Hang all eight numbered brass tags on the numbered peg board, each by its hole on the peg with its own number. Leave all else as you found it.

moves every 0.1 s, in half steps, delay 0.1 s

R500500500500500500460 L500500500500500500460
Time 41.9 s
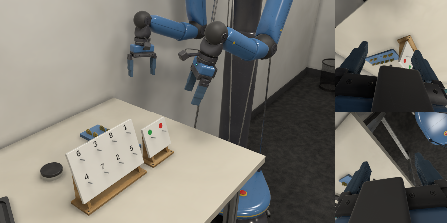C528 R469641605496599487588509546094e532604660 L518628523469595500517506402094e590599575

R505498493497490500460 L508496488496510501460
R511496485496474501460 L518488470490524501460
R520494474493456501500 L529480452484538501500
R526492463490442501500 L537476439480548502500
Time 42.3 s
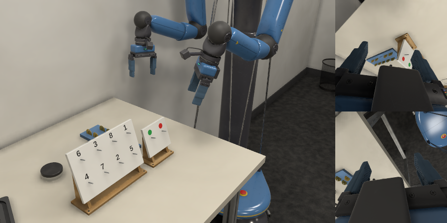C528 R470641603498599485581511558086e532604660 L520626518469595499504500400086e590599573

R529490457487434501460 L543474434477554502465
R532490455486430502460 L545472434476554500500
R532488455483430505464 L548470437476554500500
R533486456483430505500 L548468440476554500500
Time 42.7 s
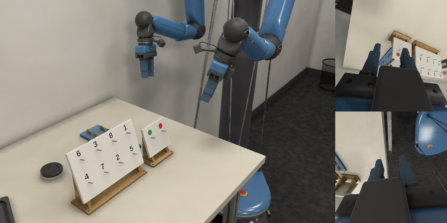C528 R478638592507596475536521591021e530604660 L531620502466594496460481410044e592597565

R535484455481432506500 L548466440473554500500
R538484452481432506500 L549468441473554500500
R540482452481432509500 L549466441473554500500
R540482452478432509500 L551466443472552499500
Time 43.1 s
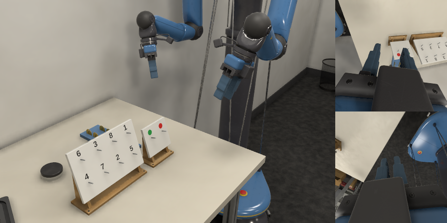C528 R485635583516594469491533594014e527605658 L541613490463593492432467435044e594595560

R542482451478432509500 L551466443472552499500
R545480448478432509500 L552466444472554499500
R549480447478432509500 L551464446472554499500
R551480446476434509500 L552464447470552497500
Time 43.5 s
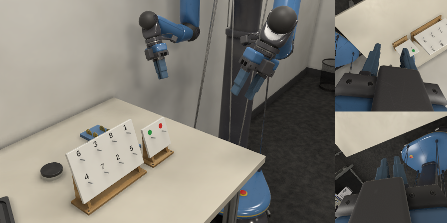C528 R495631572527590465444544570014e523605655 L552605478459590488413457476044e598592552

R551480443476434509500 L553464446470552497500
R554480440477434510500 L553464446470552497500
R558480436477432510500 L552464447472552496500
R560480435476432509500 L552464447472552496500
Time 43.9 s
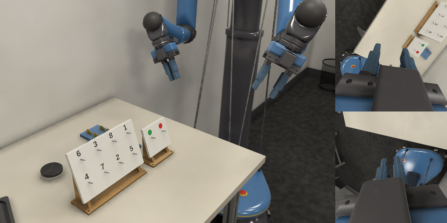C528 R506627559538586466415547524014e518605647 L564598466455588485412458521044e602587543

R562480432476434509500 L552464447472552496500
R564482431476434509500 L553466449472550496500
R563484429477434510500 L555464450472550496500
R563484429477434510500 L555464450472552496500
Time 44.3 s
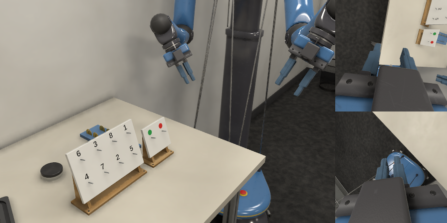C528 R520623543548584473413540470014e514604633 L575590454451586485427469561044e608579533

R561484431476434509500 L555462450473552497500
R558484433476434509500 L554462453473552497500
R557484437476434509500 L556460457473552500500
R554484440477434507500 L557458459473552500500
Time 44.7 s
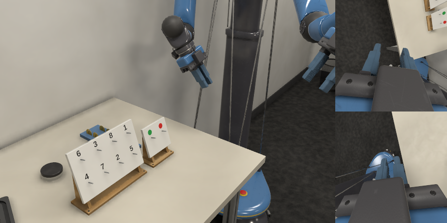C528 R535620526553584486444522420014e514596610 L589580442446584489463488592044e617564521

R549484447476434506500 L557458464474552502500
R545484451474432505500 L555456471476554503500
R534486460477442502500 L549458480479548503500
R524488473483456499500 L539464486481538503500
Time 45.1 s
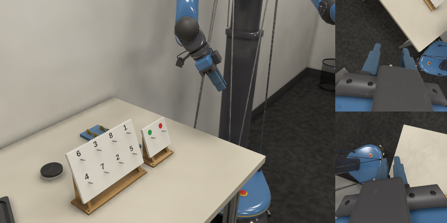C528 R545617516554584497484507402014e516588597 L600572435442581496497504600044e623551515

R513492485489472499500 L523476493487524504500
hold
L500498503
R499498501
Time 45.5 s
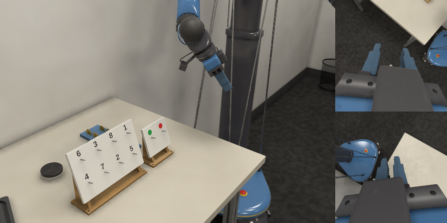C528 R547616513554584501501500400014e518583591 L604568434439579498512511599044e627540511

hold
hold
L500500500500502500500 B500500499
B503501494
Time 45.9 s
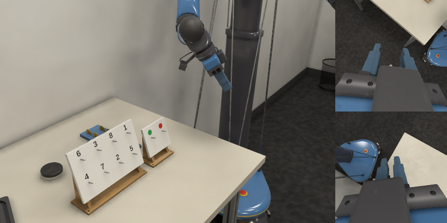C528 R547615513554584500501500400014e517584591 L604568434439580499512511599044e627541511

B507504484
B512506473
B516508463
B520509454
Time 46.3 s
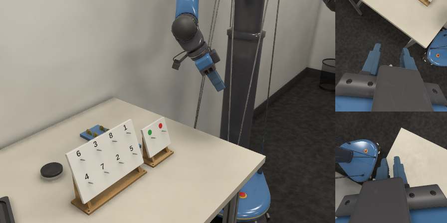C528 R537615511554584496493500400014e513584590 L588568428439579503520511597044e617541502

B524511445
B527512439
B529513434
B530513431
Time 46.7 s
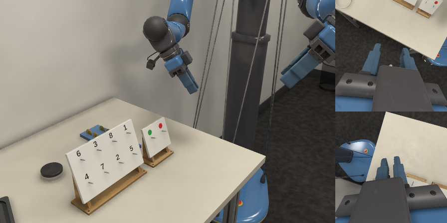C528 R516615507553584488477500403014e506584590 L552568417441580513535511593044e597540489

B531514429
B531513430
B530513431
B528513434
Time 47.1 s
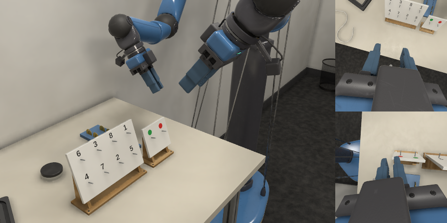C528 R482616509548584475454500411014e492584592 L496569413446580527557511582044e553540471

B526512439
B524510446
B520509455
B515508464
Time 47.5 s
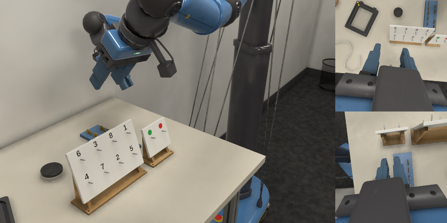C528 R460616515544584468440500420014e484584595 L457569418451580536570511571044e523540466

L504496502 B511506474
B507503484
hold
hold
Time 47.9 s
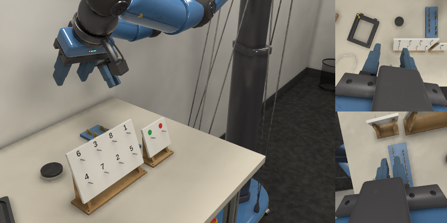C528 R453616518542584465436500423014e481584597 L445569421453580538573511567044e513540465

B500500500
R501502501 L501502501
R499514499e500514500 L497514500e500514500
R499528499e500530500 L497530500e500528500
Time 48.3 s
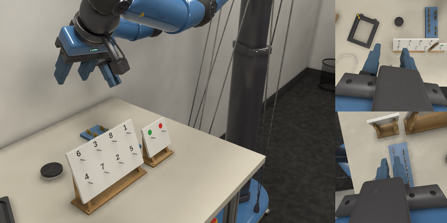C528 R454617519542584465436500423014e481585597 L446569421453580538573511567044e514542465

R500538500e500540500 L499540499e500538500
R500546500e501542501 L500546500e500544500
R501550501e501542501 L501548501e501546501
R501544501e500540500 L501542501e500542500
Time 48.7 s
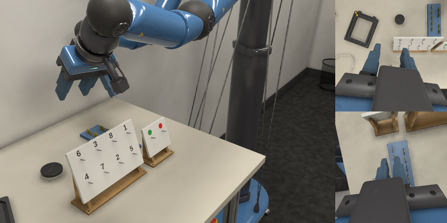C528 R454627518542584465436500423014e481594597 L445580421453580538573511567044e514551465

R500538500e500540500 L501538501e500540500
R500538500e500540500 L500538500e500540500
R500540500e500540500 L500540500e500540500
R500540500e500540500 L500540500e500540500
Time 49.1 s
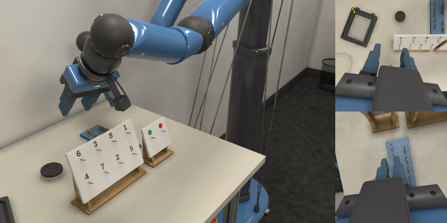C528 R454635518542584465436500423014e481600597 L446588421453580538573511567044e514558465

R500540500e500540500 L501540501e500540500
R500538500e500540500 L501538501e500540500
R501538501e500540500 L501538501e500540500
R501536501e500540500 L500536500e500538500
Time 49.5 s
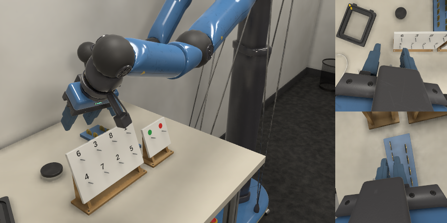C528 R454644518542584465436500423014e482609597 L446597421453580538573511567044e514567465

R500538500e500540500 L500538500e500538500
R500538500e500540500 L500538500e500538500
R500532500e499538499 L500534500e500536500
R500522500e499534499 L500522500e499530499
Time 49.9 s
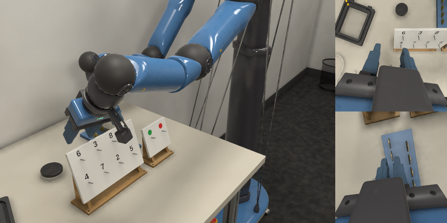C528 R454652518542584465436500423014e482618597 L446605421453580538573511567044e514575465

R500510500e499520499 L501508501
L501500501
hold
hold
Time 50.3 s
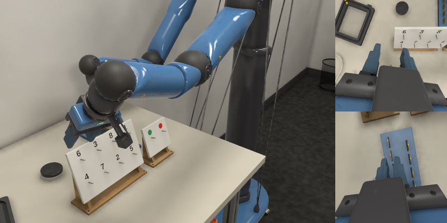C528 R453654518542584465436500423014e481623597 L446607421453580538573511567044e513580465

hold
R509512495500498500500 L515504511
R516522491 L527508521501500501500
R516526491500496500500 L526508520501500504500
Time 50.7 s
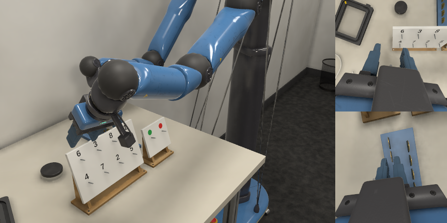C528 R455656518542584466437500423014e482623597 L448608423453580538573511567044e514582466

R513526494 L514502509
R507518496
hold
R499500501
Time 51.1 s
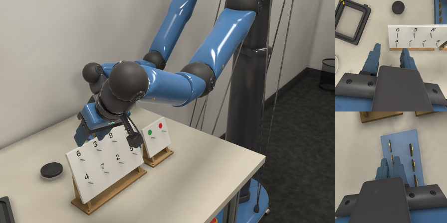C528 R457661516543584466438500422014e483623596 L450608425452579539573512567044e517589467

hold
hold
hold
R500512500 L501500510497496506500
R500524500501500501500 L502500520495490513500
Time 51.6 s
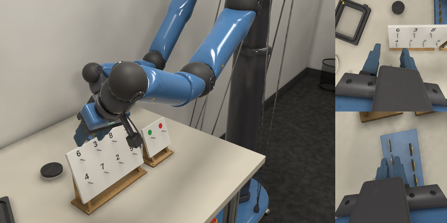C528 R457661516543584466438500422014e483623596 L450608425451578538573513567044e517591468

R500524500 L503500524495488515500
R500514500 L503498524495490515500
L502498523495490515500
L500498521494490514500
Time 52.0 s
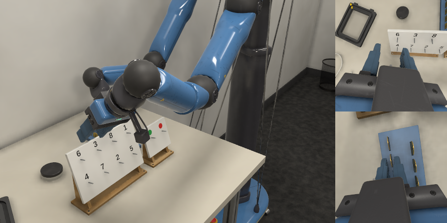C528 R457665516542584467438500422014e483624596 L451608429441574531566522572044e520601473

L501498516497494508500
hold
R500500500
hold
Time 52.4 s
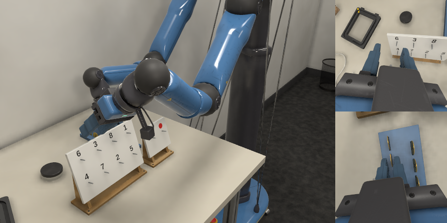C528 R457665516542584467438500422014e483624596 L451608432435571526560528575044e523608476

R500500500500500500486
hold
hold
hold
hold
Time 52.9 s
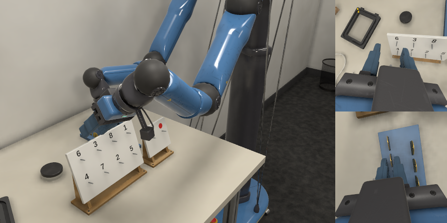C528 R457665516542584467438500422014e483624596 L451608432435571526560528575044e523608476

hold
R500498500 L501498504499498501500
R500486500 L503498519498494507500
R503470500 L505500536497492511500
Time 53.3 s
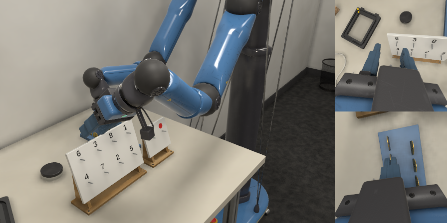C528 R456665516542584467438500422001e483624596 L451608432434571525560529575044e523608477

R507446496499510499500 L507498543494490514500
R506432486497520500500 L505496541494488517500
R493438460497526500500 L504498540494488517500
R478450431497530497500 L503500538495488515500
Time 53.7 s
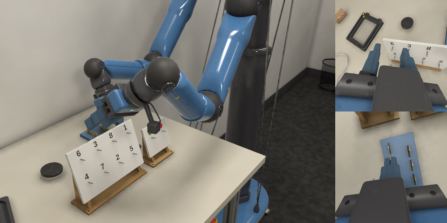C528 R457655515539584463432499427001e484624596 L452608441426565517550537578044e527619485

R470454422497532497500 L501502537495488515500
R464450425496532498500 L498502537495490515500
R462446429496532498500 L493502536494490517500
R463444433496532498500 L490502536494488517500
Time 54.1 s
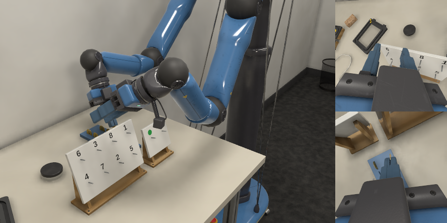C528 R451644499531582452417499445001e480616588 L452608449417556507538546580044e532628496

R465442435496532498500 L494500535494488517500
R465440435496532498500 L497498532494488517500
R468438435497532500500 L488502525495488515500
R468436435497532500500 L474504519495488515500
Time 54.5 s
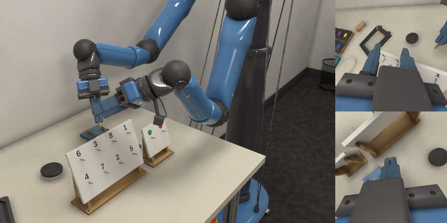C528 R442629482518581444405500469001e476601577 L451608457410544495522555581044e537637510

R469436436496532498500 L465506513492488515500
R470436441496532498500 L462506505492488515500
R477436442497530500500 L459508500495490515500
R487440447497526500500 L459510497495490513500
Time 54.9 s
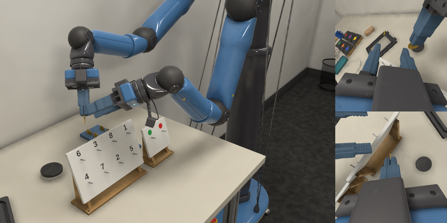C528 R435615469505579439400501493001e475585569 L442610459407533485509560579044e539639517

R499458463 L466508496497494508500
R509478481500504500500 L475506496
R507490493 L486502497
L494500500
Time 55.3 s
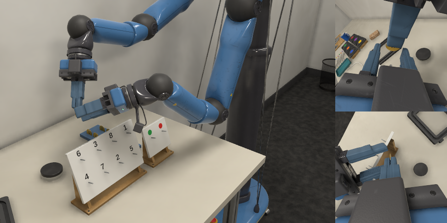C528 R435608462500579438400501502001e476578565 L436611458406528482503562578044e537639518

hold
hold
L503498500500500500481
hold
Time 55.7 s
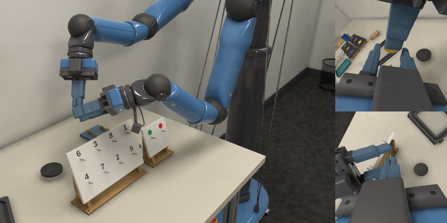C528 R435607462500579438400501502001e476577565 L435611458406528482503562578044e537639517

hold
hold
hold
hold
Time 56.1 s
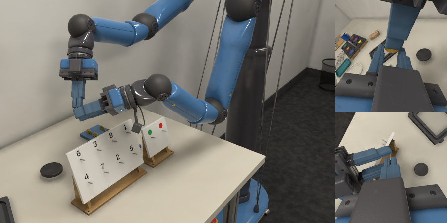C528 R436607462500579438400501502001e476577565 L436611458406528481503562578029e537639517

hold
L501498501500500500493
L501498501500500500504
hold
hold
hold
R501500499
hold
hold
R500500500500500500513 L500498503
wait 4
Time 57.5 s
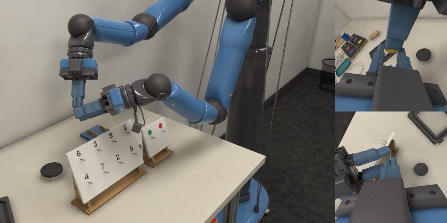C528 R435607462500579438400501502008e476577565 L435611459406528482503562578029e537639517

hold
R501492504 L501502499
R501482516 L502508493
R492480521 L512506492
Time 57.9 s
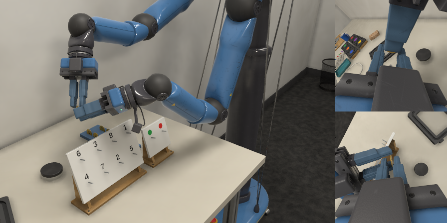C528 R436606462500579438400501502014e476578565 L436612458406528482503562578029e537639517

R475488520 L529498496
R465506532503490503500 L537502485499506496500
R465534554507478505500 L538514465498516491500
R476556568511472506500 L531528450496522490500
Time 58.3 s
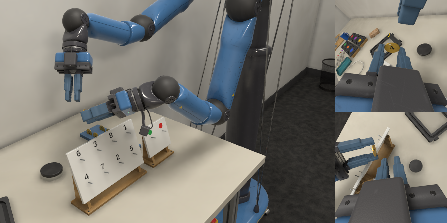C528 R430606469502580439400500497014e473580568 L442613455406530485507562578029e539639517

R490566572513468505500 L521538446498524489500
R501570572513468505500 L517542447498524489500
R505568574511468506500 L518544448498522489500
R508566580511468506500 L518548451498522489500
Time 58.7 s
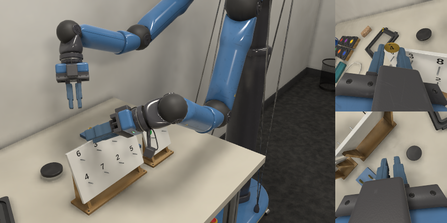C528 R428623487512585450405496470014e470593577 L447623442408538503528563573029e538634503

R508562582513468505500 L516552455496522490500
R503556584513468505500 L516556458496522490500
R499550588513468505500 L516558461496522487500
R493548590513468505500 L514562465496522487500
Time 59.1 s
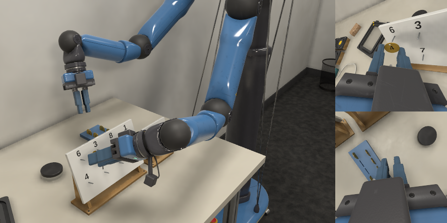C528 R429635506520590461415496448014e470604585 L450635432413545518545562565029e536627492

R485546590511468506500 L514566471498522489500
R481552583511468506500 L506566483498522489500
R479564568513468505500 L493566498496522487500
R482570549513472505500 L484554509496518490500
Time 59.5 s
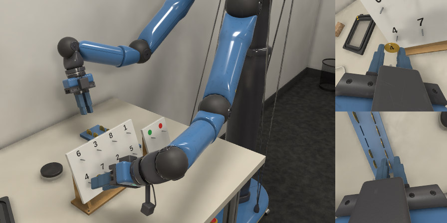C528 R426645522523593472428497430014e469609591 L452648428420551530559559556029e533621484

R488562525508480503500 L484530515497510494500
R495542510506490503500 L488512511
R500516503
L501498501
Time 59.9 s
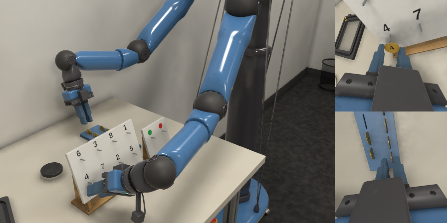C528 R424657527524595481438500422014e468610592 L448654431424555535565557550029e529617481

hold
hold
R500512500 L497500503
R500526500 L494500503
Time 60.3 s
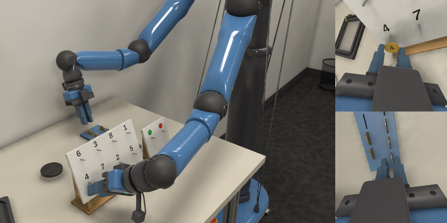C528 R424657527524595481438500422014e468610592 L449654431424555535564557551029e529617482

R500530500 L493500504
R500528500 L494500505
R500522500 L493502507
R500514500 L491504508
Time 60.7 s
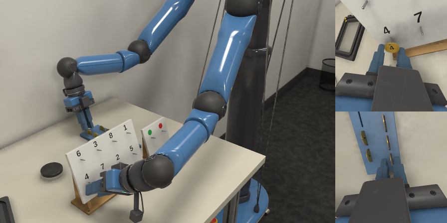C528 R424664527524595481438500422014e468610592 L447655432424555535564557551029e529617482

L488504511
L490502509
L495500507
hold
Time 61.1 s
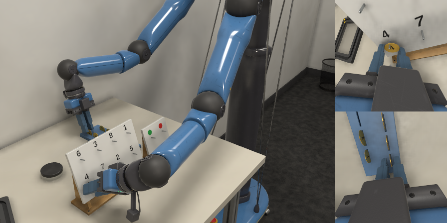C528 R424665527524595481437500422014e468610592 L445656433424555534564557551029e528618483

L501498501
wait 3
R501498501
hold
hold
R501498501499500499486 L501498501500500500515
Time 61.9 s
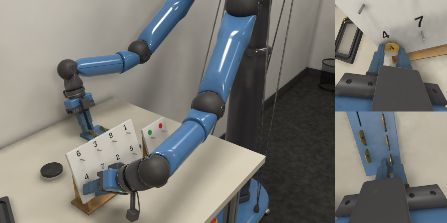C528 R424665527524595481437500422014e469610592 L445656433424555535564557551029e528618483

hold
hold
hold
hold
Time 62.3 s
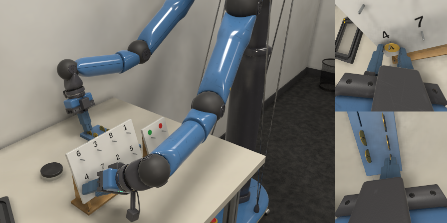C528 R424665527525595480437500422001e468610593 L445656433424555534564557551044e528618483

hold
R500498500 L501498499
R500486500 L510494491
R503470500 L521488484
R510446499497510500500 L531472477501494504500
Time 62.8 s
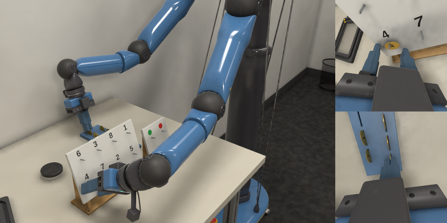C528 R424663527524595480437500422001e468610593 L447655432424555534564557551044e529617482

R516430491493520498500 L532454476501486507500
R520436460490526495500 L522440488502480509500
R522446426489530494500 L507432507504478510500
R517450412488530492500 L496432520504478510500
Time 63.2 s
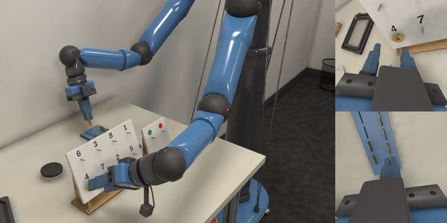C528 R427649521522593471426497433001e470611591 L452644429418550526555560558044e534623487

R511448411488532492500 L490436528502480511500
R507444413489532494500 L487438536502480511500
R504442415487532495500 L485440540502478511500
R505440417487532495500 L485444546502478511500
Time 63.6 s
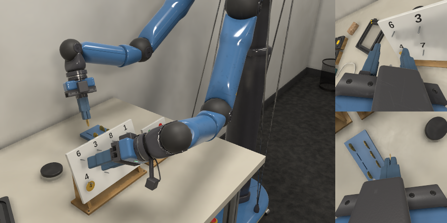C528 R429639503519590460413497450001e470605585 L450632434412545515542562566044e536629494

R505438417487532495500 L485446549505478512500
R505436417487532495500 L485450549505480512500
R505438420489532494500 L484454550502480511500
R505436420487532495500 L482458552502478511500
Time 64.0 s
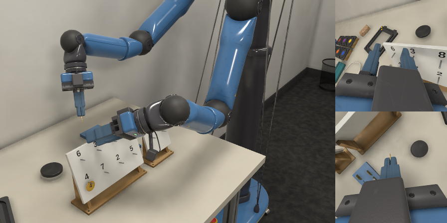C528 R430626485511585448404497473001e471595577 L447620444407537500525562574044e538635505

R509436421487530495500 L478462553502478511500
R514440430489528497500 L467472549501480510500
R515448440492524497500 L457482542502484509500
R517466460494514497500 L461494525503490506500
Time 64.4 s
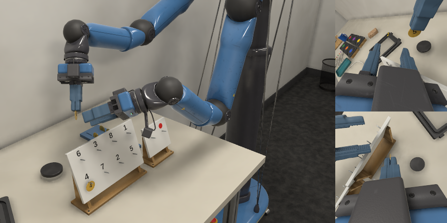C528 R433611466501579439400500498001e475580567 L441611457406529484506563578044e539639517

R516480480 L471502507
R510494493 L484502501
L494500500
hold
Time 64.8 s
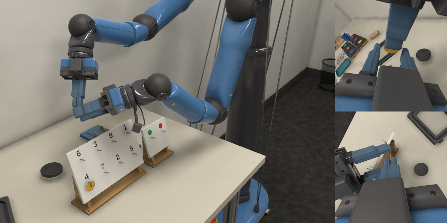C528 R436607462499578438400501503001e476578565 L435611459406528481503562579044e537639518

hold
R500500500 L504500499500500500480
hold
L501502499
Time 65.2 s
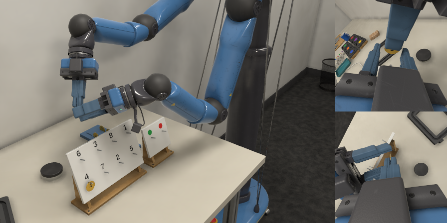C528 R436607462499578438400501502001e476578565 L436612458406528481503562579044e537639518

hold
hold
hold
L500498500500500500493
L500498500500500500504
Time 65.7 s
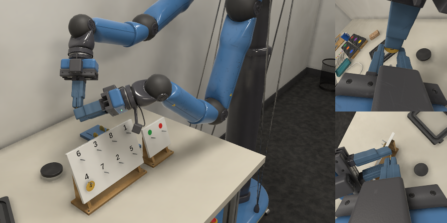C528 R436607462499578438400501502001e476578565 L436612458406528481503562579029e537639518

hold
hold
R501498501500500500513
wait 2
R500500500
R500494506 L501502499
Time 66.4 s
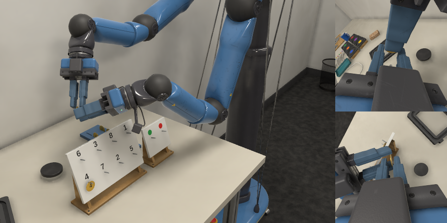C528 R436607462499578438400501502014e476578565 L436612458406528481503562579029e537639517

R499482514 L500508494
R492482521 L510506496
R478492523501498501500 L528498501499502499500
R477518534501490501500 L548498502497508497500
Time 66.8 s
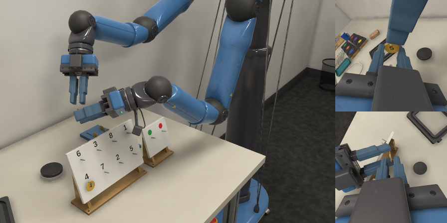C528 R434605465499578438400501502014e475581567 L437613458406528481503562578029e539640518

R486546553504478502500 L562506500499516493500
R497568568508470503500 L565522494499522490500
R508570571507468505500 L561536490498524489500
R512570573507468505500 L557548488498524489500
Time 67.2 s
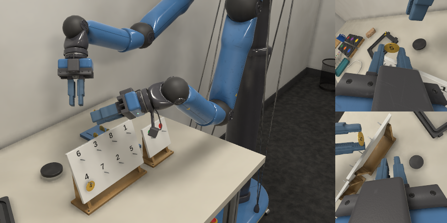C528 R432616477508581442401499485014e472593575 L451616457406533493516563576029e544640516

R512568576508468503500 L554552488498524489500
R513564580508468503500 L553556492498522489500
R512560584508468503500 L551558497498522489500
R510558585508468503500 L551560502498524489500
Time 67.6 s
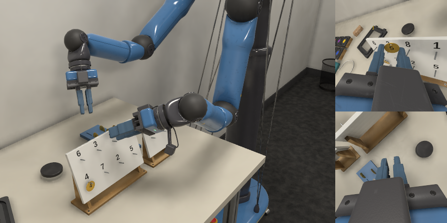C528 R434629492517584448407497464014e473603582 L461626455408540507532562571029e546640514

R506554587508468503500 L548560505495524488500
R503552589508468503500 L546562509496524487500
R500550592508468503500 L545562516498522489500
R499550591508468503500 L536562524498522489500
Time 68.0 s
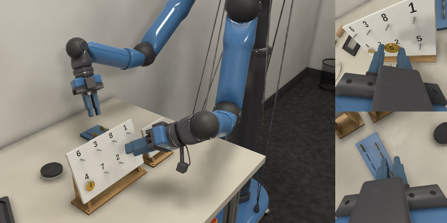C528 R436642514527588460420497440014e474615593 L473641456416548523551560561029e549640513

R495552589508468503500 L520562536498524489500
R494552576506472503500 L504550534498518491500
R495548551504480502500 L492528524497510494500
R497534527504488502500 L489510515
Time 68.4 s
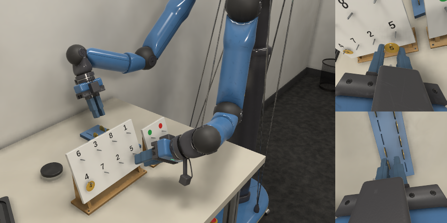C528 R435652530532590470433499425014e474620599 L477653462423554534563558552029e549641515

R500514508
L500500500
hold
hold
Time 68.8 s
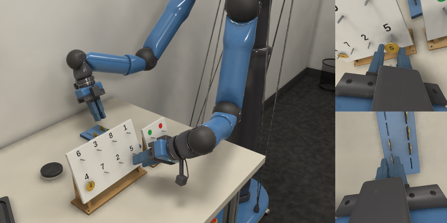C528 R435657534533590473438499422014e475621601 L475654464424555535565557550029e549641516

R499500501
hold
hold
L500500500
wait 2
R500512500 L497500503
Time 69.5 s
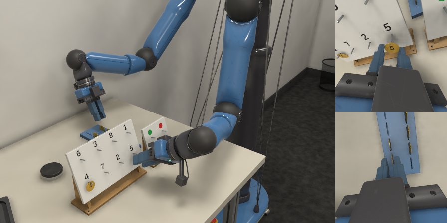C528 R435657534533590473437500422014e475621601 L475654464424555535564557551029e549641516

R499526499500498500500 L496500504
R499532501 L494502505
R499528501 L493502507
R500522500 L493502507
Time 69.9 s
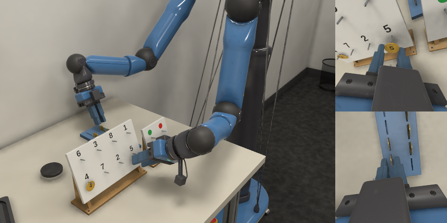C528 R434662534533590473438500421014e475621601 L474654465424555535564557551029e549641516

R500514500 L493502507
L491504508
L491504508
R500500500
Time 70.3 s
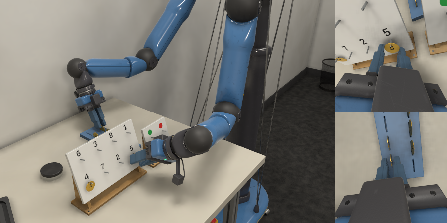C528 R434665534533590473438500421014e475622601 L473655466424555535564557551029e549641517

L499500501
hold
hold
R500500500500500500486 L500500500500500500515
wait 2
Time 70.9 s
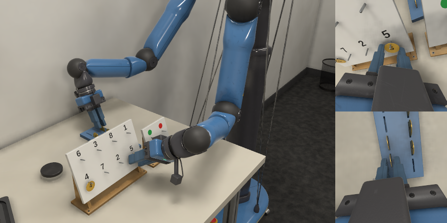C528 R434665534533590473438500421014e475622601 L472656467424555535564557551029e549641517

hold
L500498500
hold
R501492501 L504496496
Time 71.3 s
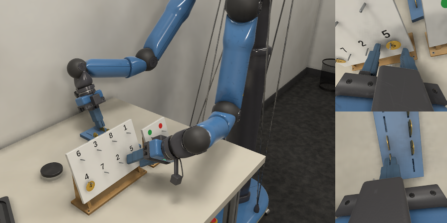C528 R434665534533590473438500421001e475622601 L472655467424555535564557551044e549641517

R501478501 L516494488
R501466489500506500500 L522482477501496501500
R502456466499514499500 L521462464501490504500
R503452441494522497500 L510448461502484509500
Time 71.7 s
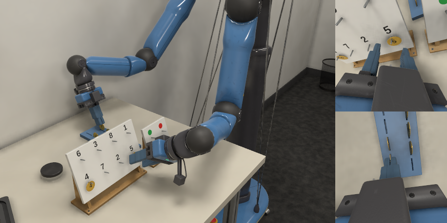C528 R434661533533590473437499423001e475621601 L475654464423554534564557552044e549641516

R498450418492528497500 L490440468504480510500
R496450406493532495500 L471434477502478509500
R493446406493532495500 L461434484501478510500
R493442409492532497500 L458436490502478511500
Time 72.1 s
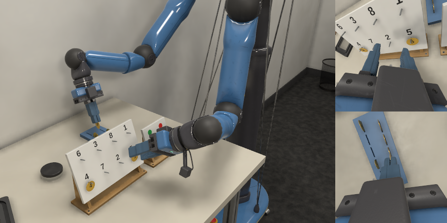C528 R434649513528588461420498440001e472612591 L472639456415548521550560562044e548640513

R494438411492534497500 L458438495502478511500
R495434412492534497500 L455440501502478511500
R495432415492532497500 L455442504502478511500
R497432416492532497500 L452444506502478511500
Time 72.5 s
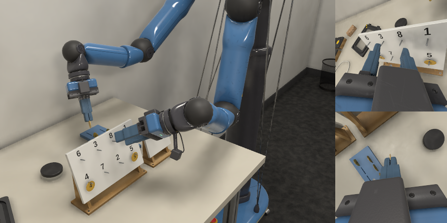C528 R432635494519585450408498461001e472602581 L462625456409541508534563570044e546640514

R497432416492532497500 L449446509502478511500
R498430418492532497500 L447450510502478511500
R501428421492534497500 L443458512504478510500
R506432427492532497500 L439468510504480510500
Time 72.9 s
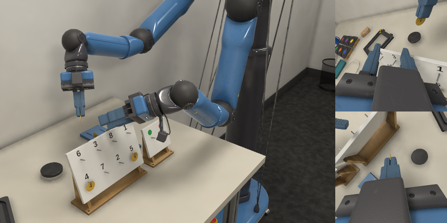C528 R432620475508581442401499485001e473588572 L450614458406533493516563576044e542640516

R510440434493526498500 L435482506501480510500
R514454450496518498500 L442494502501484507500
R517470471497508500500 L459502500
R513486488 L476504498
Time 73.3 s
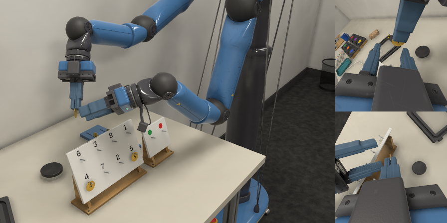C528 R434609463500579439400501501001e475579566 L438611459406528482503562578044e538639518

R506496497
hold
hold
hold
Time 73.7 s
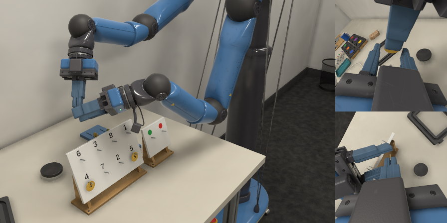C528 R435607462499578438400501502001e476578565 L435611458406528481503562578044e537639517

hold
hold
L503500500
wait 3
L499498501499500501480
L500498503
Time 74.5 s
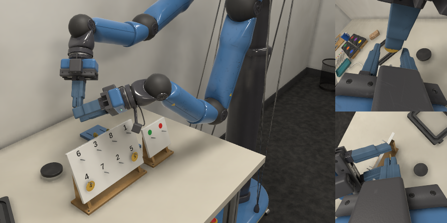C528 R435607462499578438400501502001e476578565 L435612458406528481503562578044e537639517

L500498503
hold
hold
hold
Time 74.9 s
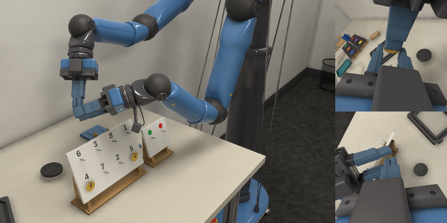C528 R435607462499578438400501502001e476578565 L435611459406527481503563578030e537639518

hold
hold
R500498500500500500513 L500500500500500500493
L500500500500500500504
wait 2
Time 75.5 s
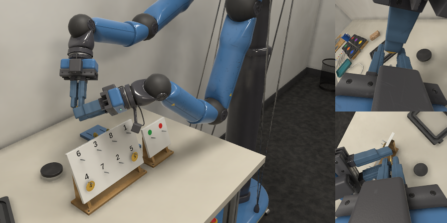C528 R435607462499578438400501502014e476578565 L435611459406527481503563578029e537639518

R501494504 L501502499
R502482514 L502506496
R492480521 L512504495
R475488523500498500500 L528496501501502499500
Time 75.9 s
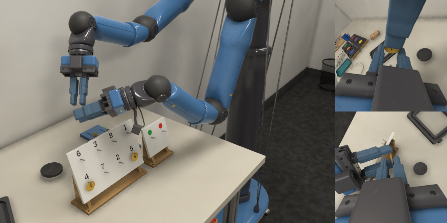C528 R435605463499578438400500502014e476579566 L436612458406527481503563578029e537639518

R469508534503490500500 L541498498500508497500
R472534553504478502500 L549510482499516493500
R481554566506472503500 L547524468498522489500
R497564568506468503500 L536538459498524489500
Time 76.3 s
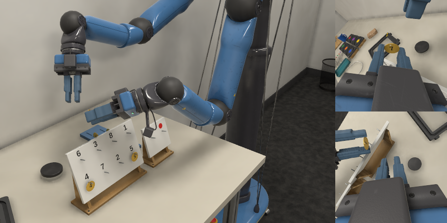C528 R429611475506580441401499488014e471586572 L446615454406532491514563577029e540639514

R508566568506468503500 L529548455496524490500
R512564570507468502500 L529552457496522490500
R515560573507468502500 L530554462498522489500
R516558577506468503500 L530554465498522489500
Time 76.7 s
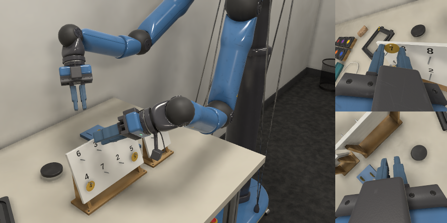C528 R431625490518583447407498465014e470599580 L452626445408539507532563571029e540636505

R513556580507468505500 L533556467496522487500
R509552581508468503500 L532560470496522487500
R503548584507468502500 L529564476498522489500
R498548583507468502500 L525568483498522489500
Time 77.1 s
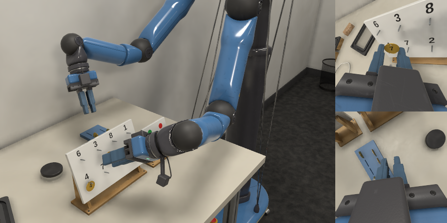C528 R433635506527586456416498446014e471607587 L458637439413546520547561564029e540633499

R491556573508468503500 L511566498496522487500
R486572553507468505500 L495562515496522487500
R489576532506472503500 L483550523498518491500
R495564515504480502500 L481528518499510496500
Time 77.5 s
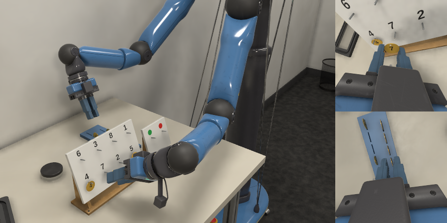C528 R431651521534588468434499425014e469611593 L459653440423554534563558552029e537628493

R498542507503488500500 L487510512499504499500
R500518503
hold
hold
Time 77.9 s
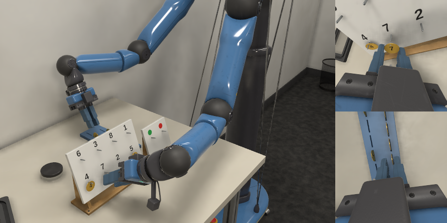C528 R431657521536589471438500422014e468610592 L457654442424555535564558551029e536628493

hold
hold
hold
R500500497 L499498501
hold
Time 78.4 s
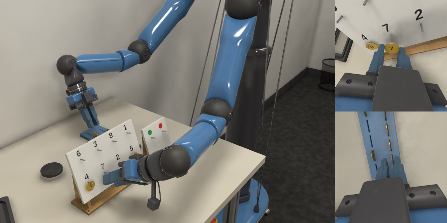C528 R431657521536589471438500422014e468610592 L457654442424555535564558551029e536628493

hold
hold
R499512501 L499500501
R499524501 L497500503
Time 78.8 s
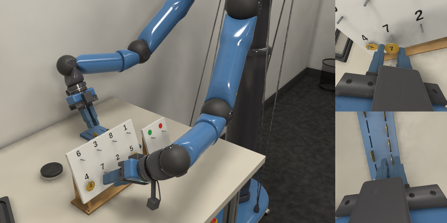C528 R431658521536589471438500422014e468610592 L457654442424555535564558551029e536628493

R500530500 L494502505
R500528500 L493502507
R500520500 L493502507
R500512500 L493502507
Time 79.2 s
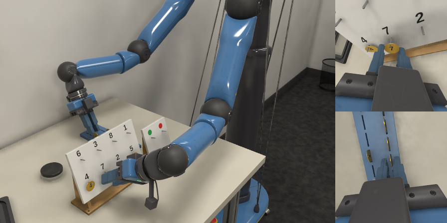C528 R431664521536589471438500422014e468610592 L456655443424555535564558551029e536629494

R500506500 L491502508
L491502505
L494502503
hold
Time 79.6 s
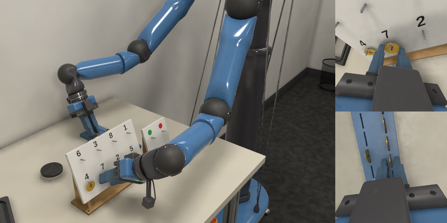C528 R431665521536589471438500422014e468610592 L454655444424555535564557551029e535629494

hold
R501500501501500501486 L500498500500500500515
hold
hold
R500498500
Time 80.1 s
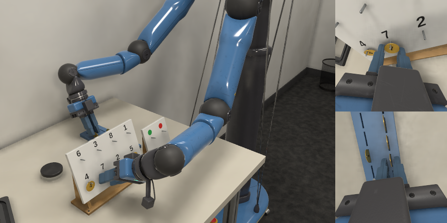C528 R431665521535589472438500422014e469610592 L454655444424555535564557551029e535629495

hold
hold
R500498500 L503500500
R500486500 L510496493
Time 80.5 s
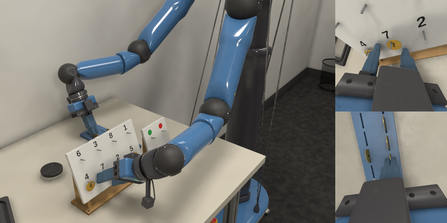C528 R431665521535589472438500422001e468610592 L454655444424555535564558551044e535629495

R500470500497502500500 L521490484
R507448499497510500500 L528474474501492501500
R516432494497520497500 L531456472503484506500
R519436464494526497500 L518442484502482509500
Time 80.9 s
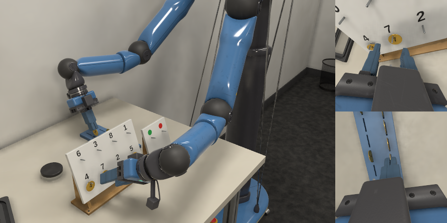C528 R431656521534589469433499426001e470613594 L458651440422554532562558554044e538629494

R514446433494530497500 L500432497502480511500
R506450418493532495500 L485432508502478511500
R499448416493532495500 L479436516504478510500
R498446421494532497500 L476438524504478510500
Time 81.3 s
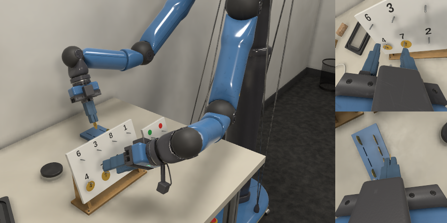C528 R434644506528586457418498443001e471608587 L458637440414547519547561563044e540633499

R496442425494532497500 L476438527502478511500
R496440425492530497500 L477442532502480511500
R496438425492530497500 L477444534502480511500
R495438426494532497500 L474446537502478511500
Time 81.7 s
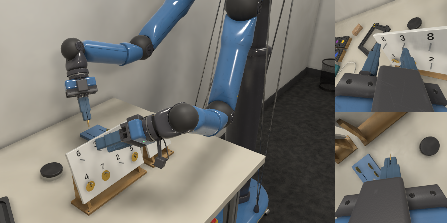C528 R433631489519583448407498464001e471599579 L453624446408540506532563571044e540636507

R498438426494532497500 L474450540502478511500
R499438428493532498500 L470456541504480510500
R500436429493532498500 L464460541504480510500
R506438435493528498500 L453474532502480511500
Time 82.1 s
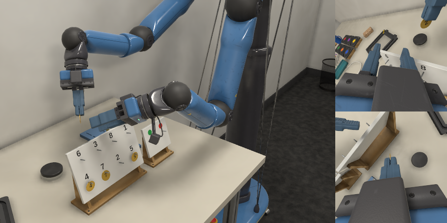C528 R432618473507580441401500488001e473586570 L446613455406533491515562577044e540639515

R511446444494524497500 L447488522501482510500
R514464462497514500500 L456498511500490506500
R514480479 L470504500501496501500
R509492492 L485504498
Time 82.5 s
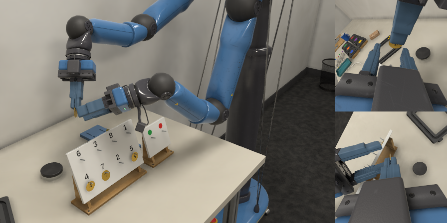C528 R435608462499579438400501502001e476577565 L436611459406528481503562578044e537639517

hold
R501500501
R501500501
hold
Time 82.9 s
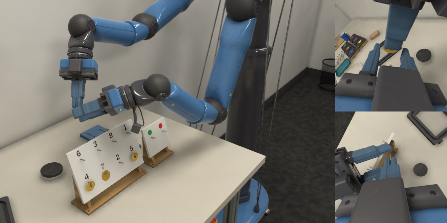C528 R435607461499579438400500502001e476577565 L435612458406528481503562579044e537639517

hold
L501498499500500500480
hold
hold
L503498500
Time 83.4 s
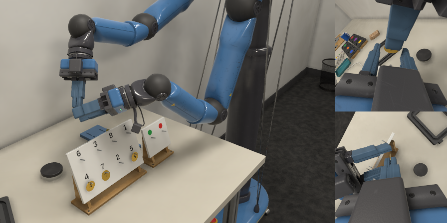C528 R435607461499579438400500502001e476577565 L435611458406528481503562579042e537639517

hold
hold
L500498500500500500493
L500498500500500500504
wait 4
L503498500
hold
hold
R499500501500502500513
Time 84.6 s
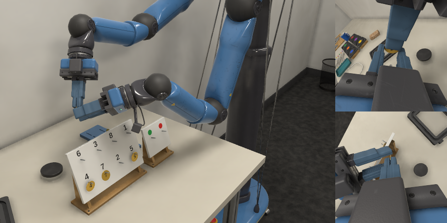C528 R436607461499579438400500502001e476577565 L435611458406528481503562578029e537639517

hold
R499500501500500500500
hold
L501500501
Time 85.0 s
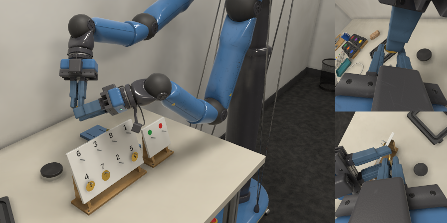C528 R435607462499579438400501502014e476578565 L436611458406528481503562578029e537639517

hold
R503496500
R502488509 L500504497
R498480518 L503508494
R486488523 L520502498500502500500
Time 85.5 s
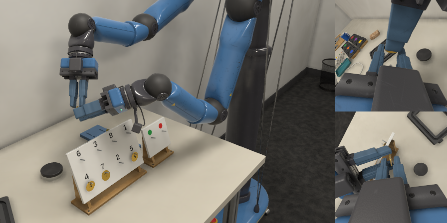C528 R435606463499579438400501502014e476580566 L436612458406528481503562579029e537639517

R478504526500496500500 L538496503499504499500
R485534540503484500500 L554500502497512494500
R500560557504474502500 L561510496498520491500
R511570563506468503500 L557530483498522489500
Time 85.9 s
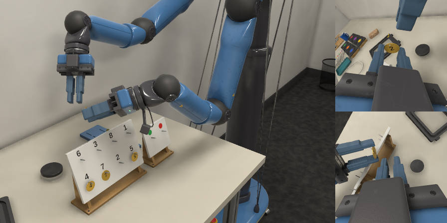C528 R432608469502579439400501497014e473584569 L443612458406529485507563578029e540640517

R518570565506468503500 L548546475498524489500
R521566567506468503500 L541554471498524489500
R522566572506468503500 L538556471498524489500
R521562573506468503500 L539558475498524489500
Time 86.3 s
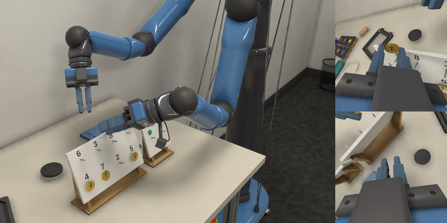C528 R436625485515582445404498471014e474602580 L455623452407538503528563573029e543638511

R521558576507468502500 L541560479496522487500
R516554580507468502500 L540560482495522488500
R515554581506468503500 L539562486496524490500
R510552583506466503500 L538564495498524489500
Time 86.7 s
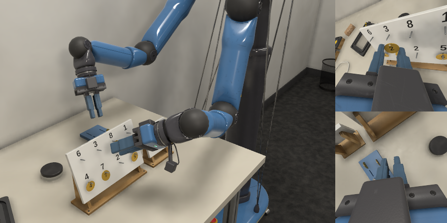C528 R440638503526585453414498449014e475613589 L464636447413545518545562564029e545637505

R509550584507466502500 L534566504498522489500
R505550585507468502500 L515564519496522487500
R502552579507470502500 L496558531496522487500
R499550558504476502500 L486536526498514491500
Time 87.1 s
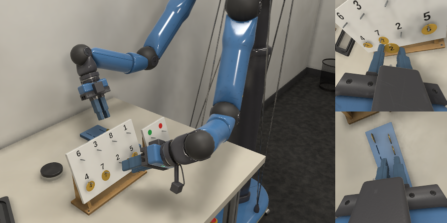C528 R442648519534587463428499431014e476619595 L469649449420552530559559555029e545636504

R497544535504484502500 L486516518
R501526516 L492506510500502500500
hold
R500500500500498500500 L500498500500500500500
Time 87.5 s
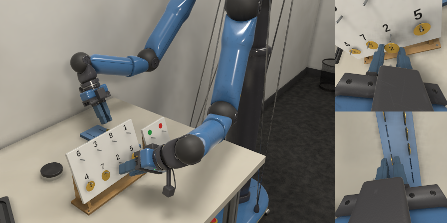C528 R442657528537588470437500422014e477622599 L467654453424555535565557550029e543636504

hold
hold
hold
hold
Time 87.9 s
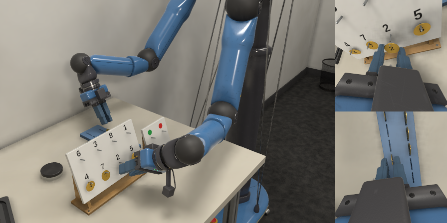C528 R442657528537588470438500422014e477621599 L467654453424555535565557550029e543636504

R500512500 L499500501
R500526503 L496502504
R500530503 L494502505
R499528501 L491502505
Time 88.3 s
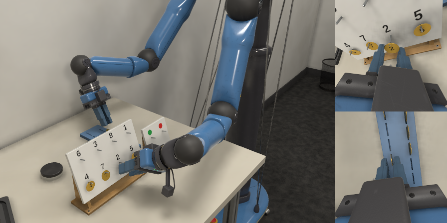C528 R442660528537588471438500422014e477622599 L466654453424555535565557550029e543636505

R499522501 L491502505
R500514500 L491504508
L491504508
L491502508
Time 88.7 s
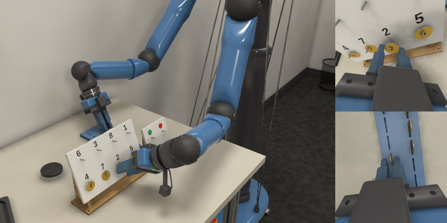C528 R442665528537588470438500422014e477622600 L464655455424555535565557550029e542636506

hold
L499500501
L500500500
hold
R500500500500500500486 L500500500500500500515
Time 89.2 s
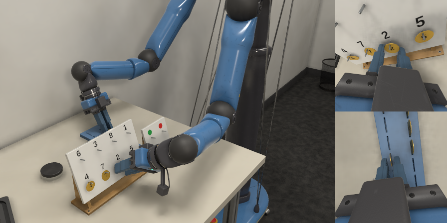C528 R442665528537588470438500422014e477622600 L463656456424555535565557550029e542636506

hold
hold
hold
hold
hold
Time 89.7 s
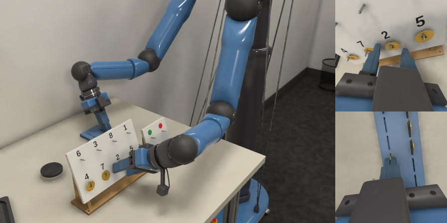C528 R442665528537588470438500422001e477622600 L463656456424555535565557550044e542636506

R501498501 L503498500
R501486501 L512494492
R500470500500502500500 L521488484500498500500
R502446493497510500500 L527474473501492504500
R505432482496518498500 L526458466501486507500
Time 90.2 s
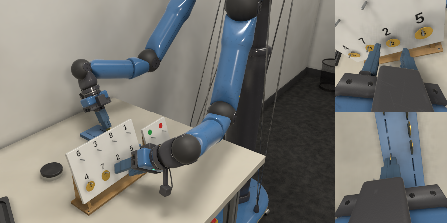C528 R441660528537588470436500423001e477622600 L466654453424555534564557551044e544636505

R501438450496526498500 L511442474502482509500
R494450419494530497500 L491434484504478510500
R487452409494532497500 L476434495502478511500
R483450410494532497500 L470434503502478511500
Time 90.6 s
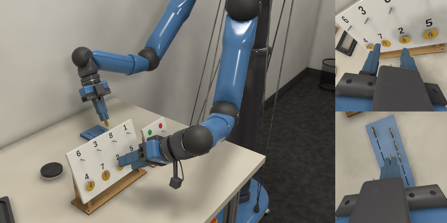C528 R441649517532586461424498435001e477619596 L468643448417550525553560560044e545636505

R483446413494532497500 L467436511504478510500
R484442414494534497500 L465438515502478511500
R484440417494534497500 L465440518502480511500
R484438417493532498500 L465442521502480511500
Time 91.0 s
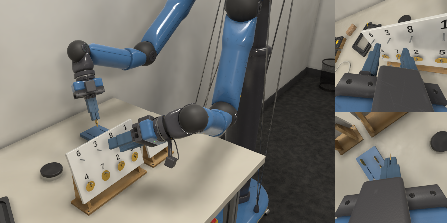C528 R437637498523584451410499456001e474609586 L460629450410542511538562569044e544638509

R485436419493532498500 L464444522502478511500
R487436420493534498500 L461448525502478511500
R488436422493534498500 L456454526504478510500
R489434423494532497500 L449460525504478510500
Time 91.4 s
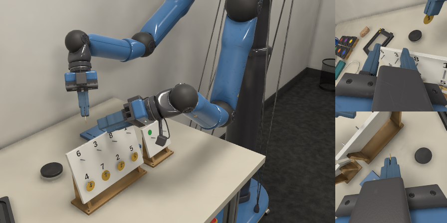C528 R434623480512581443402499479001e473596576 L452617455406535496521563575044e543639514

R496438430494528497500 L443474517502480511500
R503446441494524500500 L439490507501482510500
R512464459497514500500 L452500501
R515480478 L469504499
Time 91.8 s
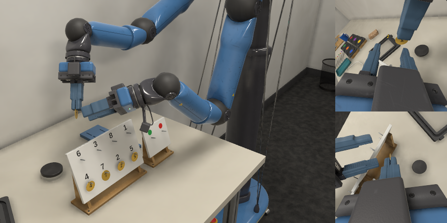C528 R434609463500579438400501502001e475579566 L438611459406528482503562578044e538639518

R509492492 L486504497500498500500
hold
hold
L501498501
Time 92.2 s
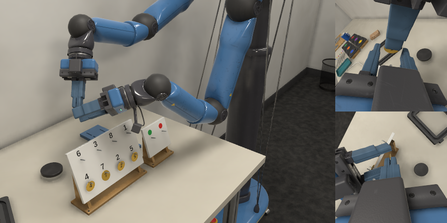C528 R435607461499579438400501503001e476577565 L435612458406528481502562578044e537639517

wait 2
L500500500500500500480
hold
L499498501
hold
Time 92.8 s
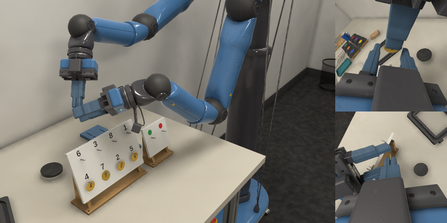C528 R435607462499578438400501503001e476578565 L435611458406528481502562578042e537639517

L500498500
hold
hold
L500500500500500500493
L500500500500500500504
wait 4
R501498501
hold
hold
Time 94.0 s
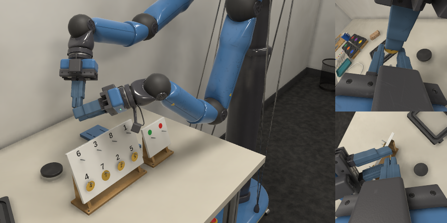C528 R435607462499578438400501503001e476578565 L435611458406528481502562578029e537639517

R501498501500500500513
hold
L500500500500500500500
R500500500
R501494504 L501500499
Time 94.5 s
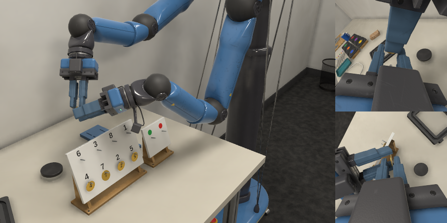C528 R435607462499578438400501503014e476578565 L435611458406528481502562578029e537639517

R501482513 L500506494
R491480519 L510504496
R475486520500498500500 L528496504500502500500
R466504531501490501500 L545490513499508496500
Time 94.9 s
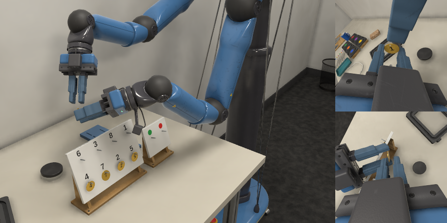C528 R434604464499578438400501503014e475580566 L437612458406528481503562578029e538639517

R469528550501478501500 L557490518498516491500
R483552559504470502500 L556506511498522491500
R503564560504468502500 L546532491499524490500
R523568558504468502500 L545546478498524489500
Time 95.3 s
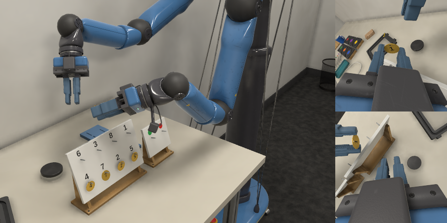C528 R429612475509580440401500485014e470584571 L448613460406533492516563576029e542640517

R533568557504468502500 L553542478498524489500
R539564557504468502500 L562536484498524489500
R543560561504468502500 L566532489498524489500
R545554564504468502500 L568530495496524487500
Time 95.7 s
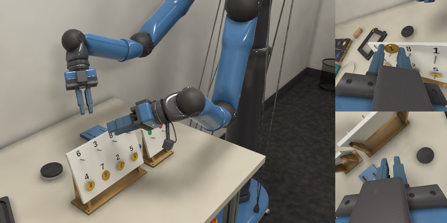C528 R437628490523582447409499459014e472602581 L462623455410541511536562569029e545639511

R546546569504468502500 L568532503496524487500
R539544570504468502500 L559536514498522489500
R525546569504468502500 L545542529498522489500
R510558556504468502500 L521542543498524489500
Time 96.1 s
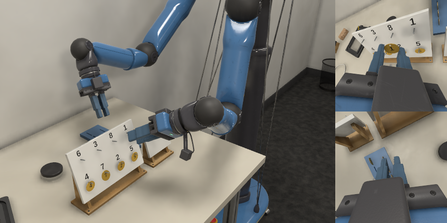C528 R445637503532583455420499440014e476611587 L474629457415548523551560561029e548639510

R501576531504468502500 L491540552498524489500
R498580513503472500500 L474530546498518491500
R497566506503480500500 L475518529497510494500
R499542501501488501500 L485508513
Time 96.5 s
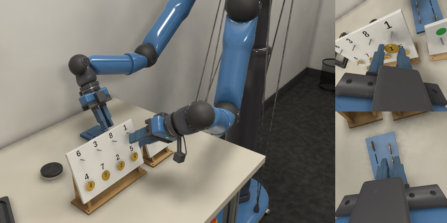C528 R446653509541584465435500424014e475613589 L472637467423555534564557551029e547640512

R501516501
hold
hold
R500500500
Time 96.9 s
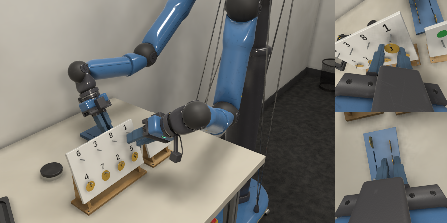C528 R446657510541585467438500422014e475612589 L471638468424555535565557551029e546640513

R500508497
R502520496 L499498501
R503526497 L496498504
R504528499 L494500505
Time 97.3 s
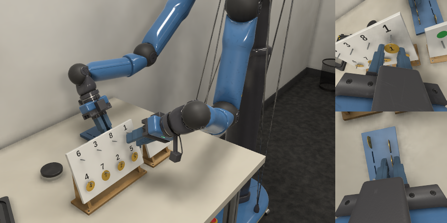C528 R446660509541585467438500422014e475612589 L471637468424555534565557551029e546640513

R503524500 L493502507
R500518500 L491502508
R500510500501500501500 L491504508
L491504508
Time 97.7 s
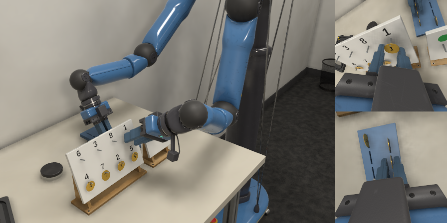C528 R446665509541585467438500422014e475612588 L469638470424555534564557551029e546640514

R500500500 L494502505
hold
hold
R500498500500500500486 L500500500500500500515
hold
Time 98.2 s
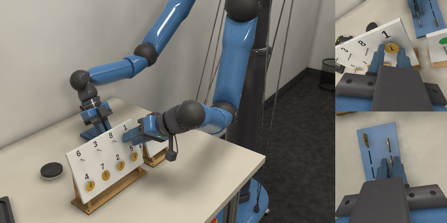C528 R446665509541585467438500422014e475612588 L468639470424555534564557551029e546640515

hold
hold
R500498500 L503498500
R500486500 L510494493
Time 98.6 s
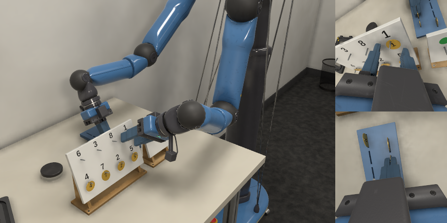C528 R446665509541585467438500422001e475612588 L468639470424555534565557551044e546640515

R500470500500502500500 L521490484
R501446501499512499500 L530482470501494504500
R504424504497522497500 L533474459504486507500
R512416510497526497500 L518462457502480509500
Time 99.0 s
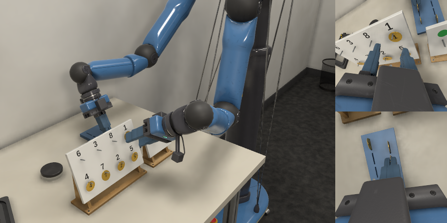C528 R446654509538585463431500428001e476615590 L474635464421552531560558555044e548639512

R515418508497530497500 L492456461501478510500
R504434475497532497500 L467456473502478511500
R486452437497530497500 L451460488504478510500
R474456421496530498500 L442466496504478510500
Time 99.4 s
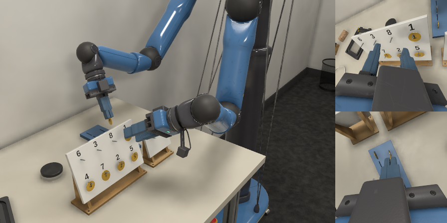C528 R447639504530583453416499446001e478615589 L468625458413546518546561565044e546639511

R471454421496532498500 L440468503502478511500
R471450424494532497500 L443466509501478510500
R472446428496532498500 L447462513501478510500
R472444428496532498500 L453458516502478511500
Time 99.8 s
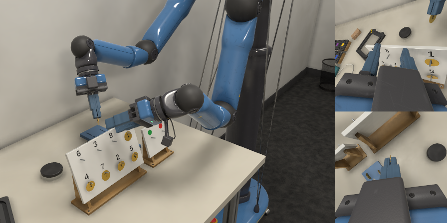C528 R440628487519581445406500467001e475604580 L455618459408539504530563572044e543640514

R474444427496532498500 L458456517502478511500
R475444428496532498500 L459460508504478510500
R479442430496532498500 L456470497504480510500
R486442434496530498500 L450488489502480511500
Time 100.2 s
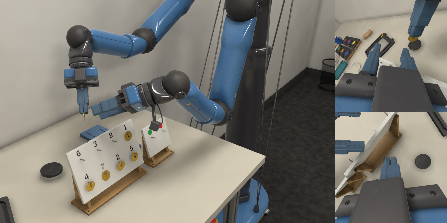C528 R435618473508580440401501487001e474593573 L447610461406533491514562577044e541640517

R493446442497526500500 L445506485501482510500
R505462461 L455510487500490506500
R512480478499504501500 L471508492500496503500
R509494492 L486504497
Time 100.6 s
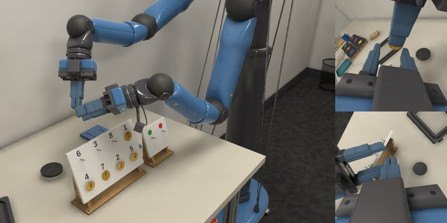C528 R435608462500579438400501502001e476577565 L436611458406527482503562578044e537639517

hold
hold
L501500501
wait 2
L501500504
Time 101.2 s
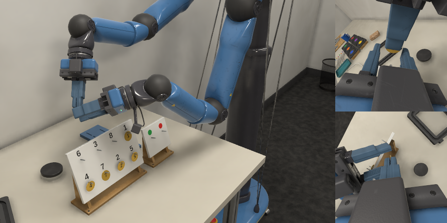C528 R435608462499579438400501502001e476578565 L435612458406527481502562578044e537639517

L501502507
hold
hold
hold
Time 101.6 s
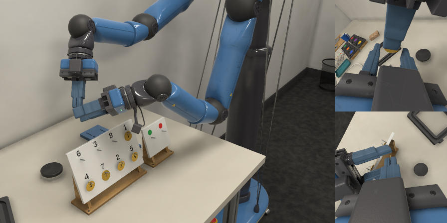C528 R435608462499579438400501502001e476578565 L435612459406527481502562578044e538639518

L500498500500500500480
L500498503
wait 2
L500500500
hold
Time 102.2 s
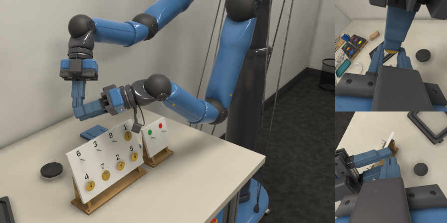C528 R435608462499579438400501502001e476578565 L435612459406527481502562578030e538639518

hold
hold
L501500501500500500505
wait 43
R500496500499502499513
hold
hold
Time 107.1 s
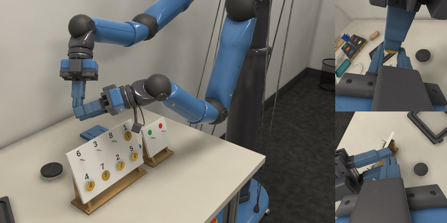C528 R435608462499579438400501503001e476578565 L435612459406527482503562578030e538639518

R501498499 L499502501500500500504
hold
hold
R503492503 L500502500
R504480513 L500508497
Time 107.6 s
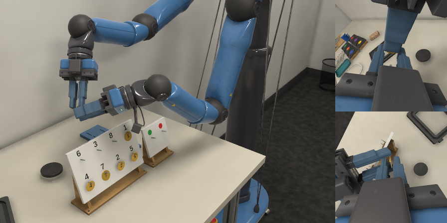C528 R435608462499579438400501503014e476578565 L435612459406527481502562578030e538639518

R492476518 L509508498
R475488520500498500500 L527494503499502499500
R472506531501488501500 L546488512499508496500
R481534553503476500500 L563490521498518491500
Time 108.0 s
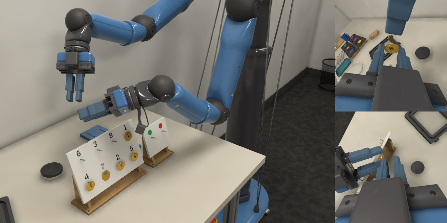C528 R432604466500578438400501501014e474579567 L439612459406528483504562578029e539640519

R500556565503468500500 L558506510496526487500
R527570565501464501500 L540532482498528486500
R550576560501462501500 L533548462498528486500
R561574558504462502500 L540548458496528487500
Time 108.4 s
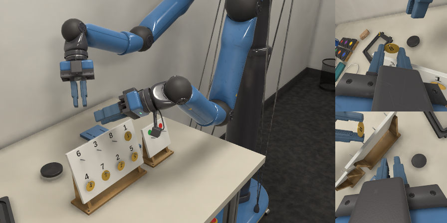C528 R434617480514579441403500477014e472591574 L450616459407537500524563574029e542639515

R568568560504462502500 L551542461496528487500
R572562564504462502500 L558538466496528487500
R565560568503462500500 L558540477496528487500
R549560569503462500500 L553548492496526487500
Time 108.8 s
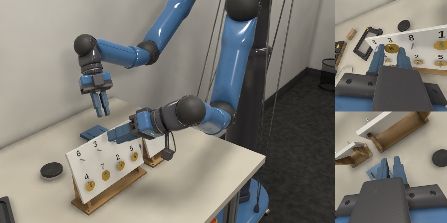C528 R450633495530581450415499447014e478611585 L463627450414546520548561563029e543635503

R530572557504462502500 L529550511495526486500
R510592532504460502500 L493544531496524487500
R498592513503466500500 L473532536498520489500
R496574504503478500500 L475520526499510493500
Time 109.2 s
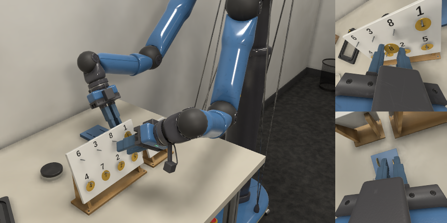C528 R454649503541583461431500427014e479615588 L465636454422554532562558553029e542635502

R497544503501488501500 L485506513500504497500
R503516503
L501498501
hold
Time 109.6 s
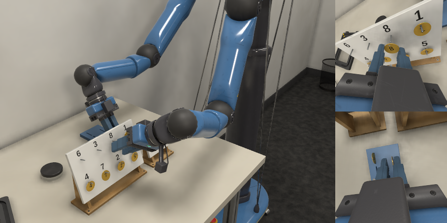C528 R454657503544583465437500422014e478613587 L462637457424555535565557550029e540634502

R500500500
L500500500
hold
L500500500
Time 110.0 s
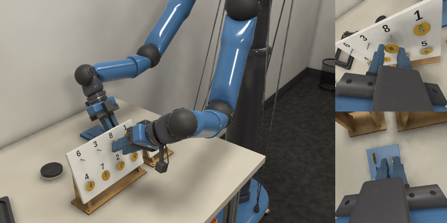C528 R454657503543583465437500422014e478613587 L462638457424555535565557550029e540634503

hold
hold
R496512501 L500500503
R493526501 L498500504
R496530501
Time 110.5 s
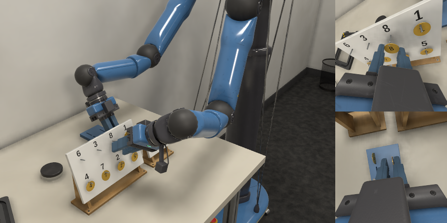C528 R453659503543583465437500422014e478613587 L462638457424555535565557550029e540635503

R499528501 L497500503
R500522500 L496500504
R500512500 L496500504
R500504500 L494502505
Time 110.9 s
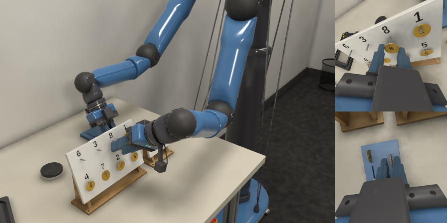C528 R453665504544583465437500422014e477612586 L461638458424555535565557550029e540635503

L491504508
L490504509
L490504509
hold
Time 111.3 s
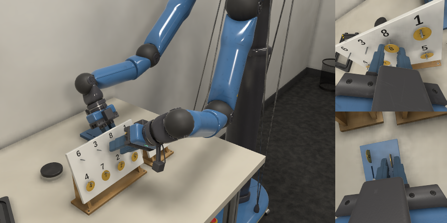C528 R453665504543583465437500422014e477612587 L460639459424555535565557550030e539635504

L499500501
hold
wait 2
R500500500500500500486 L500498500500500500515
hold
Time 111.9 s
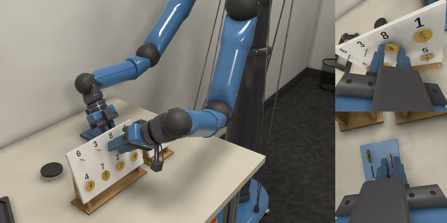C528 R453665504543583465437500422014e477612587 L459639460424555535565557550029e539635504

hold
hold
hold
L500500500
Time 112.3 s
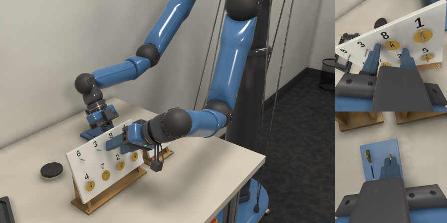C528 R453665504543583465437500422001e477612587 L459639460424555535565557551044e539635504

R500498500 L501500499
R500486500 L510496493
R501468501500502500500 L521490484499498501500
R501444504500512500500 L532480470501492504500
R503426506499520499500 L536472462501486507500
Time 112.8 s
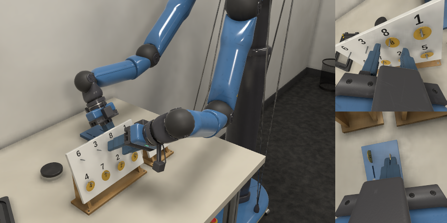C528 R453662504543583465437500423001e478613587 L461638458424555534564557551044e540635504

R505420517497526497500 L523462466502482509500
R503424521497530497500 L503454473504478510500
R485438489499532499500 L478452488502478511500
R465450450499530499500 L459458505502478511500
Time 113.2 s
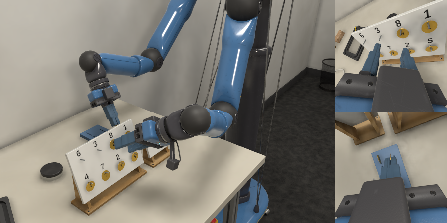C528 R453645506536582455423499436001e481619592 L466630450417550525553560560044e543635502

R459454432497530497500 L451464515502478509500
R459452429497532497500 L452466519502478509500
R462448429499532499500 L455464525502478511500
R466444431497532500500 L460462531502478511500
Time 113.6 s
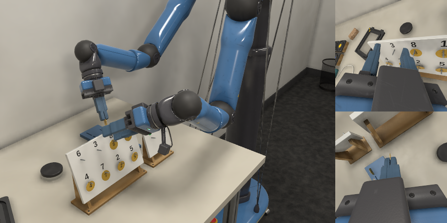C528 R444633491524581446409500459001e476607582 L455620453410542509536562569044e541637509

R468444432497532500500 L466460534502480511500
R469444433497532500500 L472460534502480511500
R470442432497532500500 L473466524502478511500
R475442431496532498500 L471472510504478510500
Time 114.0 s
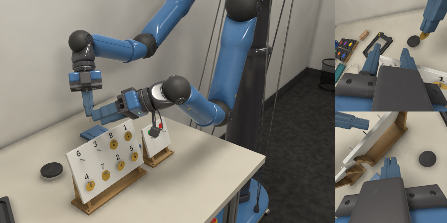C528 R438622478513580441402501479001e475597576 L448613460407535497521563575044e541639514

R483442434497530500500 L461488495504480510500
R491446443497524500500 L450506486501482510500
R505462461499514501500 L455512487500488506500
R511480479 L471508492
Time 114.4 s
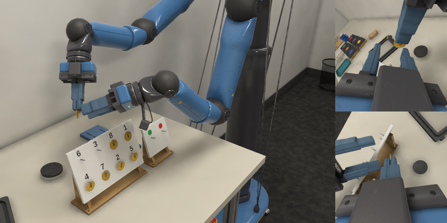C528 R434610464501579438400501500001e475581567 L439610459406529483504562578044e539640518

R509492492 L486504497
hold
R501498501
hold
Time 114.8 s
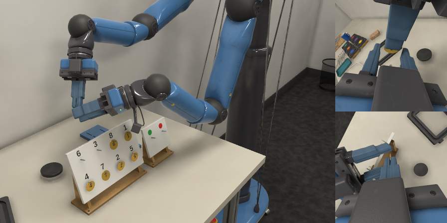C528 R435607462499579438400501502001e476578565 L435612458406528481503562578044e537639517

L501500501500500500480
R500500500
hold
L500498500
hold
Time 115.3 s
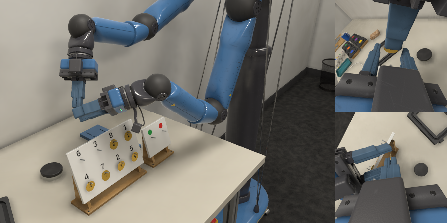C528 R435607462499579438400501502001e476578565 L435612458406528481502562578042e537639518

hold
hold
L501500501500500500493
L501500501500500500504
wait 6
R500498500499500499513
hold
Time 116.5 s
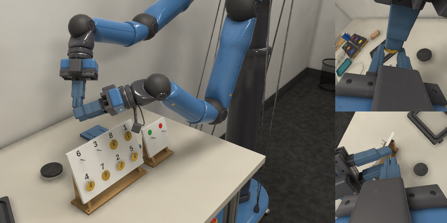C528 R435608462500579438400501502001e476578565 L435612458406528481502562578029e537639518

hold
hold
hold
hold
R501494504 L500500497
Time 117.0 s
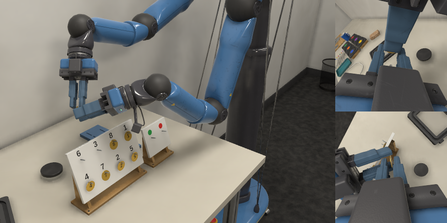C528 R435607462500578438400501502014e476578565 L435612458406528481503562578029e537639518

R501484513 L500506494
R492482521 L510504496500502500500
R480494526 L528496504
R487516533501490501500 L543494509499508496500
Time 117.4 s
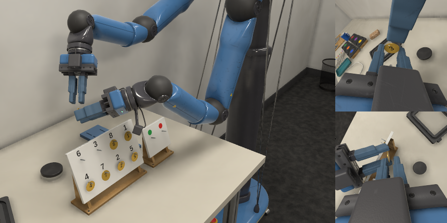C528 R433605466500578438400501502014e475581567 L438612458406528481503562578029e539640518

R515548546501476501500 L553498508498518491500
R537568555501468501500 L544512492498526489500
R554574556501464501500 L523532466498528486500
R563570557503462500500 L515544445498528486500
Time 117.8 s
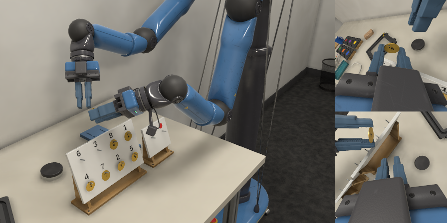C528 R440617477512579440402500481014e476597575 L447615456406535497521563575029e540638512

R565568560503462500500 L521544440496528487500
R568564565503462500500 L535540444496528487500
R568560571503462500500 L545536448496528487500
R562556576501462501500 L546540461496526487500
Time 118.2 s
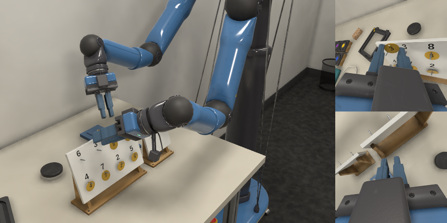C528 R453630489526580446410500457014e480609581 L452624444411543514540562567029e538634502

R556556582503460500500 L541550474495526486500
R542566575503460500500 L517552495495526486500
R526582561503462500500 L485544522496524487500
R514584542503468500500 L469532534498520489500
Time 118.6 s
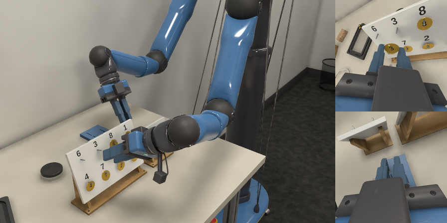C528 R463644505539581456426499433014e485621591 L458634441420552529558559555029e538628493

R506568522503476500500 L472518526
R502544509501486501500 L485506513500504497500
R503518503 L497502506
hold
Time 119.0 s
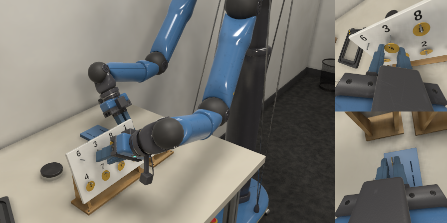C528 R464657510545582464437500422014e486623594 L453638445424555535565557550029e534627493

hold
L500498500
hold
R500502500
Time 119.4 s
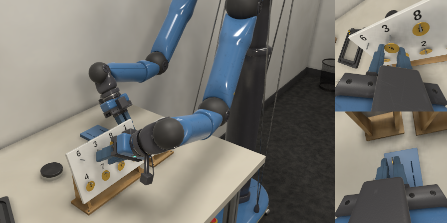C528 R465657510545582464437500422014e486623594 L453638445424555535565557550029e534627493

R497512503 L499500501
R496524504 L497500503
R494530503 L494500505
R496530501 L493502507
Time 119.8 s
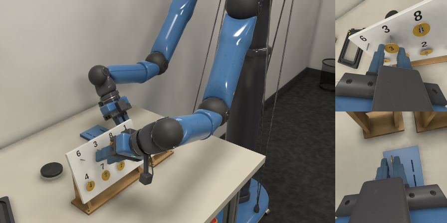C528 R464662510545582464437500422014e486624594 L453638446424555535565557550029e533627493

R499522501 L493504507
R501512501 L491504508
R501504499 L491502508
L491502508
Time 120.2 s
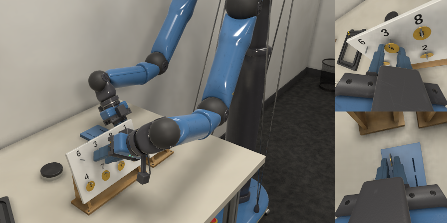C528 R464665510545582464437500422014e486624595 L451639448424555535565557551029e533628494

R500500500
hold
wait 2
R500498500500500500486 L500500500500500500515
hold
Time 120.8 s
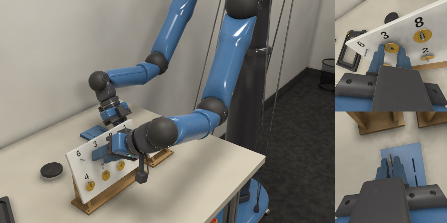C528 R464665510544582464437500422014e486624595 L450639448424555535565557550029e533628494

hold
hold
hold
hold
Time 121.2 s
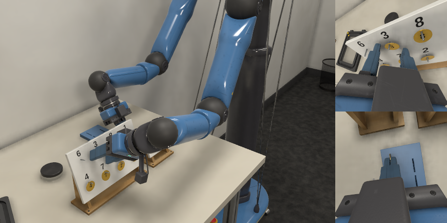C528 R464665510545582464437500422001e486624595 L450639448424555535565557550044e533628494

R501492501 L507496496
R501480501 L516492488
R501458501500504500500 L526486479500496503500
R504432502499514499500 L535478468501488507500
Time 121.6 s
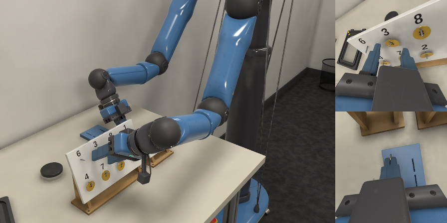C528 R464662510544582464437500423001e486624595 L452638446424555535565557551044e533628494

R496426487499524499500 L534466466502482509500
R478438461499530499500 L521454475502480509500
R462448440499532499500 L497450494504478510500
R453452434499530499500 L474456513502478511500
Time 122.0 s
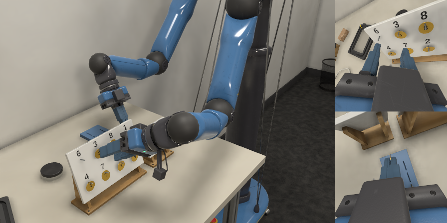C528 R461648505537581455423500436001e485623594 L458630440417550524553560560044e537629493

R451450434499530499500 L462460529502478511500
R453446437497532500500 L460462539502478511500
R455444439497532500500 L466464542502480511500
R457442439497532500500 L473464544504480510500
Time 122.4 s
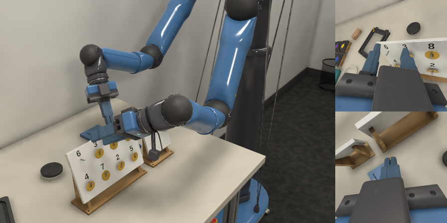C528 R449635488525580446409500459001e479610583 L449620448409541509535563570044e538634503

R457442439497532500500 L478464544504478510500
R459442440497532500500 L484464547502478511500
R459440440497532500500 L490464545502478511500
R462438440497532500500 L494466538502478511500
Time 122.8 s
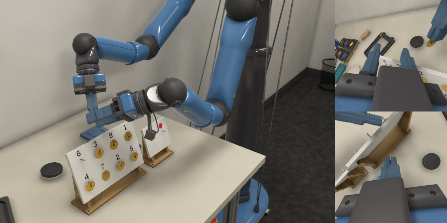C528 R441624477513579440402500479001e477600576 L446613457406535496520563575044e539638511

R469436442499532499500 L482478519501480510500
R477438445499528499500 L459498497502482509500
R486450456499520501500 L451510488502486509500
R501470472 L461512490
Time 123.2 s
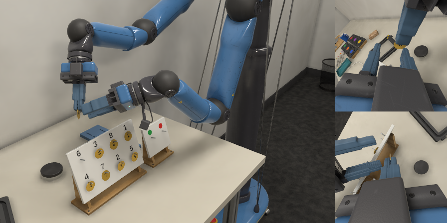C528 R434609463500578438400501502001e475580566 L438611459406528482503562578044e538640518

R509486486 L478506493500498500500
L493500498
hold
L501500501
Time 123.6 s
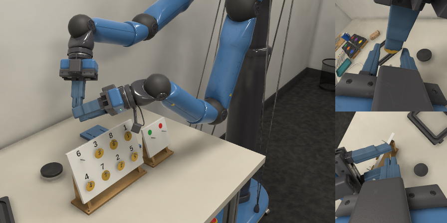C528 R435607461499578438400501502001e476578565 L435611458406528481502562578044e537639517

hold
hold
L500500500500500500480
hold
hold
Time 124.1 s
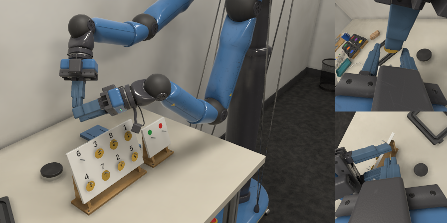C528 R435608462499578438400501502001e476578565 L435612458406528481502562578044e537639518

L500498500
hold
hold
L500500500500500500493
L500500500500500500504
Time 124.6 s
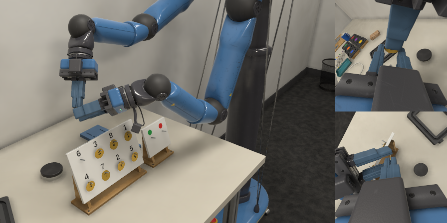C528 R435608462499578438400501502001e476578565 L435612458406528481502562578029e537639517

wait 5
R500498500500500500513
hold
hold
hold
R500494506 L501500499
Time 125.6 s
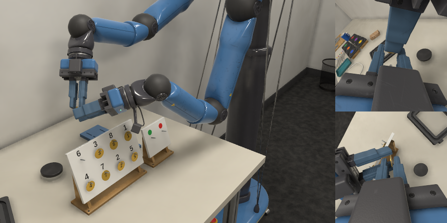C528 R435607461499578438400501502014e476578565 L435612458406528481502562578029e537639517

R502482514 L500506494
R498478518 L510506496
R494478517 L530496503500502500500
R489480515 L544496501499508496500
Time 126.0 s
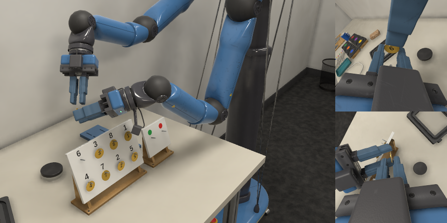C528 R435604464499578438400501502014e475580567 L437613458406528481503562578029e539640518

R490482512 L556504490498518491500
R492484510 L544520471498526489500
L515536448496528487500
L496542433496528487500
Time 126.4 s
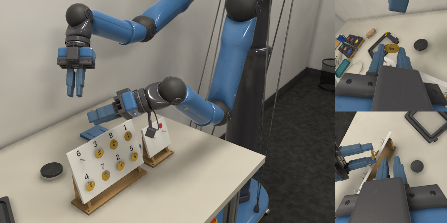C528 R433600467499578438400501502014e474580567 L446615453406534494518563575029e539637510

L498542429498528486500
L506540429496528484500
L514538430495526486500
L524538435496526487500
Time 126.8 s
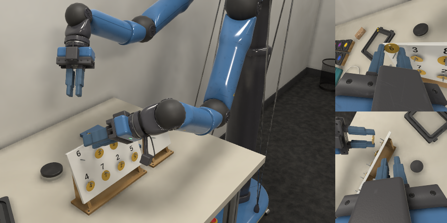C528 R433601467499578438400501502014e474580567 L446625438411543513540562567029e534627493

L528544445496526487500
L511546474496526487500
L481540515496524487500
L464530535498518489500
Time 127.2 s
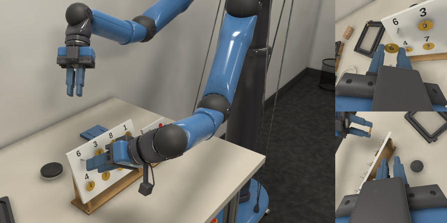C528 R433600467499578438400501502014e474580567 L450633428418550528556560557029e532619483

L470516530497510494500
L485506516499504499500
hold
hold
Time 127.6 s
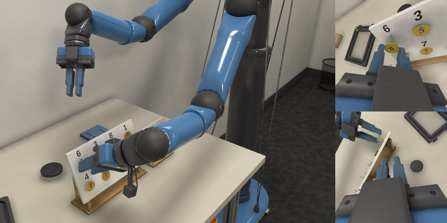C528 R433601467499578438400501502014e474580567 L444637434424555535564558551029e527617483

hold
hold
R499500501500500500540 L499500501
R499500501500500500540 L497500503
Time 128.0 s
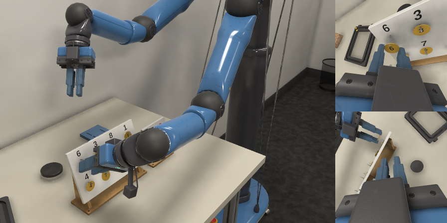C528 R433601467499578438400501502014e474580567 L444638434424555535564557551029e527617483

R500498500500500500540 L496500504
R501498499500500500540 L494502505
R503498500500500500540 L493504507
R501500501500500500532 L491504508
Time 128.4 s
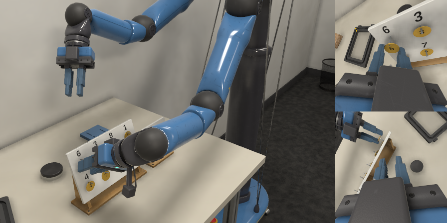C528 R433600467499578438400501502035e474580567 L443638435424555535564557551029e527618484

L488502508
L490504507
L496502504
R500498500
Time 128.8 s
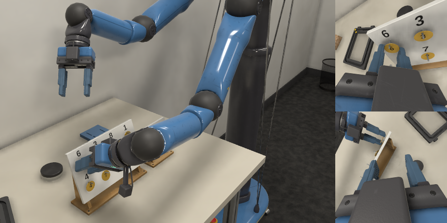C528 R433601467499578438400501502060e474580567 L441639436424555535564557551029e526618484

hold
hold
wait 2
L500498500499500499515
hold
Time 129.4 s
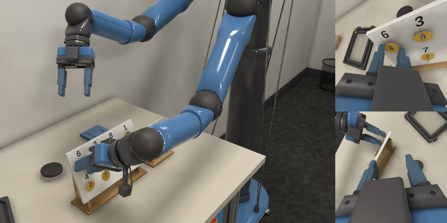C528 R433600467499578438400501502060e474580567 L441639437424555535564557551029e526618484

hold
hold
hold
hold
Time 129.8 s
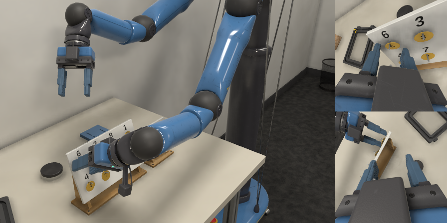C528 R433600467499578438400501502060e474580567 L441639436424555534565557550044e526618484

L506496497
L515492489501500499500
L528478477500502494500
L540460466501502489500
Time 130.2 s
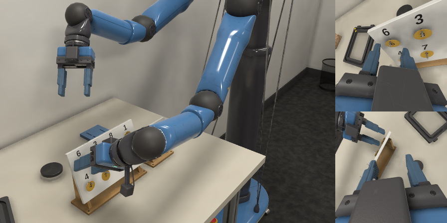C528 R433600467499578438400501502060e474580567 L443638435425556535565556551044e526617484

L543442464501504483500
L538432465501504483500
L530434470501504486500
L524446478501502489500
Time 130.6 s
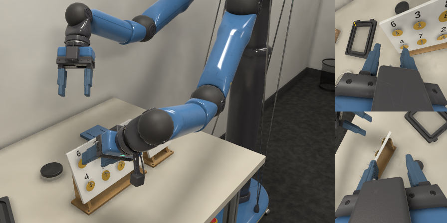C528 R433600467499578438400501502060e474580567 L452625427432564537572549549044e526609476

L516462485
L507482493
hold
hold
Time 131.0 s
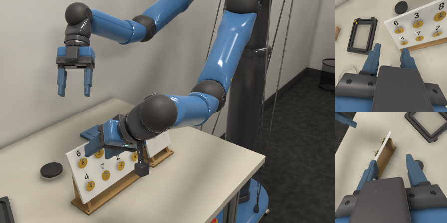C528 R433600467499578438400501502060e474580567 L455618424435566537574546549044e526603471

L499500501
hold
hold
hold
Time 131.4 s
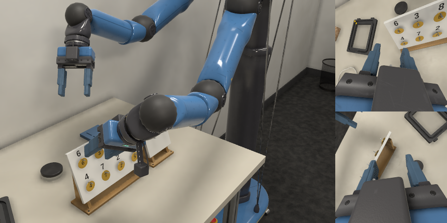C528 R433600467499578438400501502060e474580567 L454618424435566537574546549044e526603471

hold
hold
hold
hold
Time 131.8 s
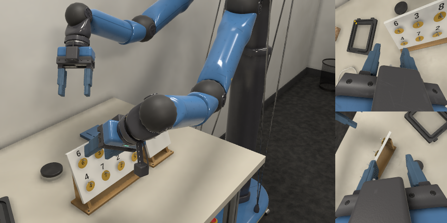C528 R433600467499578438400501502060e474580567 L454618424435566537574546549044e526603471

done
